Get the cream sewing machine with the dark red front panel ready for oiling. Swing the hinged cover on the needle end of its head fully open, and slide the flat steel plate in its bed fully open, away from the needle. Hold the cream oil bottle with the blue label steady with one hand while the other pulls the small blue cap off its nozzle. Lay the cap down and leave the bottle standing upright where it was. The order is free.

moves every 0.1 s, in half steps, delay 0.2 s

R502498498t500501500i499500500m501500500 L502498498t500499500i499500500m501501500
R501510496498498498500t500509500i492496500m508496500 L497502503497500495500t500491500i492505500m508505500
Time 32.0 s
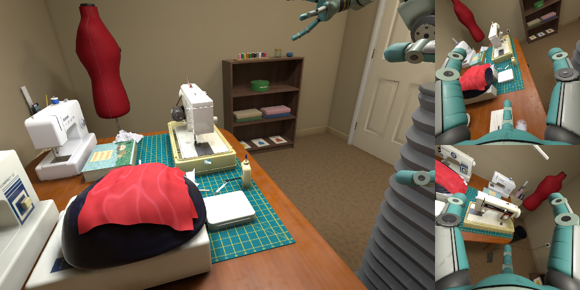C525 R572484488403526500499496600142t500418647i571541647m429541647e597424444 L560519312472527592594486533142t500582647i571459647m429459647e627548239

R495532493494494490500t500512500i490494500m510494500 L487506512494500490500t500488500i490506500m510506500
R486562487489486483500t500511500i491494500m509494500 L474514525488498481500t500489500i490506500m510506500
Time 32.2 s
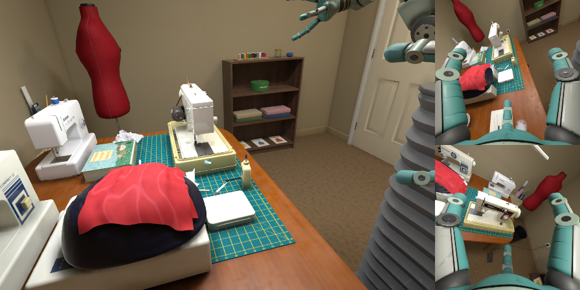C525 R572484488403526500499496600142t500419647i570541647m430541647e597424444 L560519312472527592594486533142t500581647i570459647m430460647e627548239

R478590481482480478500t500508499i491495499m509495499 L461522537481496473500t500492500i491505500m509505500
R472612478479476473500t500506500i491495500m509495500 L453528545477496466500t500494500i490506500m510505500
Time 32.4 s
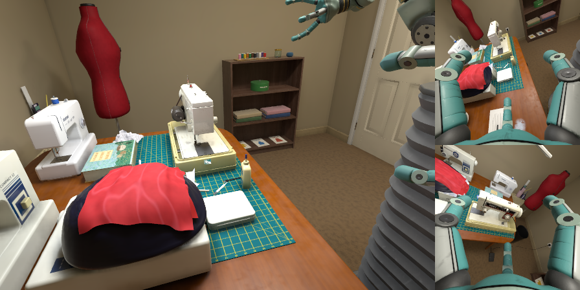C525 R571487487404528498497497600128t500428647i562536647m438536647e596425445 L559520313473529592593484533128t500572647i563464647m437464647e626547239

R471624475476472470500t500505500i491495500m509495500 L446532550473494463500t500495500i490506500m510505500
R471630475474470470500t500506500i490494500m510494500 L445534554472492461500t500495500i490505500m510505500
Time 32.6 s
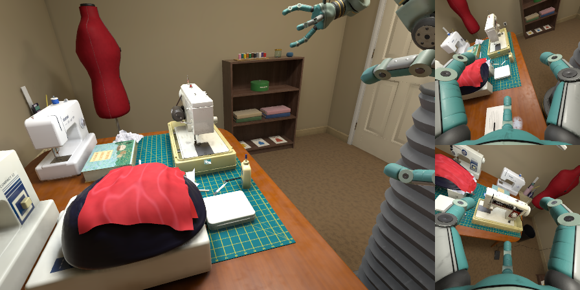C525 R569495485407534491491503600117t500433647i557533647m443533647e593429447 L555522316475536590591478535118t500568647i558467647m442467647e622545240

R471634473473470472500t500507500i490494500m510494500 L443534553470490461500t500493500i490506500m510506500
R471634473471470471500t500508500i490494500m510494500 L445534554469490463500t500492500i490506500m510506500
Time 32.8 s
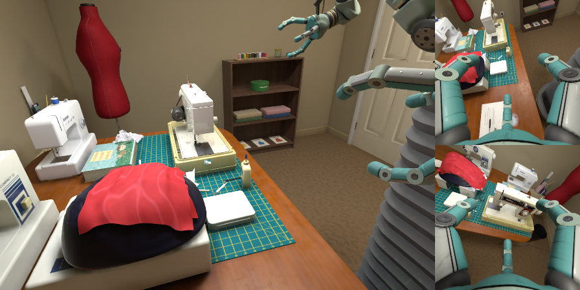C525 R567503483410539484486509599110t500435647i553531647m447531647e588435451 L552524319477543587589473537109t500565647i553470647m447469647e616541242

R469634473473470474500t500508500i496498500m504498500e447604536 L446534552469488463500t500492500i490506500m510506500
R468634470473470474500t500508500i496498500m504498500 L448534552469488465500t500492500i490506500m510506500
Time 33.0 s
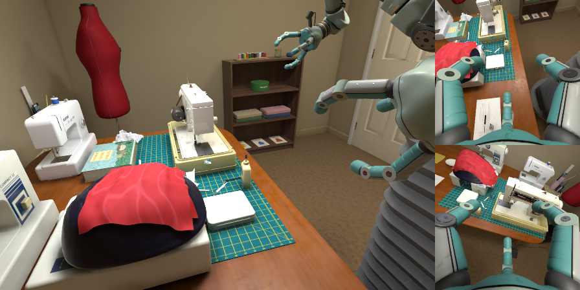C525 R563517481417546470476520595095t500440647i546527647m454527647e583442454 L546529325481555581583465543095t500560647i546473647m454473647e609536245

R466632470473470476500t500508500i497498500m503498500 L447536554469486465500t500492500i490506500m510506500e422442575
R464630466473470476500t500497500i498499500m502499500 L449538554468484467500t500491500i489506500m510506500e427444580
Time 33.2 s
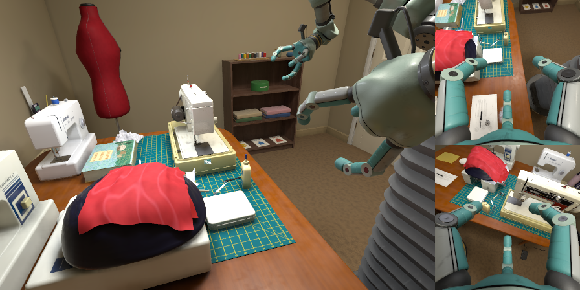C525 R561528478423549459470530591087t500445647i543525647m457525647e579451458 L541532329485564576578460548083t500555647i540477647m460477647e602531249

R461628463474470476500t500508499i485491497m515491497 L453540555466482466500t500489500i489506500m511506500e432446588
R456626456478472477500t500504500i499499500m501500500 L457542556466480468500t500488500i489506500m511507500
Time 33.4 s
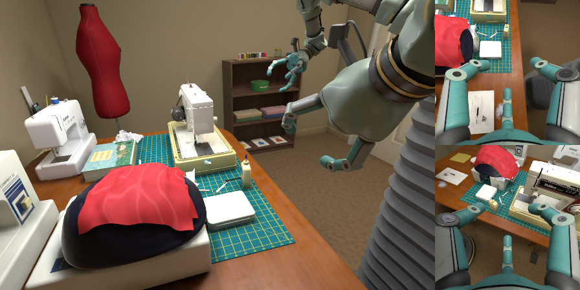C525 R558539476431550448465539585081t500450647i541524647m459524647e575459461 L537535334490571569572457555071t500550647i535480647m466480647e596526254

R449622450480472477500t500512499i489494498m511494498 L463544556465478472500t500488500i489506500m511507500
R445616441485474476500t500501500i507504501m493504501 L470546555467474474500t500487500i493504500m509506500
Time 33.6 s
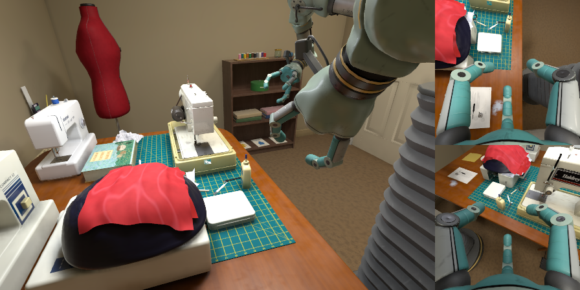C525 R554550472439550438460548578071t500451646i535520646m465520646e572469462 L533539338494578562565456562057t500544647i528484647m472483647e590522261

R441610434489474477500 L476550554466472478500t500487500i495503500m505503500
R436600427494476478500i507504501m493504501 L487554552467470481500t500487499i496502499m504502499
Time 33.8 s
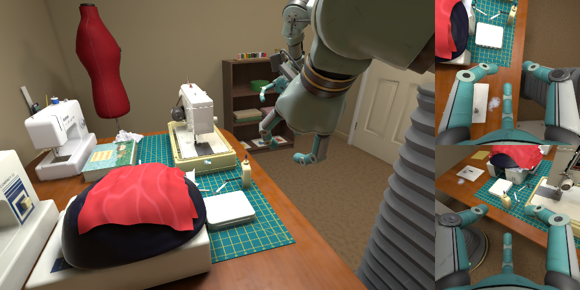C525 R551558469446550433458553574068t500454646i535520646m465521646e569479462 L531542342496583555559457568046t500538647i524486647m476486647e586517269

R430592419498476479500 L495560552467468485500t500496498i493504497m507504497
R427584411503476478500 L506562548468466489500t500488494i481511490m518510490
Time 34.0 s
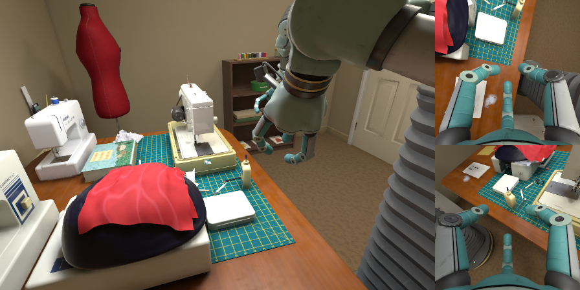C525 R546568464454551427456559568071t500455646i537521646m463522646e565488458 L528547346498588547551460576034t500530647i520488647m481489647e582514276

R425576402507476479500e457588398 L515566544467464493500t500497500i497502499m503502499
R427566400509476479500e464588392 L523568536468462495500t500488496i490506494m510506494
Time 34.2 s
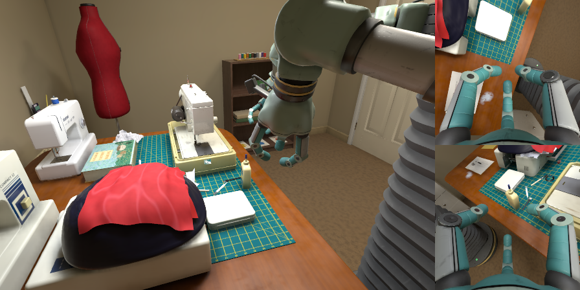C525 R541576458463552423455562564076t500454646i540523647m460523647e560496453 L527552350499592538542466584026t500524646i517490646m483490646e580513283

R429558401509476479500e475590396 L527568528470464498500t500484493i485509489m515509489
R445550414504478480500 L524558520476470497500t500503502i505497503m495497503
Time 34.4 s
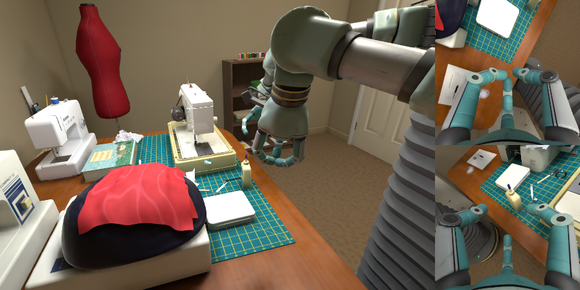C525 R533584449474556421455565561076t500454646i540523647m460523647e557503444 L528559355498596527530475592010t500519644i509495642m491495642e579513289

R462542430499480484500 L518546512480476498500t500508505i511493506m489492506
R481530457496486489500 L513530507486484497500
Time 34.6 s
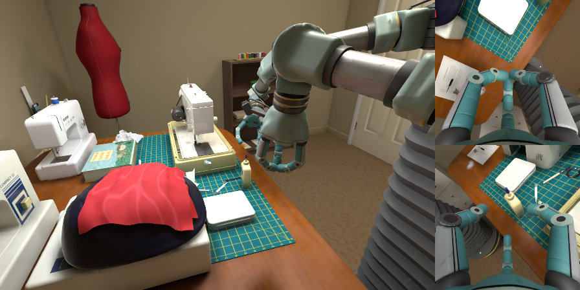C525 R527589441483559421455566559076t500454646i540523647m460523647e554510436 L530565357497598518520483597000t500510641i506498640m494499640e579515293

R493514478 Li507495503
hold
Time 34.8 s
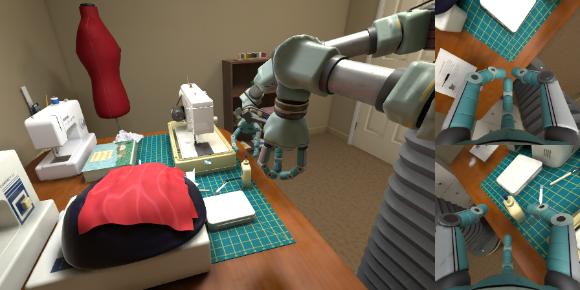C525 R524592437489559420455568557076t500454646i540523647m460523647e553516431 L531568357497599514514487598010t500517645i510495643m490495643e579516296

hold
hold
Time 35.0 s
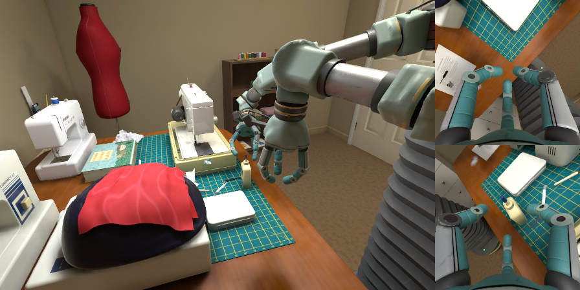C525 R523595434493558419455570555076t500454646i540523647m460523647e554519430 L532570358497599510511490599022t500520646i516491646m484491646e579517298

hold
hold
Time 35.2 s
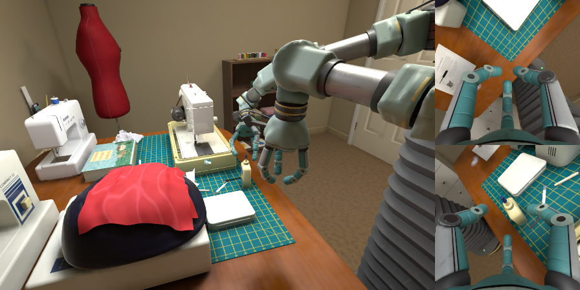C525 R523595434493558419455570555076t500454646i540523647m460523647e554519430 L532570358497599510511490599023t500520647i517490646m483490646e579517298

hold
R504494501 L504496499
R506492499
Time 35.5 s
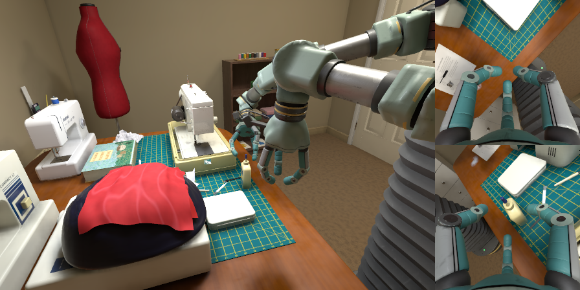C525 R523594434493558419455570555076t500454646i540523647m460523647e554519430 L532570358497599510511490599023t500520647i517490646m483490646e579517298

L505496497
L505496497
hold
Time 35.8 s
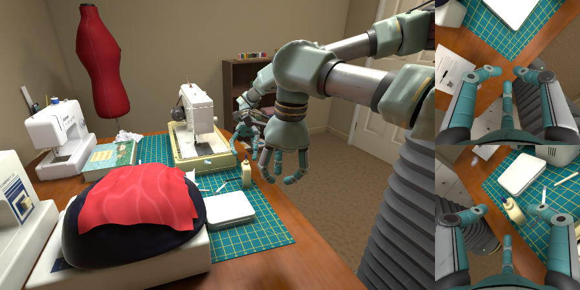C525 R523594434493558419455570555076t500454646i540523647m460523647e554519430 L532570358497599510511490599023t500520647i517490646m483490646e579517298

hold
R502514490
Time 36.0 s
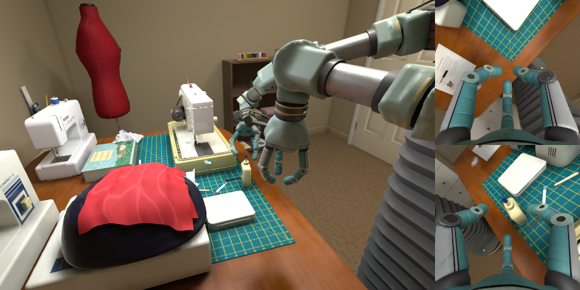C525 R523594434493558419455570555076t500454646i540523647m460523647e554519430 L532570358497599510511490599023t500520647i517490646m483490646e579517298

R502532480502500500500
R503550468
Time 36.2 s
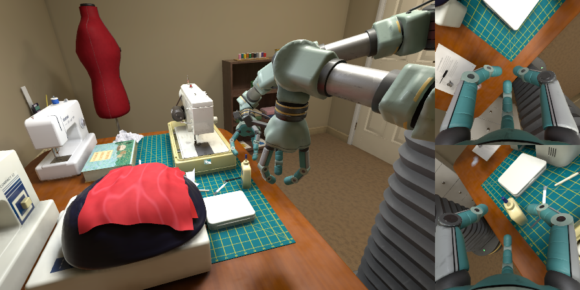C525 R523594434493558419455570555076t500454646i540523647m460523647e554519430 L532570358497599510511490599023t500520647i517490646m483490646e579517298

R504556462e515566470
R504554462e516566473
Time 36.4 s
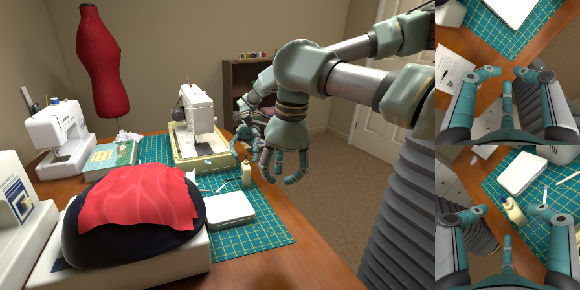C525 R523597432493559419454570555076t500454646i540523647m460523647e554521429 L532570358497599510511490599023t500520647i517490646m483490646e579517298

R505548466 Le497492505
R504540472
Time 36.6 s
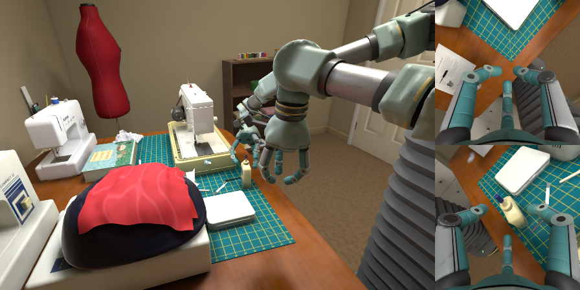C525 R523602429493559420455570555076t500454646i540523647m460523647e555525427 L532570358497599510511490599023t500520647i517490646m483490646e579517298

R503532476t500504500i496498500m504498500
R501520484t500512500i490494500m510494500
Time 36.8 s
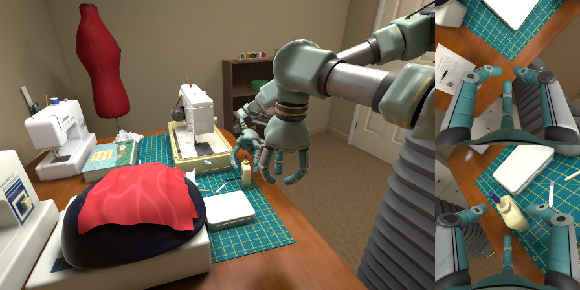C525 R523607427493559420455570555076t500454646i540523647m460523647e556530425 L532570358497599510511490599023t500520647i517490646m483490646e579517297

R498508489i490494500m510494500
R498500498t500512500i489494500m510494500
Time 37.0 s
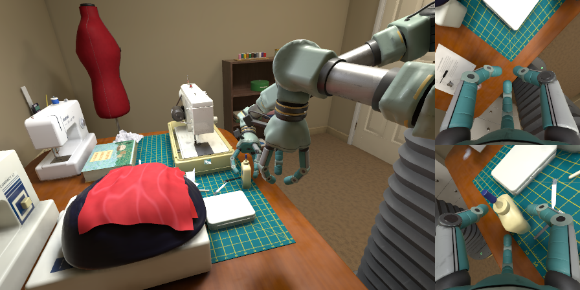C525 R523609425493559420455570555073t500456646i538522647m462523647e557533424 L532570358497599510511490599023t500520647i517490646m483490646e579516297

R498496500t500512500i489494500m511494500
R500496500t500502500i496498499m504498499
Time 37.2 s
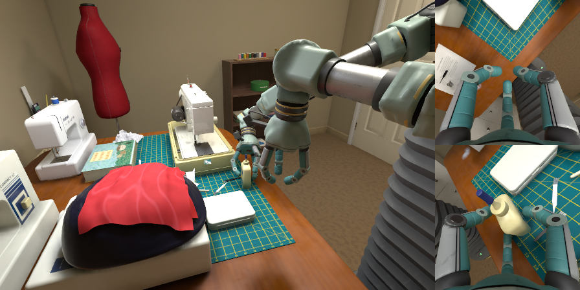C525 R523610424493559420455570555056t500464646i532518647m468518647e558534423 L532570358497599510511490599023t500520647i517490646m483490646e579516297

Rt500508497i489493495m511493495
R502496498t500515494i480488490m519489491
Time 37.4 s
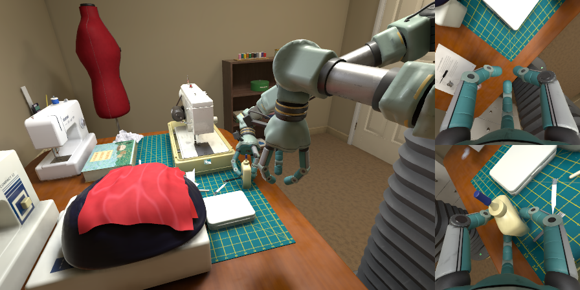C525 R522611425493559420455570555044t500470647i527516647m474515647e558534424 L532570358497599510511490599023t500520647i517490646m483490646e579516297

Rt500520491i475485486m523486487
Ri476486488m520490490
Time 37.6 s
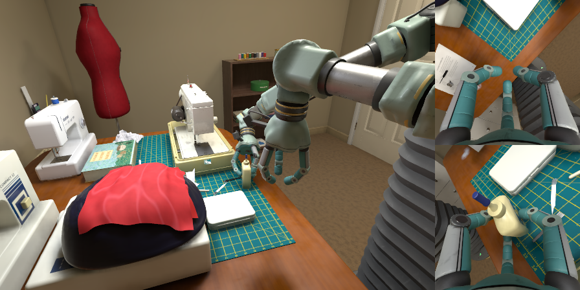C525 R522611425493559420455570555040t500471646i525515646m478513645e558534424 L532570358497599510511490599023t500520647i517490646m483490646e579516297

Rt500516494i473483486m520494491
Ri473481485m516500495
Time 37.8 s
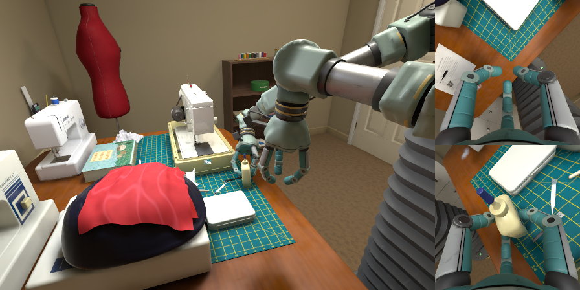C525 R522611425493559420455570555032t500477644i524515645m481507643e558534424 L532570358497599510511490599023t500520647i517490646m483490646e579516297

Rt500512495m516503495
R505496497i475481485
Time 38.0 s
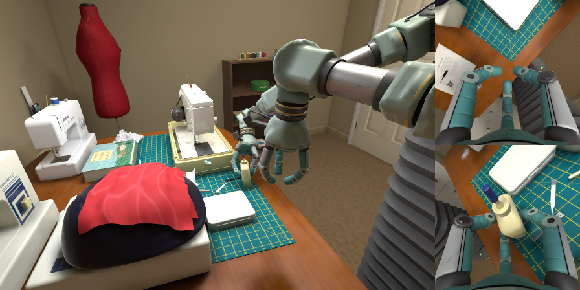C525 R522611425493559420455570555027t500480643i524516645m484501641e558534424 L532570358497599510511490599023t500520647i517490646m483490646e579516297

Rt500511495i476481487m516505495
Rt500510495i477481487m515506495
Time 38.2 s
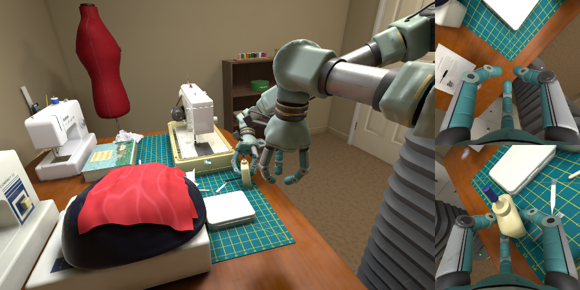C525 R522610425493559420455570555026t500480644i524516646m485502641e558534424 L532570358497599510511490599023t500520647i517490646m483490646e579516297

Rt500510496i478481488m515507496
Rt500509496m514508496
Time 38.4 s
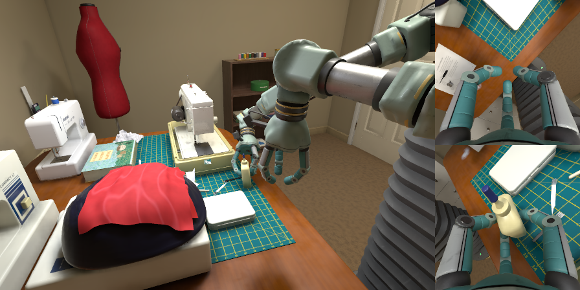C525 R522611425493559420455570555026t500480644i524516646m485502642e558534424 L532570358497599510511490599023t500520647i517490646m483490646e579516297

Ri478482488m513509496
Rt500508497i478482488m512509497
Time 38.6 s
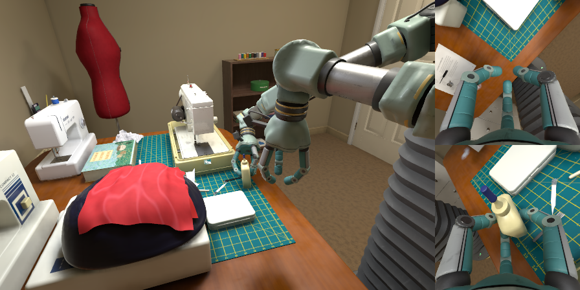C525 R522611425493559420455570555027t500480644i525515646m485503642e558534424 L532570358497599510511490599023t500520647i517490646m483490646e579516297

R506484493t500507497i478487490m509499496
R505466485500498502500m508499496
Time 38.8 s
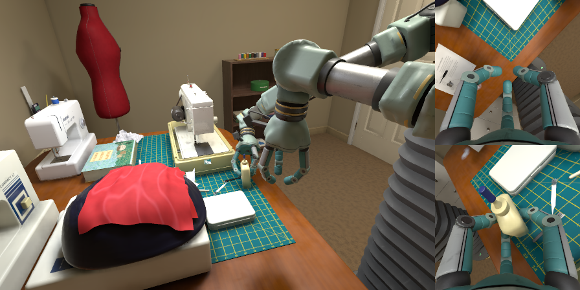C525 R522611424493559420455570555027t500481644i526515647m486504642e558534424 L532570358497599510511490599023t500520647i517490646m483490646e579516297

R507454469499494504500t500506497
R509452447499488506500i480486491m508501497
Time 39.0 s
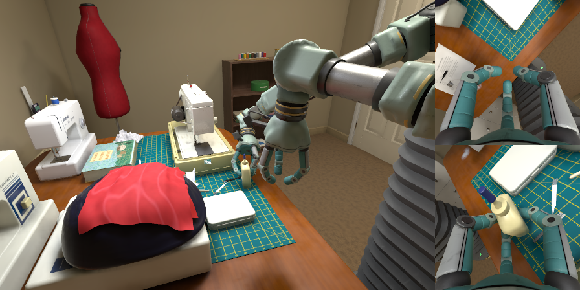C525 R522610424493559420455570555027t500481644i526516647m486504642e558534423 L532570358497599510511490599023t500520647i517490646m483490646e579516297

R515458423499484506500i482486492m509502497
R516468405499480506500i483486492
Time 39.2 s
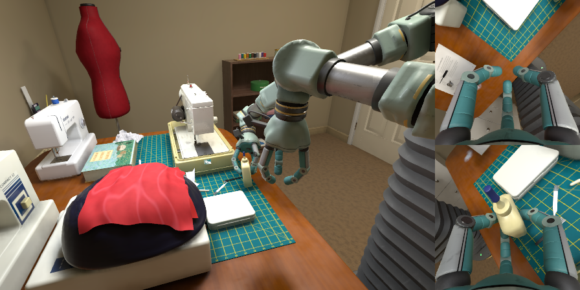C525 R522607423493559419454570555027t500481644i525517646m485503642e556531421 L532570358497599510511490599023t500520647i517490646m483490646e579516297

R517478393499478506500t500506498m509503497
R517488385499476506500
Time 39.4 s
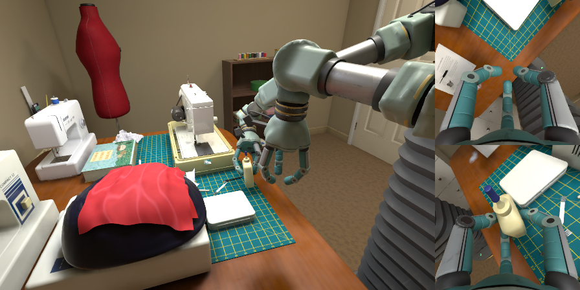C525 R523603415496559419449569552027t500480644i524517647m485503642e554527415 L532570358497599510511490599023t500520647i517490646m483490646e579516297

R518494379499476504500
R518496377499474504500t500505497i484486492m508504497e507492411
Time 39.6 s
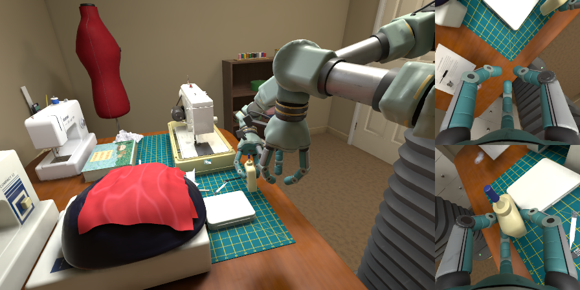C525 R524602409499558419446568549027t500480644i525517647m485503642e552524408 L532570358497599510511490599023t500520647i517490646m483490646e579516297

R519498375499474504500i485486493m508504498e510494414
R519500375499474506500t500504498m507504498e517498414
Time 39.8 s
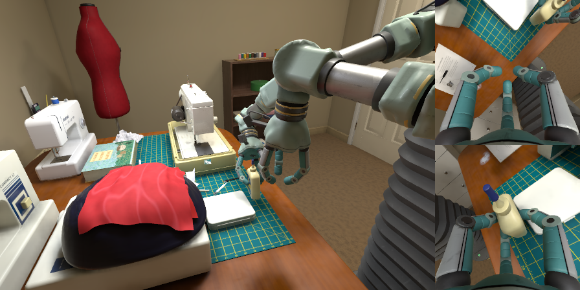C525 R525602399504558419442567545027t500480644i525516647m485503642e552523400 L532570358497599510511490599023t500520647i517490646m483490646e579516297

R518500379499476506500t500506498i484486492m508504498e526512409
R519496383501476506500t500508496i481484490m511502496e530514408
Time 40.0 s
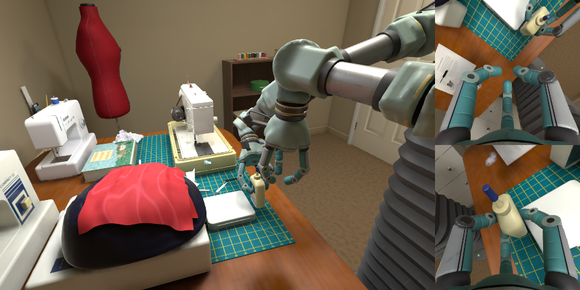C525 R527602386511558419437567540027t500480644i525516647m485503642e553522392 L532570358497599510511490599023t500520647i517490646m483490646e579516297

R518494398501480504500
R514492415499484504500
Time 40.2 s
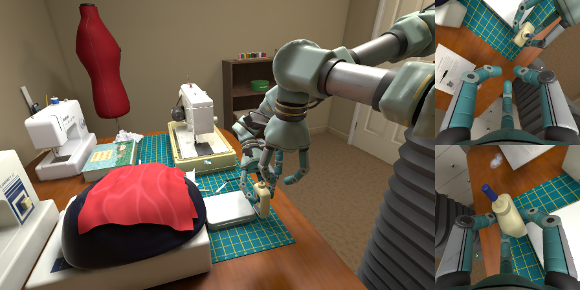C525 R528602377516558420433566535027t500480644i525516647m485503642e554522385 L532570358497599510511490599023t500520647i517490646m483490646e579516297

R510494443500488502500t500507497
R507494467t500508497i480484490m512502496
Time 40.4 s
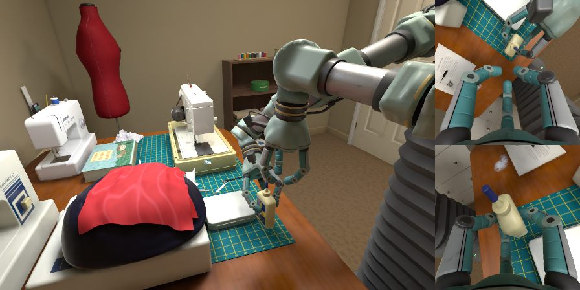C525 R529602370519559421431565532027t500480643i525516647m485503642e557522377 L532570358497599510511490599023t500520647i517490646m483490646e579516298

Rt500509496i479483489m512502495
R503496495500500502500
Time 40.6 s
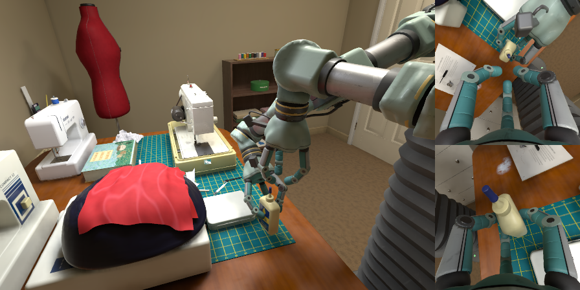C525 R530602363522559422429564529027t500480643i525515647m485503642e558522373 L532570358497599510511490599023t500520647i517490646m483490646e579516298

R502496498t500508496
Ri480484490m511503496
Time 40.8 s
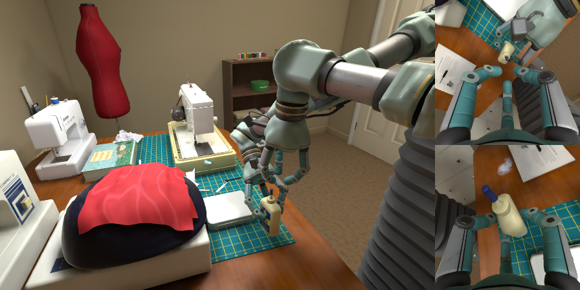C525 R530602363522559422429564528027t500480644i525515647m485503642e559522372 L532570358497599510511490599023t500520647i517490646m483490646e579516298

L502498498
L500512502
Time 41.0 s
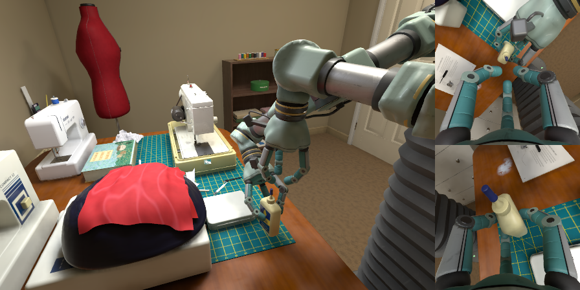C525 R530602362522559422429564528027t500480643i526515647m485503642e559522372 L532570358497599510511490599023t500520647i517490646m483490646e579516298

L495526505
L492536509
L492538510
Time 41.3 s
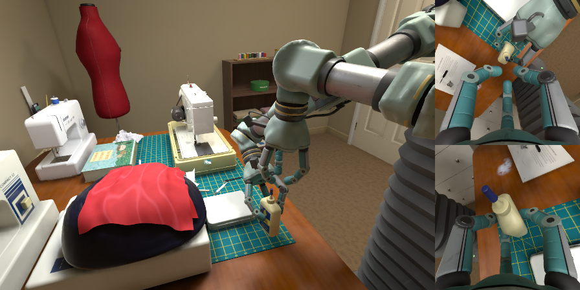C525 R530602362522559422429564528027t500480643i526515647m485503642e559522372 L532570358497599510511490599023t500520647i517490646m483490646e579516298

L494534511
L494530509e501506525
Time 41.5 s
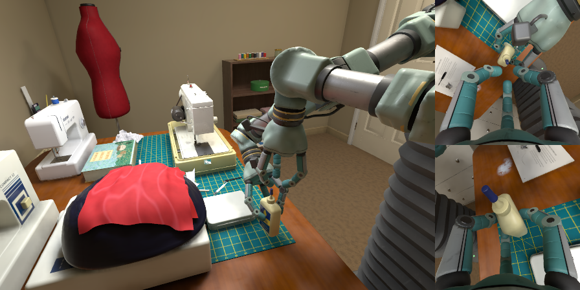C525 R530602362522559422429564528027t500480643i526515647m485503642e559522372 L531573358497599510511490599023t500520647i517490646m483490646e579517300

L499526506
Ri480483489m512503496 L499522504
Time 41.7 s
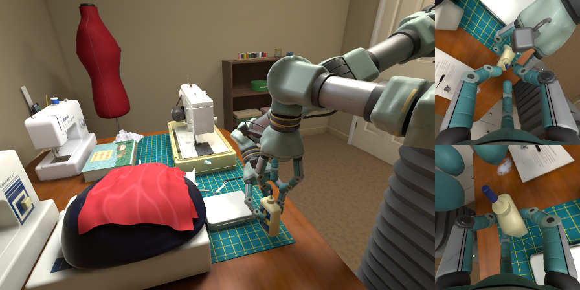C525 R530602363522559422429564528027t500480643i526515647m485503642e559522372 L530576360497599510511490599023t500520647i517490646m483490646e580519302

hold
L502506498
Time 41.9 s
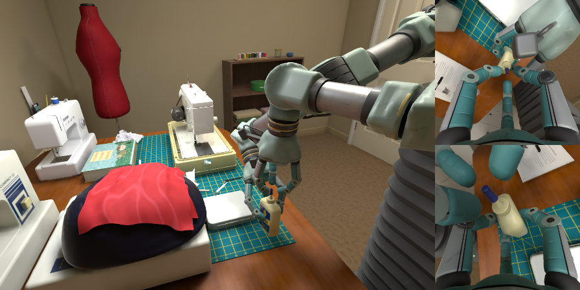C525 R530602363522559422429564528027t500480643i526515647m485503642e559522372 L529580361497599510511490599023t500520647i517490646m483490646e580519303

hold
hold
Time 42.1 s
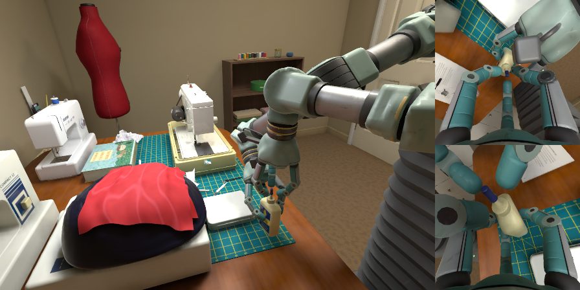C525 R530602363522559422429564528027t500480643i526515647m485503642e559522372 L529581361497599510511490599023t500520647i517490646m483490646e580520304

Lt500496500i497502501m502502501
Lt500495500m503502501
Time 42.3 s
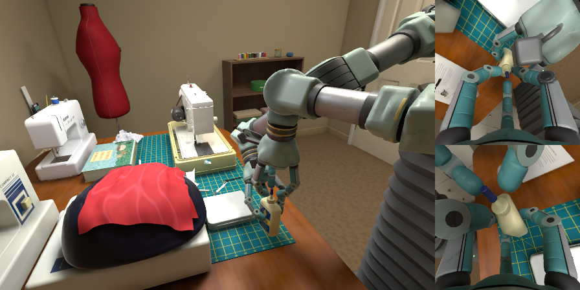C525 R530602363522559422429564528027t500480643i526515647m486503642e559522372 L529582361497599510511490599023t500520647i517490646m483490646e580520304

Lt500495500i496502500m504502500
Lt500495500i495503500m505503500
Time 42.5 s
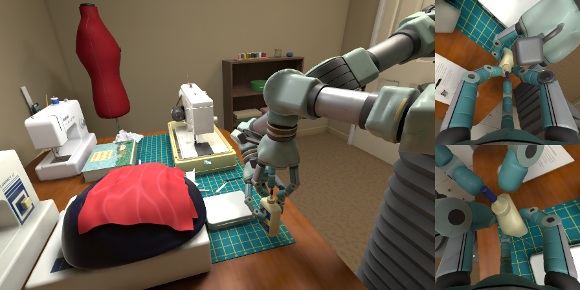C525 R530602362522559422429564528027t500480643i526515647m486503642e559522372 L529582361497599510511490599021t500518647i516491647m484491647e580520304

Lt500495500i495503500m505503500
Lt500495500i495503500m504503500
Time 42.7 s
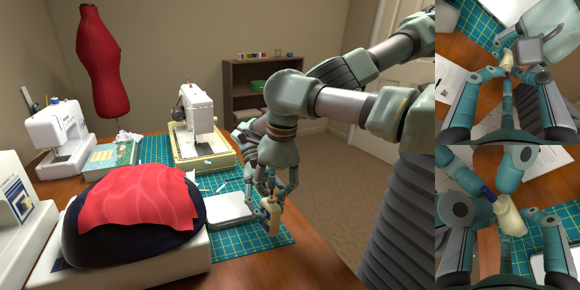C525 R530602362522559422429564528027t500480643i526515647m486503642e559522372 L529582361497599510511490599016t500515647i514492647m486492647e580520304

Lt500495500i495503500m505503500
Lt500495500i495503500m505503500
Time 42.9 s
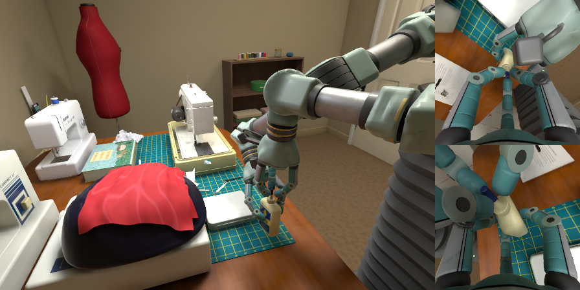C525 R530602363522559422429564528027t500480643i526515647m486503642e559522372 L529582361497599510511490599009t500512647i511494647m489494647e580520304

Lt500499500i499501500m505503500
Lt500497498i495503497m505502497
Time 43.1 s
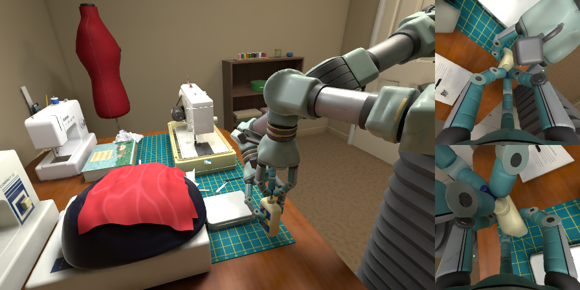C525 R530602363522559422429564528027t500480643i526515647m486503642e559522372 L529582361497599510511490599004t500510647i509495648m491495647e580520304

Lt500492495i488507492m510506493
Rt499507497m511504496 Lt500487493i484509489m514508490
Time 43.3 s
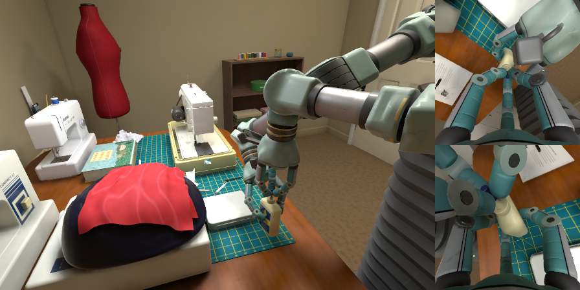C525 R530602363522559422429564528027t500480643i526515647m486503642e559522372 L529582361497599510511490599004t500510648i509495648m492496648e580520304

Lt500490495i487507492m511506493
Li488507493m511506493
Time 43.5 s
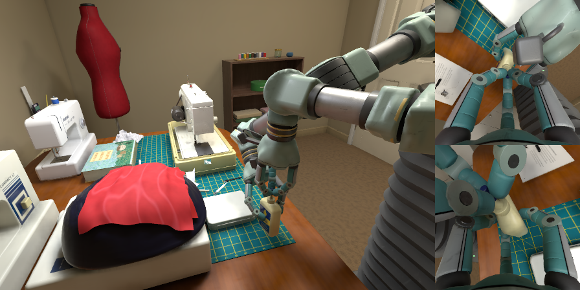C525 R530602363522559422429564528027t500480643i526515647m486503642e559522372 L529582361497599510511490599002t500509647i508496647m492496647e580520304

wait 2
L504492499t500487492i483510488m516509488
L504488499t500484491i480512486m519511486
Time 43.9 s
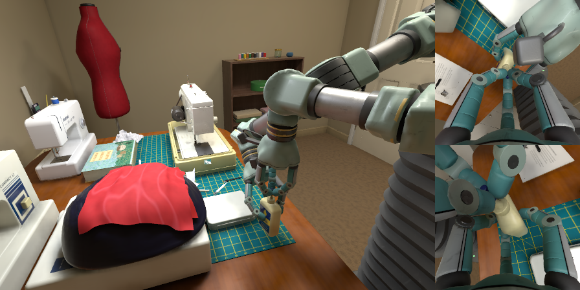C525 R530602363522559422429564528027t500480643i526515647m486503642e559522372 L529582361497599510511490599001t500509646i508496647m492496647e580520304

L504486499i480512485
L502484498t500483490i479513484m521512485
Rt500509496i476488489m509500496 L502482498t500481488i476514481m523513482
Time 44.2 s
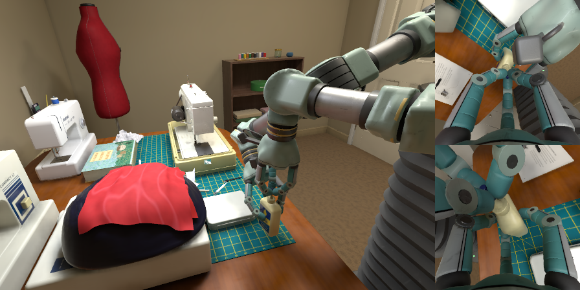C525 R530602363522559422429564528027t500480644i526514647m486503641e559522372 L529581361497599510511490599001t500508646i507496647m493496646e580520304

L502480498t500479486i474516478m526514479
Ri475487488m510500496 L504478499t500478486i473516477m527515478
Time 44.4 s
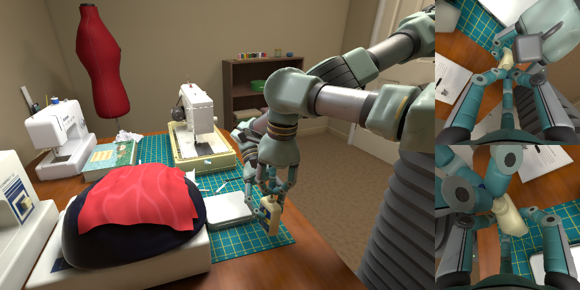C525 R530601363522558422429564528027t500480644i527514647m486503641e559522372 L529581361497599510511490599000t500508646i507496647m493496646e580520303

L504484499
Ri478484489 L504486499t500479486
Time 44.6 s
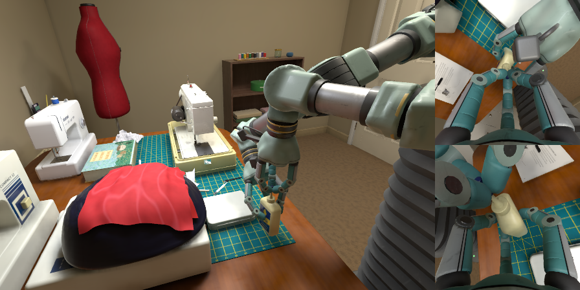C525 R530602363522559422429564528027t500480643i525516647m485502641e559522372 L529579361497599510511490599000t500508646i507496646m493496646e580519303

Rt500508497i480484490 L502484498
Rt500507497i481484490m511502496 L504480499
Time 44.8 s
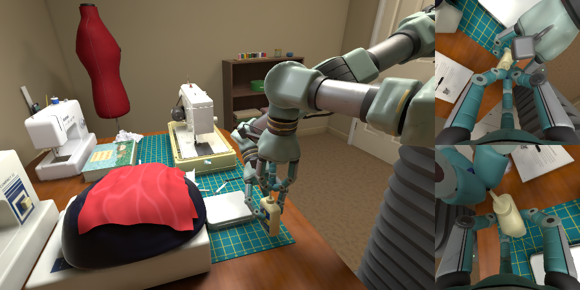C525 R530602363522559422429564528027t500481643i525516646m485502641e559522372 L529578361497599510511490599000t500507646i507496646m493496646e579518303

L504474499
Ri482484491m511503496 L505470497
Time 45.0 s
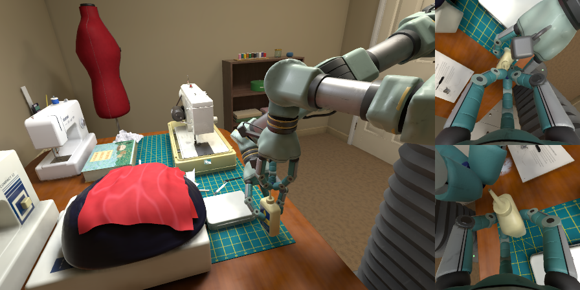C525 R530602363522559422429564528027t500481643i524516646m485502641e559522372 L529577361497599510511490599000t500507646i507496646m493496646e579517303

L505468497
Rt500506497i483484491m510503497 L502474498
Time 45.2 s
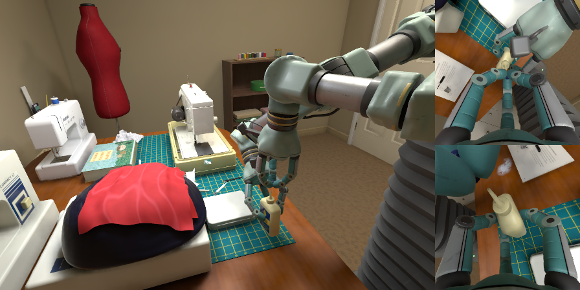C525 R530602363522559422429564528027t500480644i525516646m485502641e559522372 L529576361497599510511490599000t500507646i507496646m493496646e579516303

Rm509503497
Rm509504497
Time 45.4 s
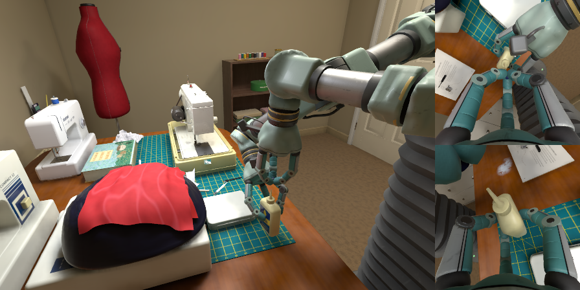C525 R530602363522559422429564528027t500480644i525516646m485502641e559522372 L529574361497599510511490599000t500507646i507496646m493496646e579515302

L504496499
Rt500507497i481485491m510503497
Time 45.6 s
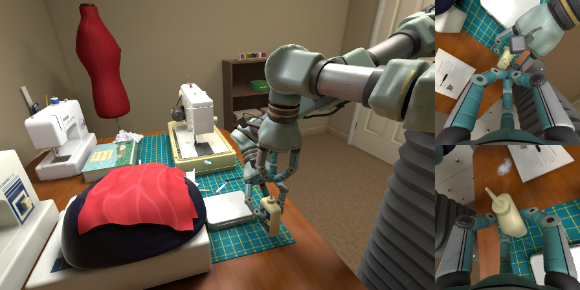C525 R530602362522559422429564528027t500480644i525515647m485502641e559522372 L529572361497599510511490599000t500507646i507496646m493496646e578514302

hold
R501494513500502500500 L507504497500502500500t500482489i476515481m524514481
R501492533500506500500 L511516498500506500500t500483490i478514483m522513483
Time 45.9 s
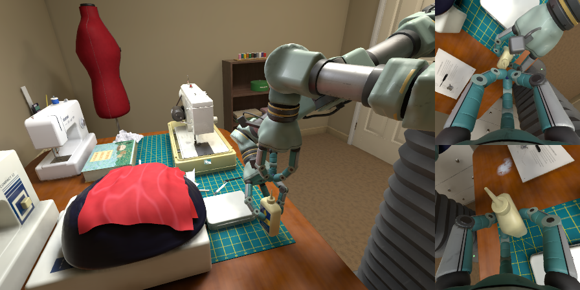C525 R530602363522559422429564528027t500480644i526515647m485502641e559522372 L529572361497599510511490599000t500507646i507496646m493496646e578514302

R498490565500512500500 L516540499500510500500t500485491i479513485m520512485
R497488591500518500500t500506497i482485491m509504497 L522568501500514500500i480513486m519511486
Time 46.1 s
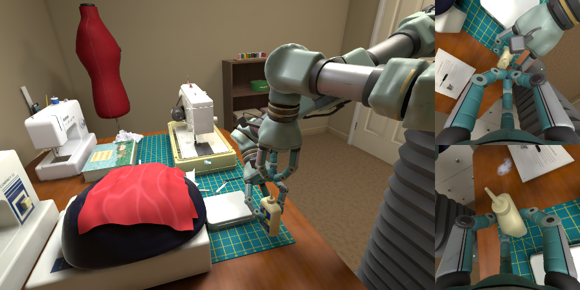C525 R530602363522559422429564528027t500480644i526515647m486502641e559522372 L529572361497599510511490599000t500507646i507496646m493496646e578514302

R494486613500524500500 L526592502500514500500t500486492i481512486m519511487
R491484625500526500500 L530606502500516500500m518510487
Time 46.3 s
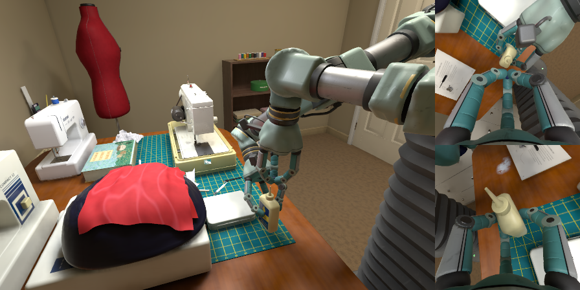C525 R530601367520559421429564530027t500480644i526515647m486502641e557522374 L530574361497599510513490599000t500508646i507496646m493496646e579515302

R488484628500526500500e475498597 L533610501500516500500i482512487m518510488e525576509
R488488628500526500500t500506498i483485492m509505498e480502602 L534610501500516500500t500487492m517510488
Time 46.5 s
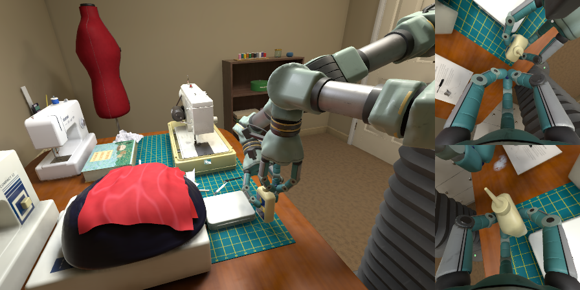C525 R529601376515559420431564534027t500480644i526515647m486502641e555522380 L532581361498599510517490598000t500508646i507496647m493496646e580519302

R487494626500526500500e487510606 L533604501500514502500
R488502622500526500500e496520603 L527592500500512502500
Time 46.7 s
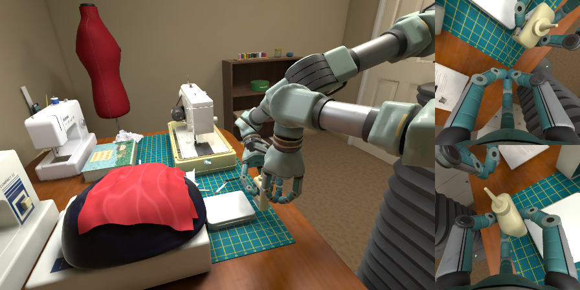C525 R528600386509559419434564539027t500480644i526515647m486502641e553521387 L534591361499599510522490597000t500508646i507496647m493496646e581525302

R487510618500524500500 L520580500500510502500
R484518609500522500500 L515570499500508500500
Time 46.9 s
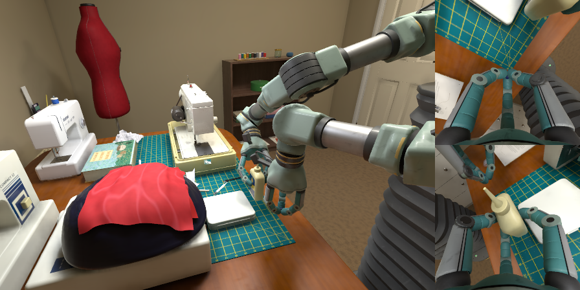C525 R527599397503558419438564544027t500480644i526514647m486503642e552521396 L536600361499599510526490596000t500508646i507496647m493496646e584531303

R487526596500520500500t500505498i481490492m505502498 L510558500500506500500t500487493i482511488
R489530577502516502500t500504498m504503499 L506548499502504500500
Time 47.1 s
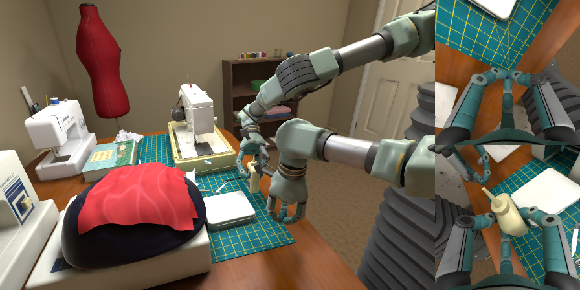C525 R525600407497558419441565548027t500480644i527514647m486503642e552523404 L538607362499599510529490595000t500508646i507496647m493496646e586535304

R494532558502514502500i482490492 L505538497
R498532538i484488493 L503526497m516509489
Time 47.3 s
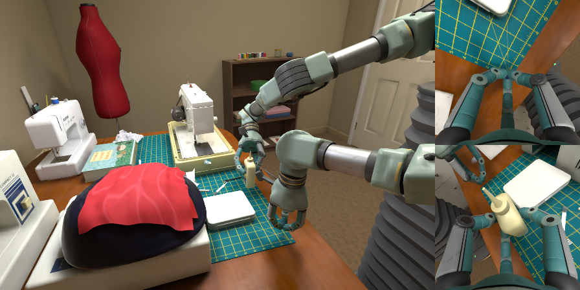C525 R524603415493558419444565551027t500480644i527515647m486503642e553526412 L539612362499599510531490595000t500508646i507496647m493496646e587538306

R501528525502506500500m507503498 L504518499
R501524513t500505498i483486492m508502497 L504514499
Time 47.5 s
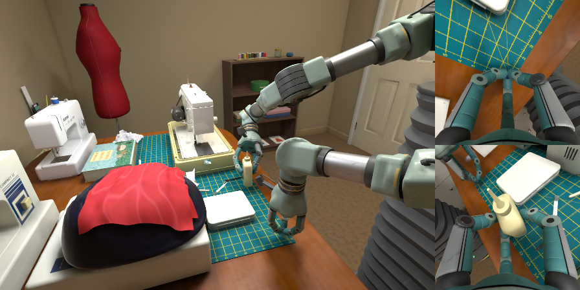C525 R523606421489558419446564554027t500480644i525516647m485503642e555530416 L539616362499599511531490594000t500508646i507496647m493496646e588540307

R503518507m509502497 L504510499
L502506498
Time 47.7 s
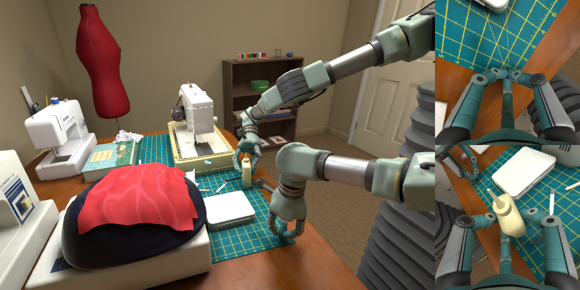C525 R522608423488558420447564555027t500480644i525516647m485503642e557533419 L539618362499599511532490594000t500508646i507496647m493496646e589541308

Rt500503499i491493497m504501499 Lt500493497i491505495m509505495
R504496499t500501500i500501500m499500500 Lt500499500i501500500m501500500
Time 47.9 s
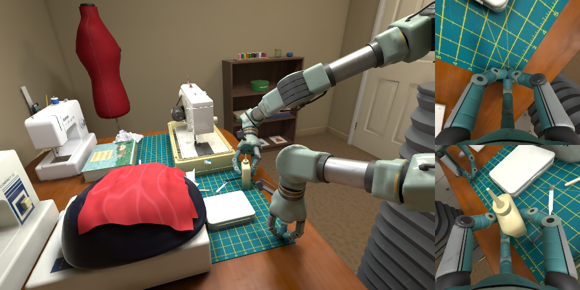C525 R522611424487559420447564556027t500480644i525516647m485503642e558535420 L539620362499599511532490594000t500508646i507496647m493496646e589541308

Rt500499500i501501500m498501500 Lt500501500i502499500m499499500
R505494497t500497500i502502500m497502501 Lt500502499i503499500m498498500
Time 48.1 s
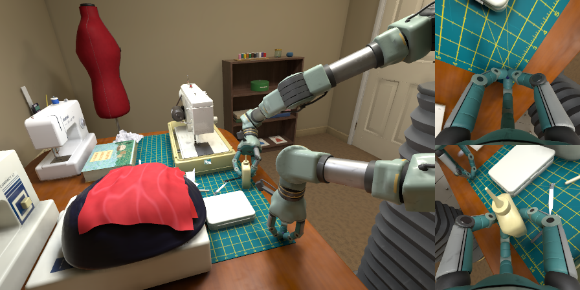C525 R522611424487559420447564556027t500480644i526515647m485502642e558536421 L539620362499599511532490594001t500509646i507496646m493496646e589541309

Rt500496500i502502500m496503501 Lt500503499i503498500m496498500
Rt500490501i506503499m490508502 Lt500508499i508495500m492495500
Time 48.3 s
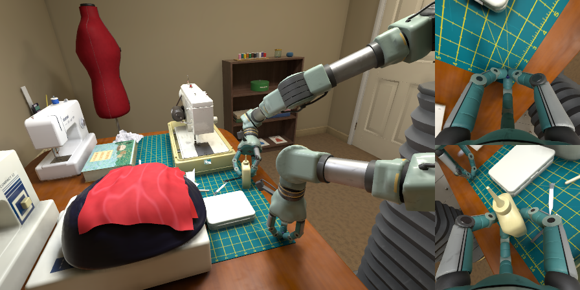C525 R523611425487559420447564556029t500479644i527517647m484502642e558536421 L539620362499599511532490594003t500510647i508496647m492496646e589541309

Rt500488501m488511503 Lt500510500i511493501m489493501
R504496499t500489502i503500500m489511504 Lt500507500i512493501m488493501
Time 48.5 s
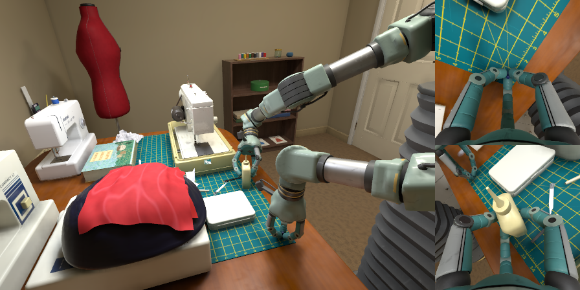C525 R523611424487559420447564556033t500477644i528518647m483504642e558536420 L539620362499599511532490594005t500512646i509495646m492496646e589541309

Rm492508503 Li510494501m489493502
Rt500497501m495505501 Li508495501m491494502
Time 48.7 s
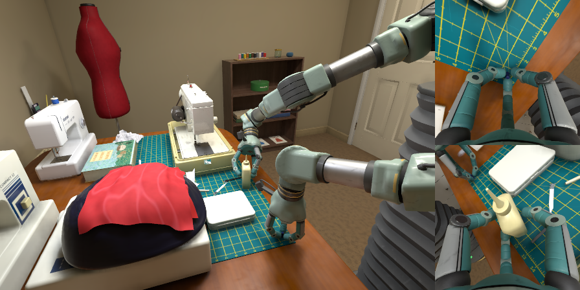C525 R523611424487559420447564556041t500473645i530519647m478507643e558536420 L539620362499599511532490594010t500515646i511494645m489494645e589541309

R504492501t500495501i502501500m495505501 L505496495m493495503
R504478509t500494500i504502499m494505500 L505484495i503498502
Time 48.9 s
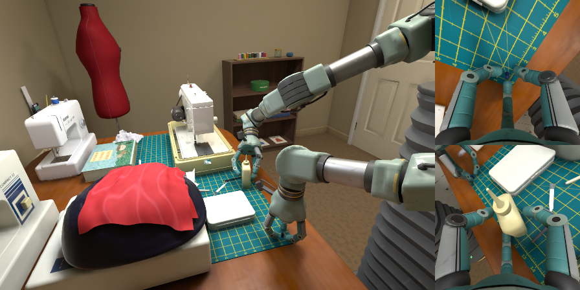C525 R523611424487559420447564556055t500465646i533519647m471515646e558536420 L539620362499599511532490594024t500520646i518490646m484491645e589541309

R504460517t500495500 L503466495t500507500i508495501m488492502
R505442526m497502500 L504448493500502502500t500516500i510494500m480488500
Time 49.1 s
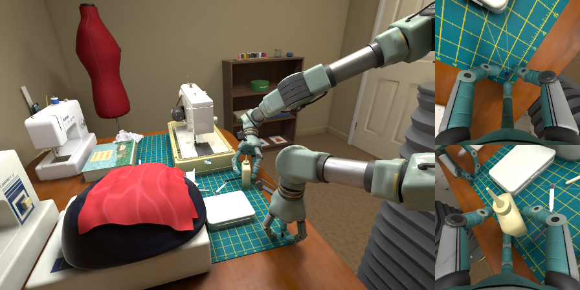C525 R523611424487559420447564556058t500463646i533519647m468517646e558536420 L539620362499599511532490594028t500520646i521488646m482489645e589541309

R505430532t500496500i503502500m497502500 L504436489501506506500t500523500i515491499m482490499
R502424537503502505500t500489500i510506500m490506500 L509430467505510515500t500526501i519489500m482490500
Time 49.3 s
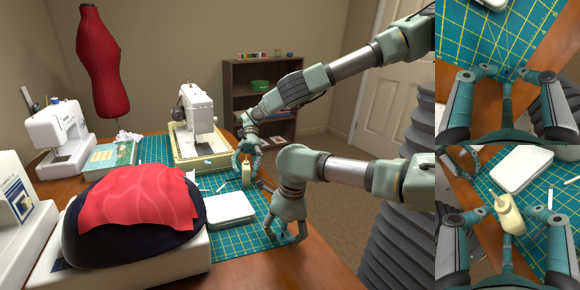C525 R523609426487559420447564556065t500459646i535520646m465520647e557534421 L539618362499599511532490594035t500521646i524486647m477486647e589541308

R495420540508502510500t500481500i517510500m483510500 L512426443507514522500t500527500i522488500m482490500e503490382
R478424536517504518500t500476500i522513500m478513500 L518428416510518531500t500527500i524486500m479488500
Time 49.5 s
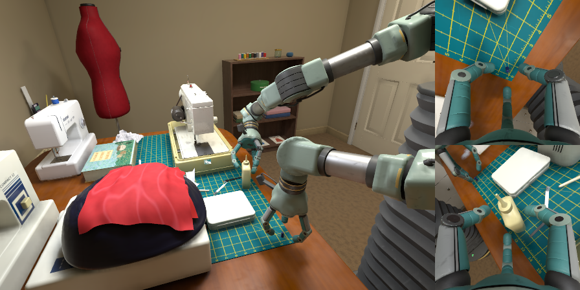C525 R523605427487559420447564556067t500458646i536521646m464521646e556530422 L539615361499599511532490594051t500530646i529483647m468481647e587538304

R459432530523506525500t500476500i524514500m476514500 L520434398511522535500t500527500i524486500m477487500
R441444518528506531500t500479501i520512500m480512500e485462464 L522440388510524537500t500521500i521488499m480489499
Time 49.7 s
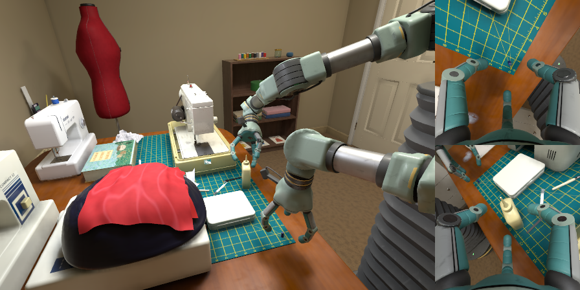C525 R523598432485560421446562557085t500449647i544525647m456525647e554524422 L539608358493599513537491593086t500551647i543475647m456474647e587537295

R430454509532508533500e488474452 L523442386510524537500t500512500m487493499
R424462500534508534500t500493500 L524440389508524539500t500507499
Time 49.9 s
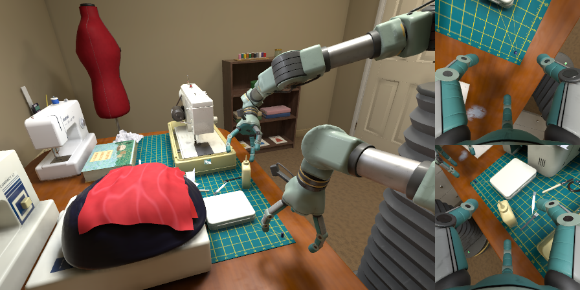C525 R520592435480563425444555562118t500433647i558534647m442534647e552519421 L540602350484597516543492590119t500568647i558466647m442466647e589537282

R422466491534508534500t500496499 L522440390506522538500t500504499
R422464483534508532500t500498499 L522440398504520538500t500502499
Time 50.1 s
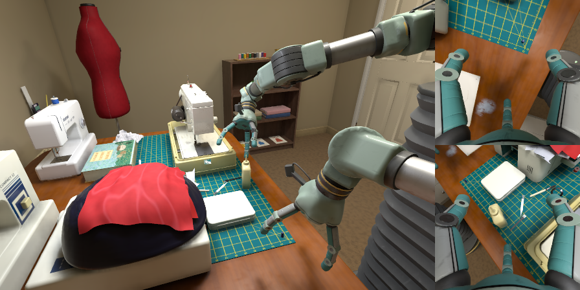C525 R514589436473567431440544567142t500421648i570540647m430541647e551516417 L541598341475595521550494587142t500579647i570460647m431460646e593536269

R423464477534508532500 L518442408503518535500
R424462473536510532500 L516450426502516529500t500499500
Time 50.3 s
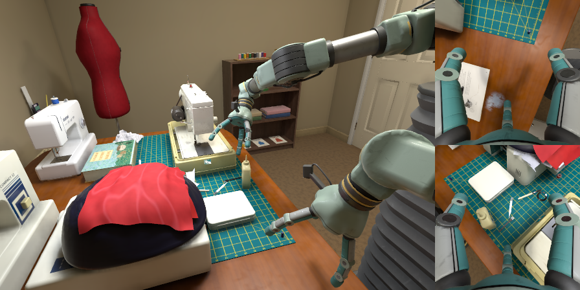C525 R507586436465571439438532572142t500419647i571541647m429541647e550515412 L542593332466591524556498583142t500582647i571459646m429459646e599535257

R424466471536510530500 L512460443501512523500
R430474473535510528500 L510474465e534500466
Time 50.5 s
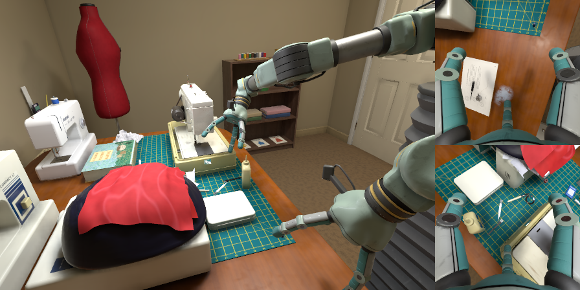C525 R500584435458573446438519576142t500418647i571541647m429541647e550515406 L544588324459587527560503580142t500582646i571459646m429459646e605533248

R437486478531510527500 L506486483e517504485
R450502487526508522500
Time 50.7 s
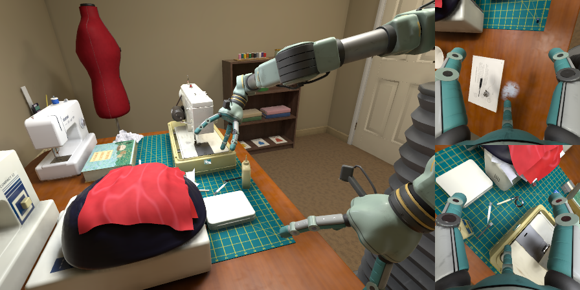C525 R493581433450574455438506579142t500418647i571541647m429541647e550514399 L544584319453583530563507578142t500582646i571459646m429459646e609532242

R462512496519506516500
R478512499
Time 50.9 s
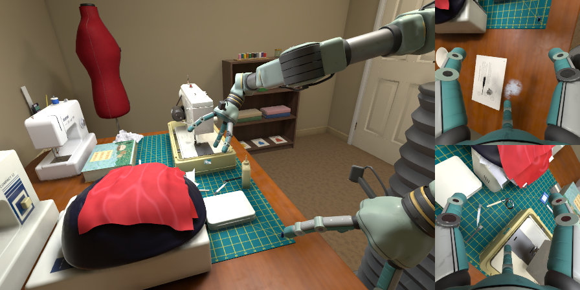C525 R489580431445574462440497580142t500418647i571541647m429541647e551515393 L545583317452582530563509577142t500582646i571459646m429459646e611532240

R491506502505502505500
R500500500
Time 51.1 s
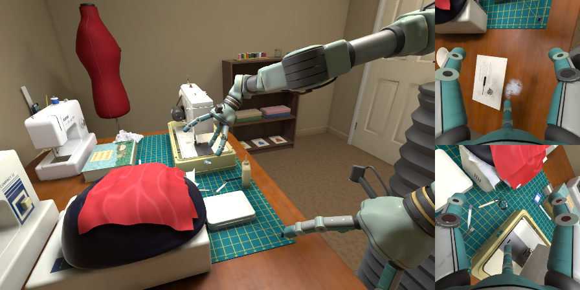C525 R484580431440573468442487581142t500418647i571541647m429541647e552516390 L545583316452582530563509577142t500582646i571459646m429459646e612532240

R502498498502500502500
hold
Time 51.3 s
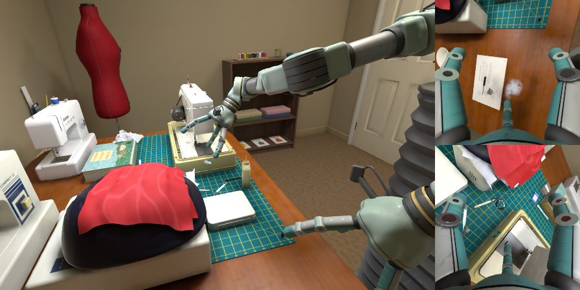C525 R482582431438573471443483581142t500418647i571541647m429541647e552517389 L545583316452582530563509577142t500582646i571459646m429459646e612532240

hold
hold
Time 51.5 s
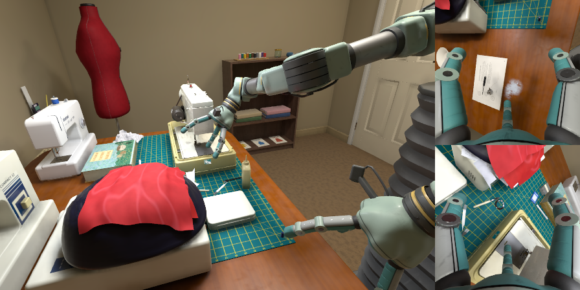C525 R482582431437572472444483581142t500418647i571541647m429541647e552517389 L545583317452582530563509577142t500582646i571459646m429459646e612532240

hold
hold
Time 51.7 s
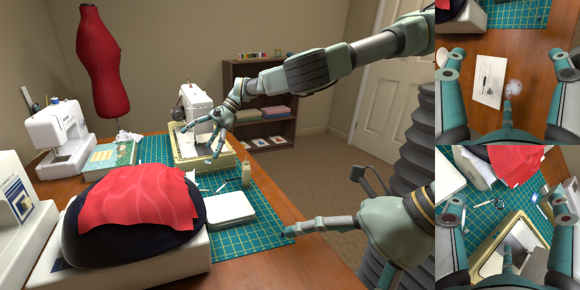C525 R482582431437572472443482581142t500418647i571541647m429541647e552518389 L545583316452582530563509577142t500582646i571459646m429459646e612532240

R503498503
hold
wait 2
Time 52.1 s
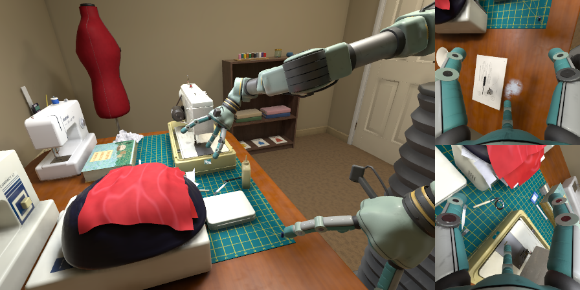C525 R482582431437572472443482581142t500418647i571541647m429541647e552518389 L545583316452582530563509577142t500582646i571459646m429459646e612532240

R497508505
R491518512498500500500
R488524516
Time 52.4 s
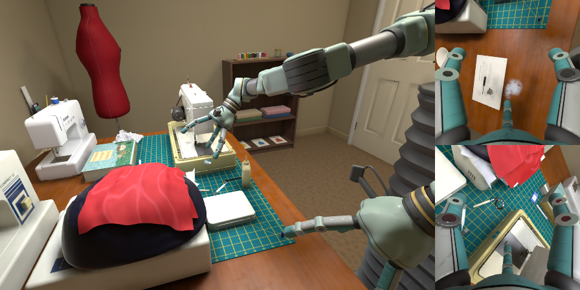C525 R482582431437572472443482581142t500418647i571541647m429541647e552518389 L545583317452582530563509577142t500582646i571459646m429459646e612532240

R490522518
R490520516
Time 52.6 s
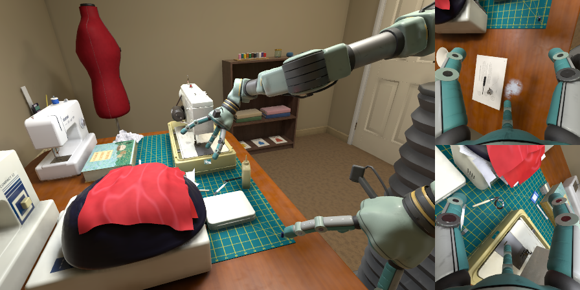C525 R481583432437572471443483580142t500418647i571541647m429541647e552519391 L545583316452582530563509577142t500582646i571459646m429459646e612532240

R493518513
R496516509
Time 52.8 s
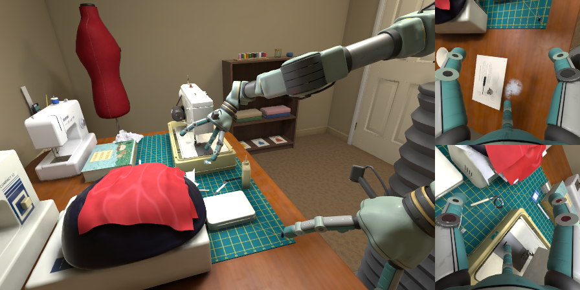C525 R480586433437572471443483581142t500418647i571541647m429541647e552520393 L545583317452582530563509577142t500582646i571459646m429459646e612532240

R499512504
R504512493m498499499
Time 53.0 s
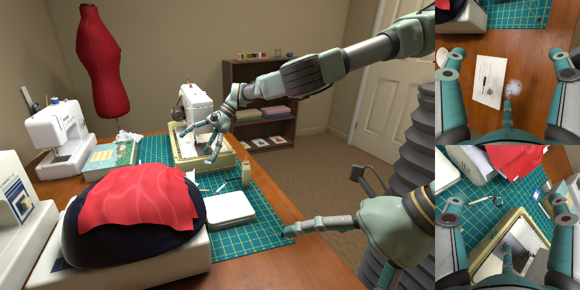C525 R479588435437572471443483581142t500418647i571541647m429541647e552521396 L545583317452582530563509577142t500582646i571459646m429459646e612532240

R506510481
R509508469
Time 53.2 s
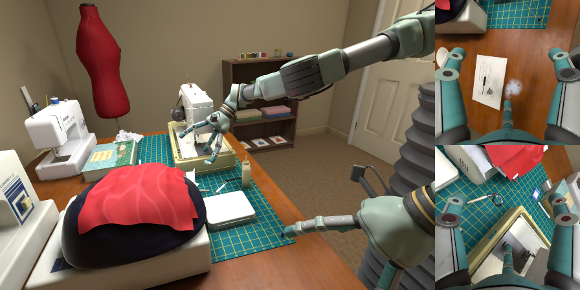C525 R479588435437572472444483581142t500418647i571541647m431542648e552522396 L545583316452582530563509577142t500582646i571459646m429459646e612532240

R512506464m496496499
R512506462
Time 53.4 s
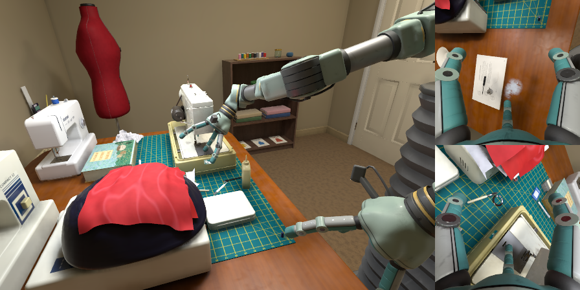C525 R479588435437573472444482581142t500418647i571541647m432543647e552522395 L545583316452582530563509577142t500582646i571459646m429459646e612532240

R512504462
R512504462m496494500
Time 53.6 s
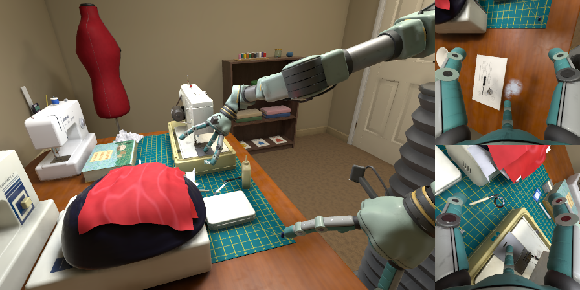C525 R480589432437573473444481581142t500418647i571541647m431545646e553522392 L545583316452582530563509577142t500582646i571459646m429459646e612532240

R512504462
R512504462m496493500
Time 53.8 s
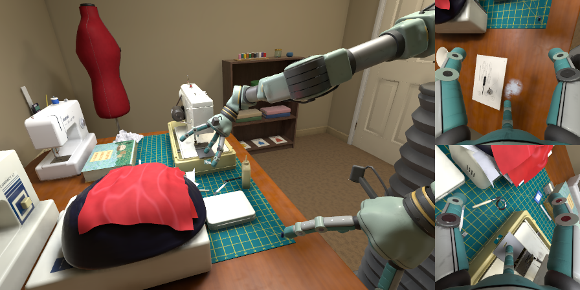C525 R481589429437573473444481580142t500418647i571541647m431545646e553522389 L545583316452582530563509577142t500582646i571459646m429459646e612532240

R512504462m495492500
R514506464
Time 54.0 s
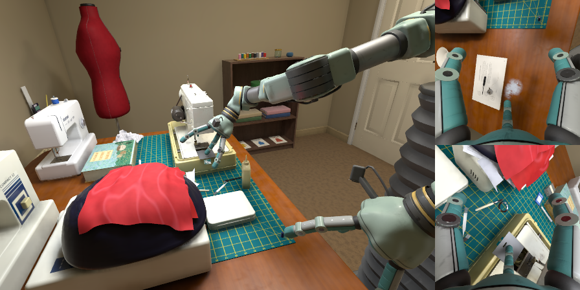C525 R481589426437573473444481580142t500418647i571541647m431545646e554521387 L545583316452582530563509577142t500582646i571459646m429459646e612532240

R513506466m495491500
R512506474m495492500
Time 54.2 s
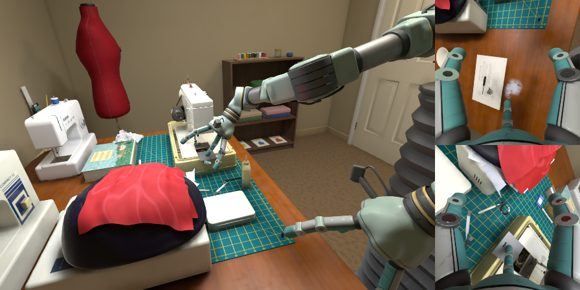C525 R482589423437573473444481580142t500418647i571541647m431544646e554521384 L545583316452582530563509577142t500582646i571459646m429459646e612532240

Rm494492500
hold
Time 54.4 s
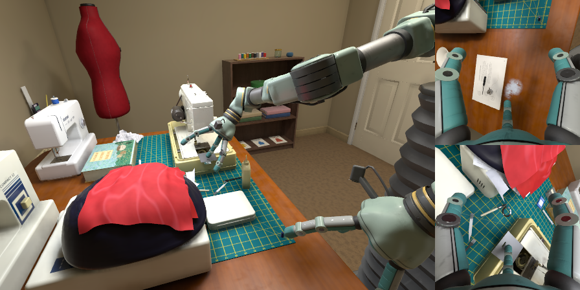C525 R483588421437573473444481580142t500418647i571541647m431542646e555521381 L545583316452582530563509577142t500582646i571459646m429459646e612532240

Rm495491500
Rm495490500
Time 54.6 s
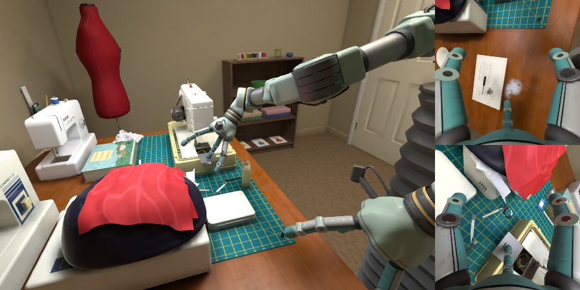C525 R483588419437573473443481580142t500418647i571541647m429543646e555520380 L545583316452582530563509577142t500582646i571459646m429459646e612532240

R505508497
R506496499498498500500m495489500
R512474503503496503500
R522448513513494507500
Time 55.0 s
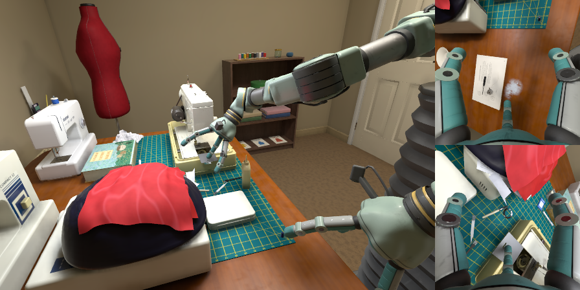C525 R483588419437573473443481580142t500418647i571541647m429543646e555520380 L545583316452582530563509577142t500582646i571459646m429459646e612532240

R535420528524494513500m499497500
R548402541533494515500m504506500
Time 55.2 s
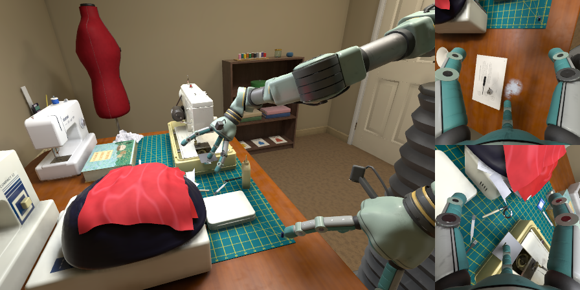C525 R484588419437573473442480579142t500418647i571541647m426536647e555520379 L545583316452582530563509577142t500582646i571459646m429459646e612532240

R562398554539492517500m504508500
R564400563543492518500m504507500
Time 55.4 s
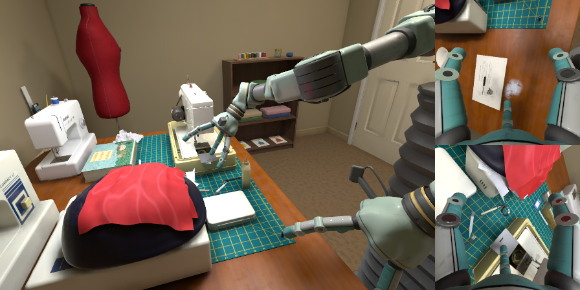C525 R485584420436573475442476578142t500418647i571541647m424533646e556518376 L544583316452582530563509577142t500582646i571459646m429459646e612532240

R561406568545490518500
R552414573546488516500
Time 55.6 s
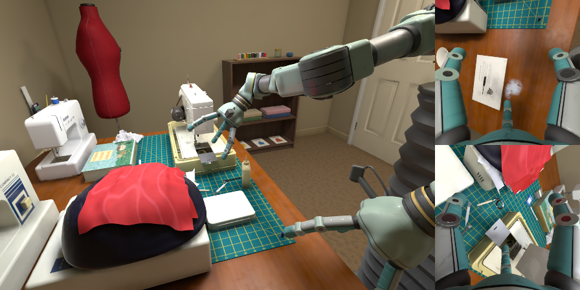C525 R490574425432572482442463572142t500418647i571541647m428537647e556515373 L545583316452582530563509577142t500582646i571459646m429459646e612532240

R542424572546486514500
R529434572546482512500
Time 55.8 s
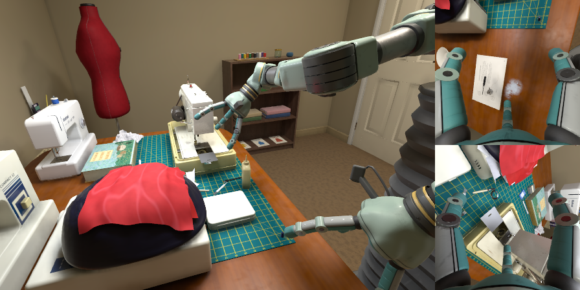C525 R495566431429570490442451565142t500418647i571541647m429540647e557514371 L545583316452582530563509577142t500582646i571459646m429459646e612532240

R516444569545480510500
R504452566545478508500
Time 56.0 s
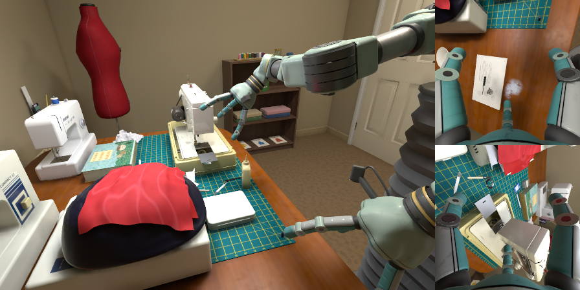C525 R499560437427568496442441556142t500418647i571541647m429541647e557513371 L545583316452582530563509577142t500582646i571459646m429459646e612532240

R493460562543478507500
R483468558541476507500
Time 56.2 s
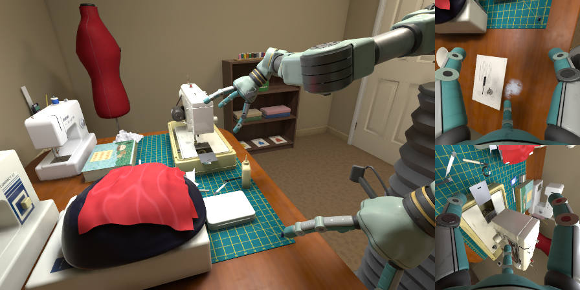C525 R500555443425566501441432544142t500418647i571541647m429541647e556514373 L545583316452582530563509577142t500582646i571459646m429459646e612532240

R476478552540476505500
R469484547538478504500
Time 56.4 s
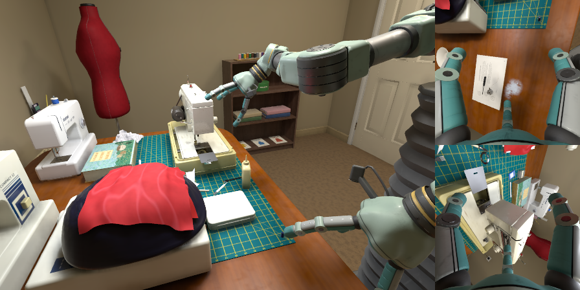C525 R500552448424564504440427532142t500418647i571541647m429541647e555515376 L545583316452582530563509577142t500582646i571459646m429459646e612532240

R466488542536480504500
R464494533534482503500
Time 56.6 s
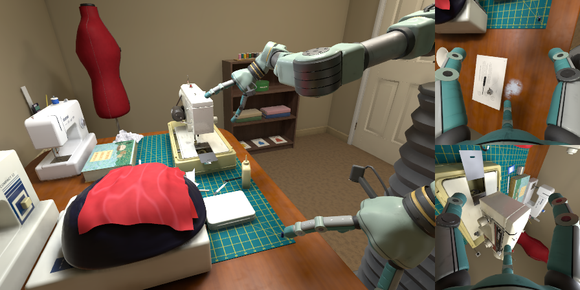C525 R498550452422563506439423519142t500418647i571541647m429541647e554517380 L545583316452582530563509577142t500582646i571459646m429459646e612532240

R463496529532484503500
R461500518528486502500
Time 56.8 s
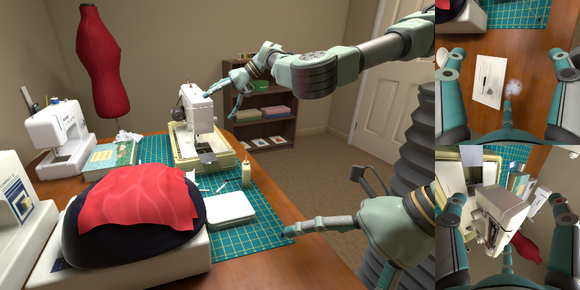C525 R495549456421561508439421507142t500418647i571541647m429541647e554519383 L545583317452582530563509577142t500582646i571459646m429459646e612532240

R461502512526488504500
R460502504520492502500
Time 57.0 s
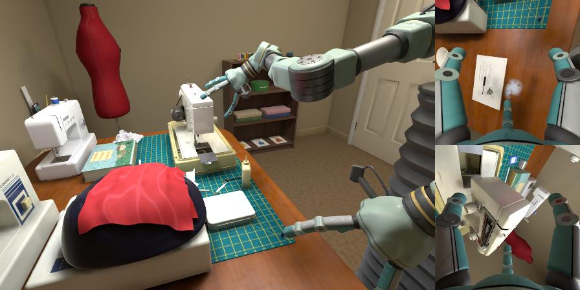C525 R492549459421560510439421496142t500418647i571541647m429541647e554521385 L545583317452582530563509577142t500582646i571459646m429459646e612532240

R460502495
R461498490
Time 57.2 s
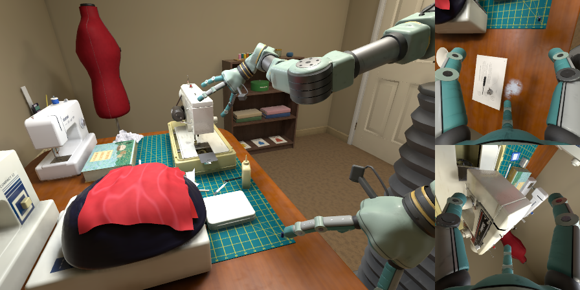C525 R488549460420559511440421488142t500418647i571541647m429541647e554523387 L545583317452582530563509577142t500582646i571459646m429459646e612532240

R464496486
R468496485
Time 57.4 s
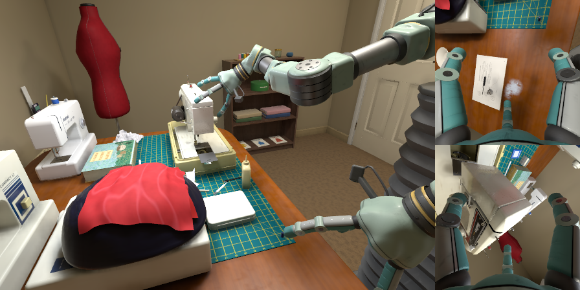C525 R485550460420558513440421483142t500418647i571541647m429541647e554524387 L545583317452582530563509577142t500582646i571459646m429459646e612532240

R470496485
R473496484t500502501
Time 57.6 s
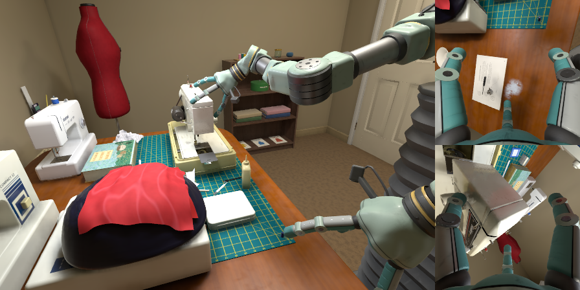C525 R481550459420558513441421483142t500418647i571541647m429541647e554523387 L545583317452582530563509577142t500582646i571459646m429459646e612532240

R473498482t500505502
R476498478497498503500t500509504
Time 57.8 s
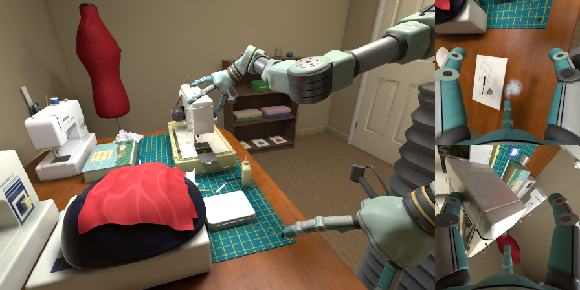C525 R479549459420559513440422483142t500413645i571541647m429541647e554522387 L545583317452582530563509577142t500582646i571459646m429459646e612532240

R483500474t500512505
R488500469t500515506
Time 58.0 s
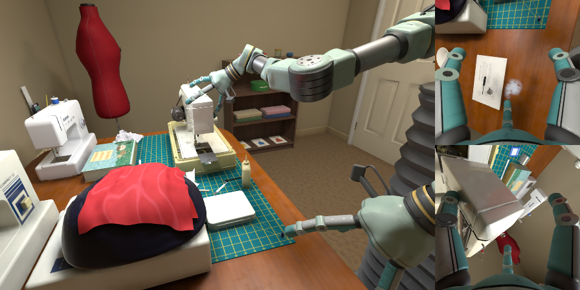C525 R478549458421559514439423482142t500410643i571541647m429541647e554521387 L545583317452582530563509577142t500582646i571459646m429459646e612532240

R492500463t500518507
R493500466t500520508
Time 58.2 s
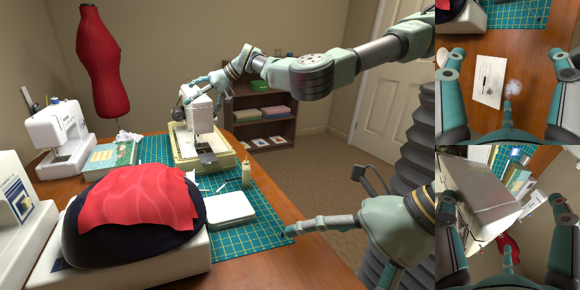C525 R477549458421560515438423482142t500408642i571541647m429541647e554521386 L545583317452582530563509577142t500582646i571459646m429459646e611532240

R497500475t500521508 L500498500
R497498485t500522508
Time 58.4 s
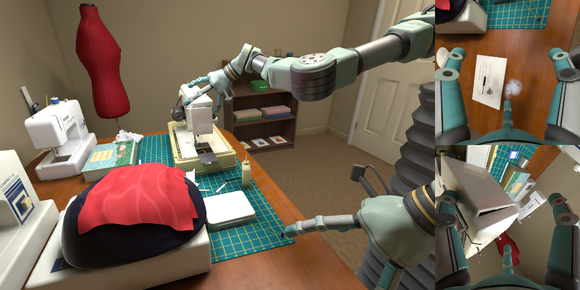C525 R477549455421560514438423482142t500408642i571541647m429541647e554521384 L545583316452582530563509577142t500582646i571459646m429459646e612532240

R497498495t500522508
Rt500522507 L501498504
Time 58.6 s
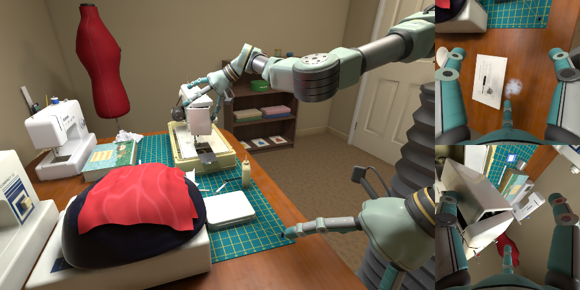C525 R477549452421560513438423483142t500411644i571541647m429541647e555520382 L545583316452582530563509577142t500582646i571459646m429459646e612532240

Rt500522507
hold
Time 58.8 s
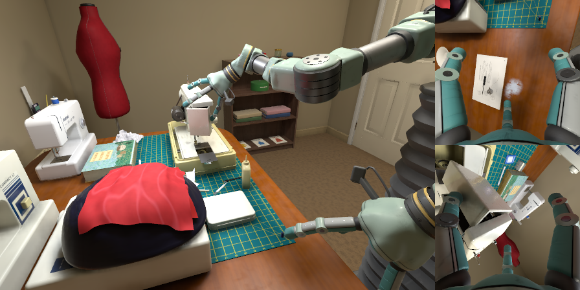C525 R477550451421560513438423484142t500414645i571541647m429541647e555521381 L545583316452582530563509577142t500582646i571459646m429459646e612532240

Rt500521506
R490494500t500522506
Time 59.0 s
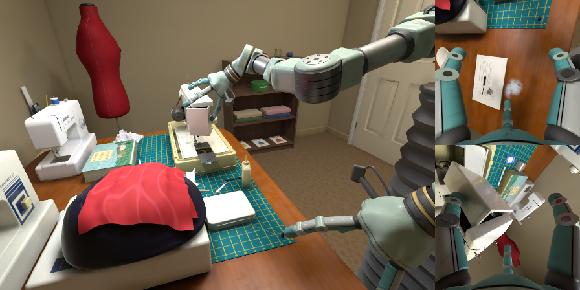C525 R478550451421560513438423484142t500416646i571541647m429541647e555521381 L545583316452582530563509577142t500582646i571459646m429459646e611532240

R480494488501494506500 L502498502
R469492473500494508500
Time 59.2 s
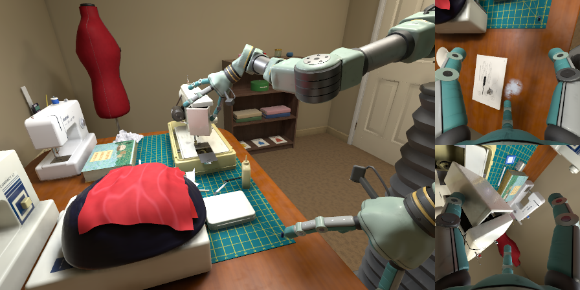C525 R478550451421560513438423485142t500416646i571541647m429541647e555521381 L545583316452582530563509577142t500582646i571459646m429459646e612532240

R453492461498492508500
R441492461498492510500t500522506
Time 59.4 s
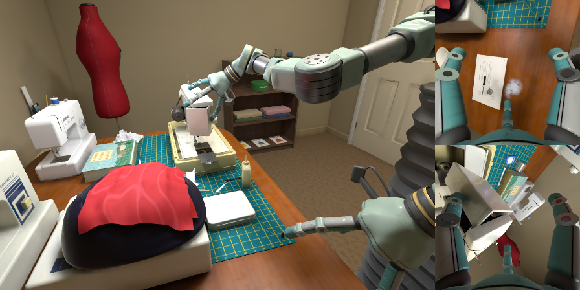C525 R477550450422561513438423485142t500417646i571541647m429541647e555520380 L545583316452582530563509577142t500582646i571459646m429459646e612532240

R430492466498490510500
R425492480498490508500t500522505
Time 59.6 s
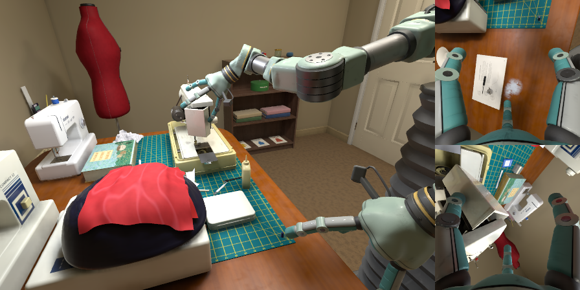C525 R476550447422561511438423485142t500417646i571541647m429541647e555519379 L545583316452582530563509577142t500582646i571459646m429459646e612532240

R425490496500490508500t500519504
R432490512501490506500t500513502
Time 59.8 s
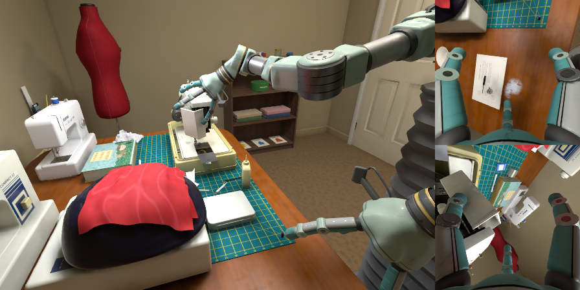C525 R469550441421560508439422487142t500420647i571541647m429541647e555518379 L545583316452582531563509577142t500582646i571459646m429459646e612532240

R443492518501492504500t500503501
R451490520502494502500t500497500
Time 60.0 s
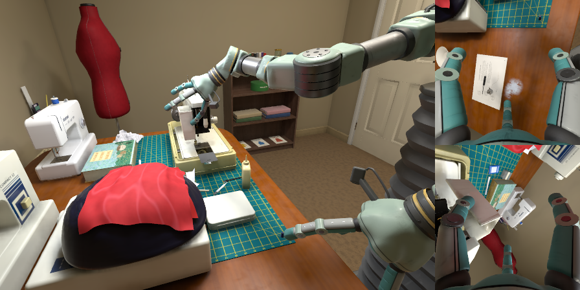C525 R464550438420560505440421487140t500429650i571541647m429541647e554517381 L545583316452582531563509577142t500582646i571459646m429459646e612532240

R457492521503494503500t500494499 L502496498
R462496526503494503500t500493498 L500498500
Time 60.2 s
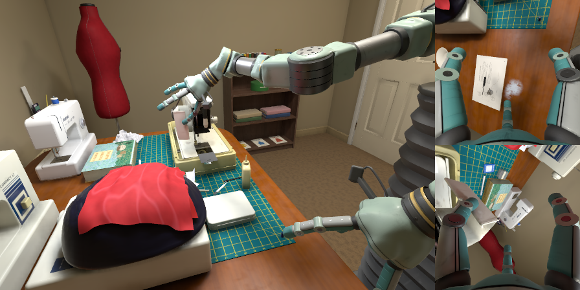C525 R458550438419559502442420487136t500436651i571541647m429541647e552516385 L544583317452582531564509577142t500582646i571459646m429459646e611532240

R469500528t500496499 L497500503500500500500
Rt500495499 L497498505
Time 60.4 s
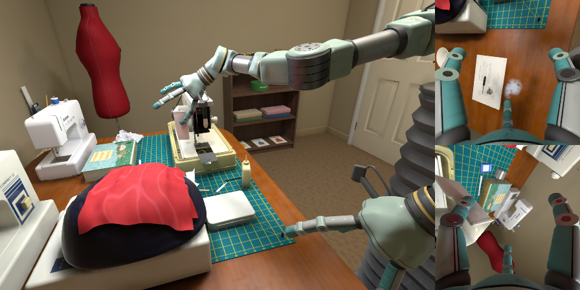C525 R454549438419559501442420488141t500428650i571541647m429541647e551514389 L545583316452582531563509577142t500582646i571459646m429459646e612532240

R496500528t500496499
Rt500496499
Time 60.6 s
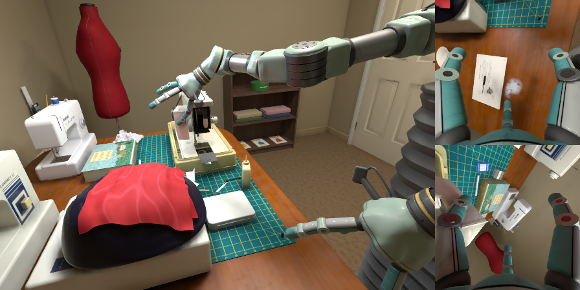C525 R451549438419559499442419488142t500424648i571541647m429541647e551514392 L545583316452582531563509577142t500582646i571459646m429459646e612532240

Rt500497499
Rt500497499
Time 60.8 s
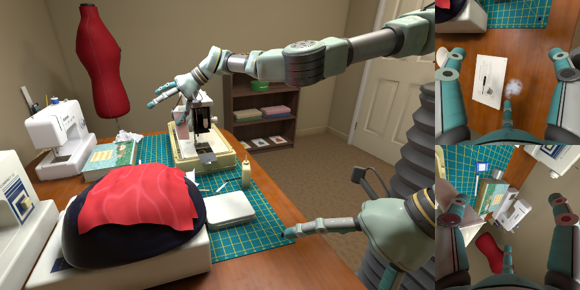C525 R450549438419559499442420489142t500421648i571541647m429541647e550513393 L545583316452582531563509577142t500582646i571459646m429459646e612532240

R504502517t500497499
R504502499
R506500481t500497498
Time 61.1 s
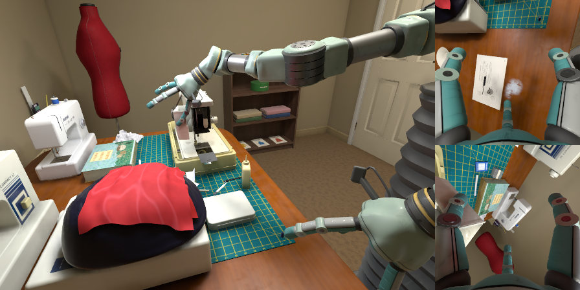C525 R450549438419558500442419489142t500420647i571541647m429541647e550513393 L545583316452582531563509577142t500582646i571459646m429459646e612532240

R510498461t500497498
R525488450502496498500t500497498
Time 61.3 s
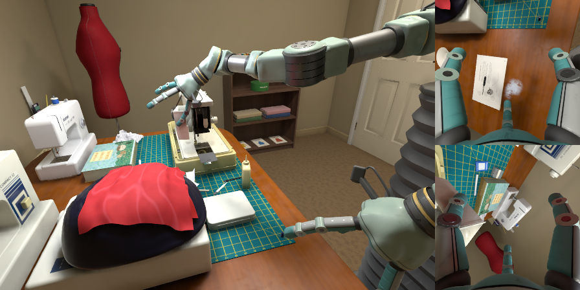C525 R450549438419558500442419488142t500419647i571541647m429541647e551513392 L545583316452582531564509577142t500582646i571459646m429459646e611532240

R549472443501496494500t500499500 L502498498
R575458457500498490500t500501501 L505498497
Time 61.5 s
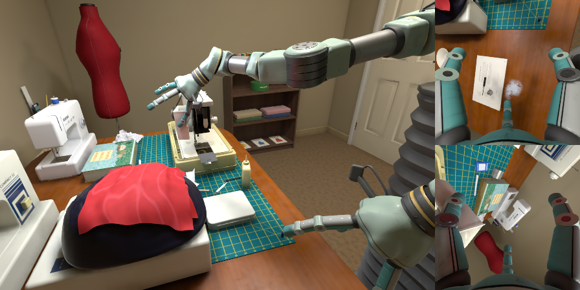C525 R450549436419558500442419486142t500417646i571541647m429541647e551514389 L544583317452582531564509577142t500582646i571459646m429459646e611532240

R596450480499498485500 L505498497
R610446503498498483500e511458451
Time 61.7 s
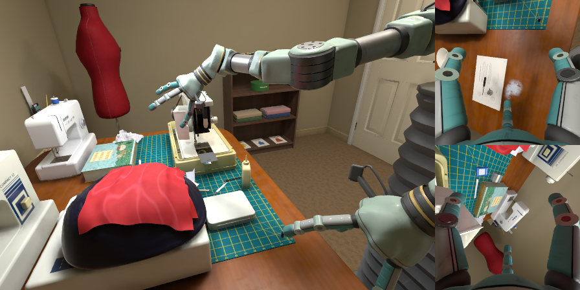C525 R454547431420559500441420486142t500416646i571541647m429541647e552513384 L544583317452582530563509577142t500582646i571459646m429459646e612532240

R617446517498498481500
R614448521496500481500
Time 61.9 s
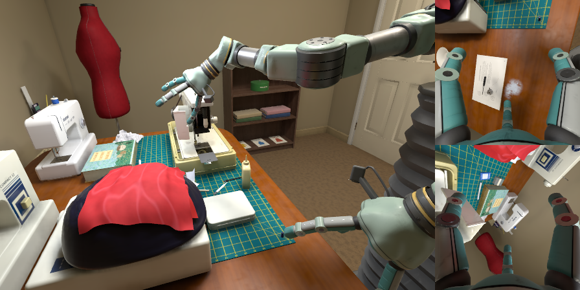C525 R462543429422562499438423485142t500417646i571541647m429541647e554512377 L545583316452582531563509577142t500582646i571459646m429459646e612532240

R607452515496500481500
R593456506498500483500
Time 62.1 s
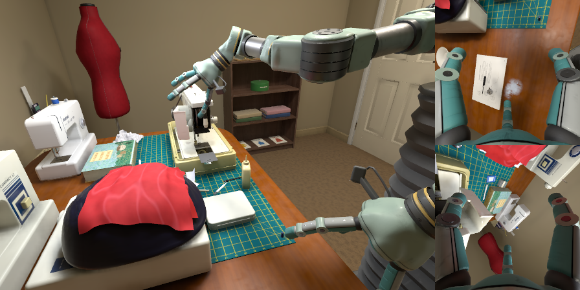C525 R471539430425566499435426485142t500418646i571541647m429541647e555508374 L545583316452582531563509577142t500582646i571459646m429459646e612533239

R575464502497498485500
R553474499
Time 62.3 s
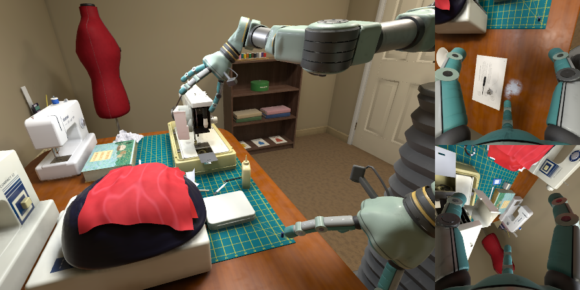C525 R480535431428570498431429486142t500418646i571541647m429541647e555504371 L545583317452582531563509577142t500582646i571459646m429459646e612533240

R531486500
hold
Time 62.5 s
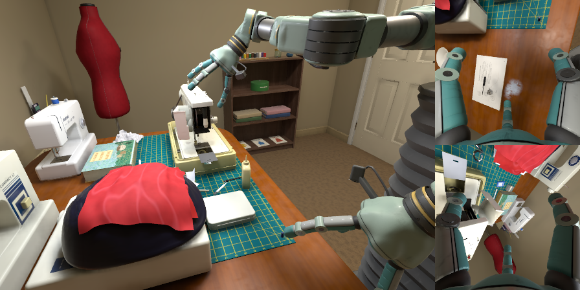C525 R486533431431572497429432486142t500418646i571541647m429541647e556500370 L545583316452582531563509577142t500582646i571459646m429459646e612533240

R506496501
hold
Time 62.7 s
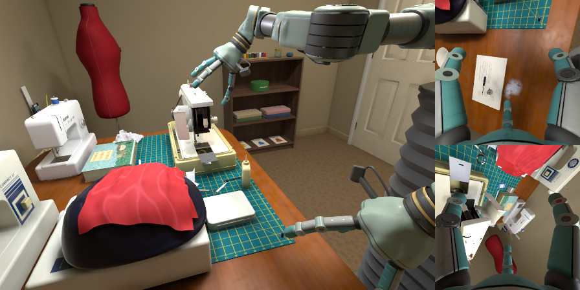C525 R488532431432573497428432486142t500418646i571541647m429541647e556498369 L545583316452582531563509577142t500582646i571459646m429459646e612533240

hold
hold
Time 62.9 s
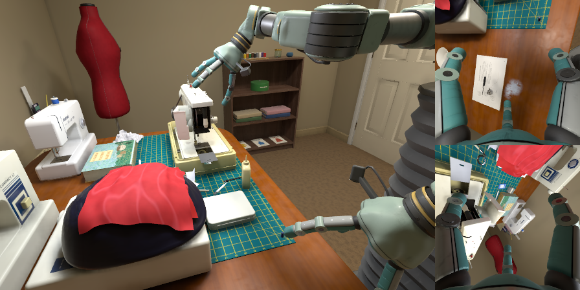C525 R488532431432574497427433486142t500418646i571541647m429541647e556497369 L545583317452582531563509577142t500582646i571459646m429459646e612533240

hold
hold
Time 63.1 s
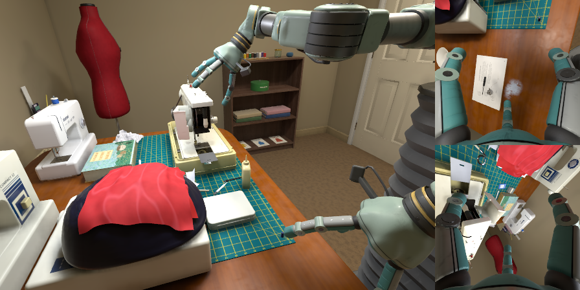C525 R488532431432574497427433486142t500418646i571541647m429541647e556497369 L545583317452582531563509577142t500582646i571459646m429459646e612533240

hold
hold
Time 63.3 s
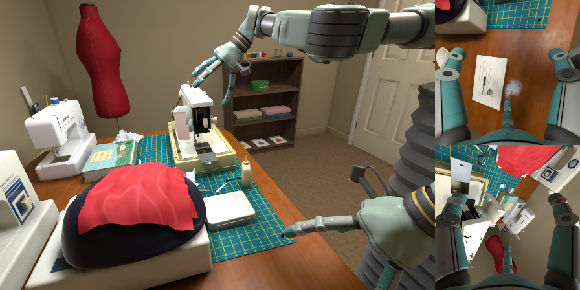C525 R488532431432574497427433486142t500418646i571541647m429541647e556497369 L545583317452582531563509577142t500582646i571459646m429459646e612533240

hold
hold
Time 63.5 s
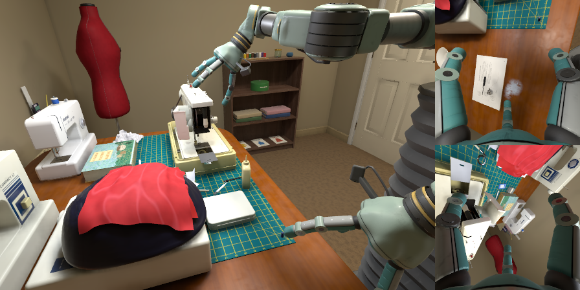C525 R488532431432574497427433486142t500418646i571541647m429541647e556497369 L545583317452582531563509577142t500582646i571459646m429459646e612533240

done
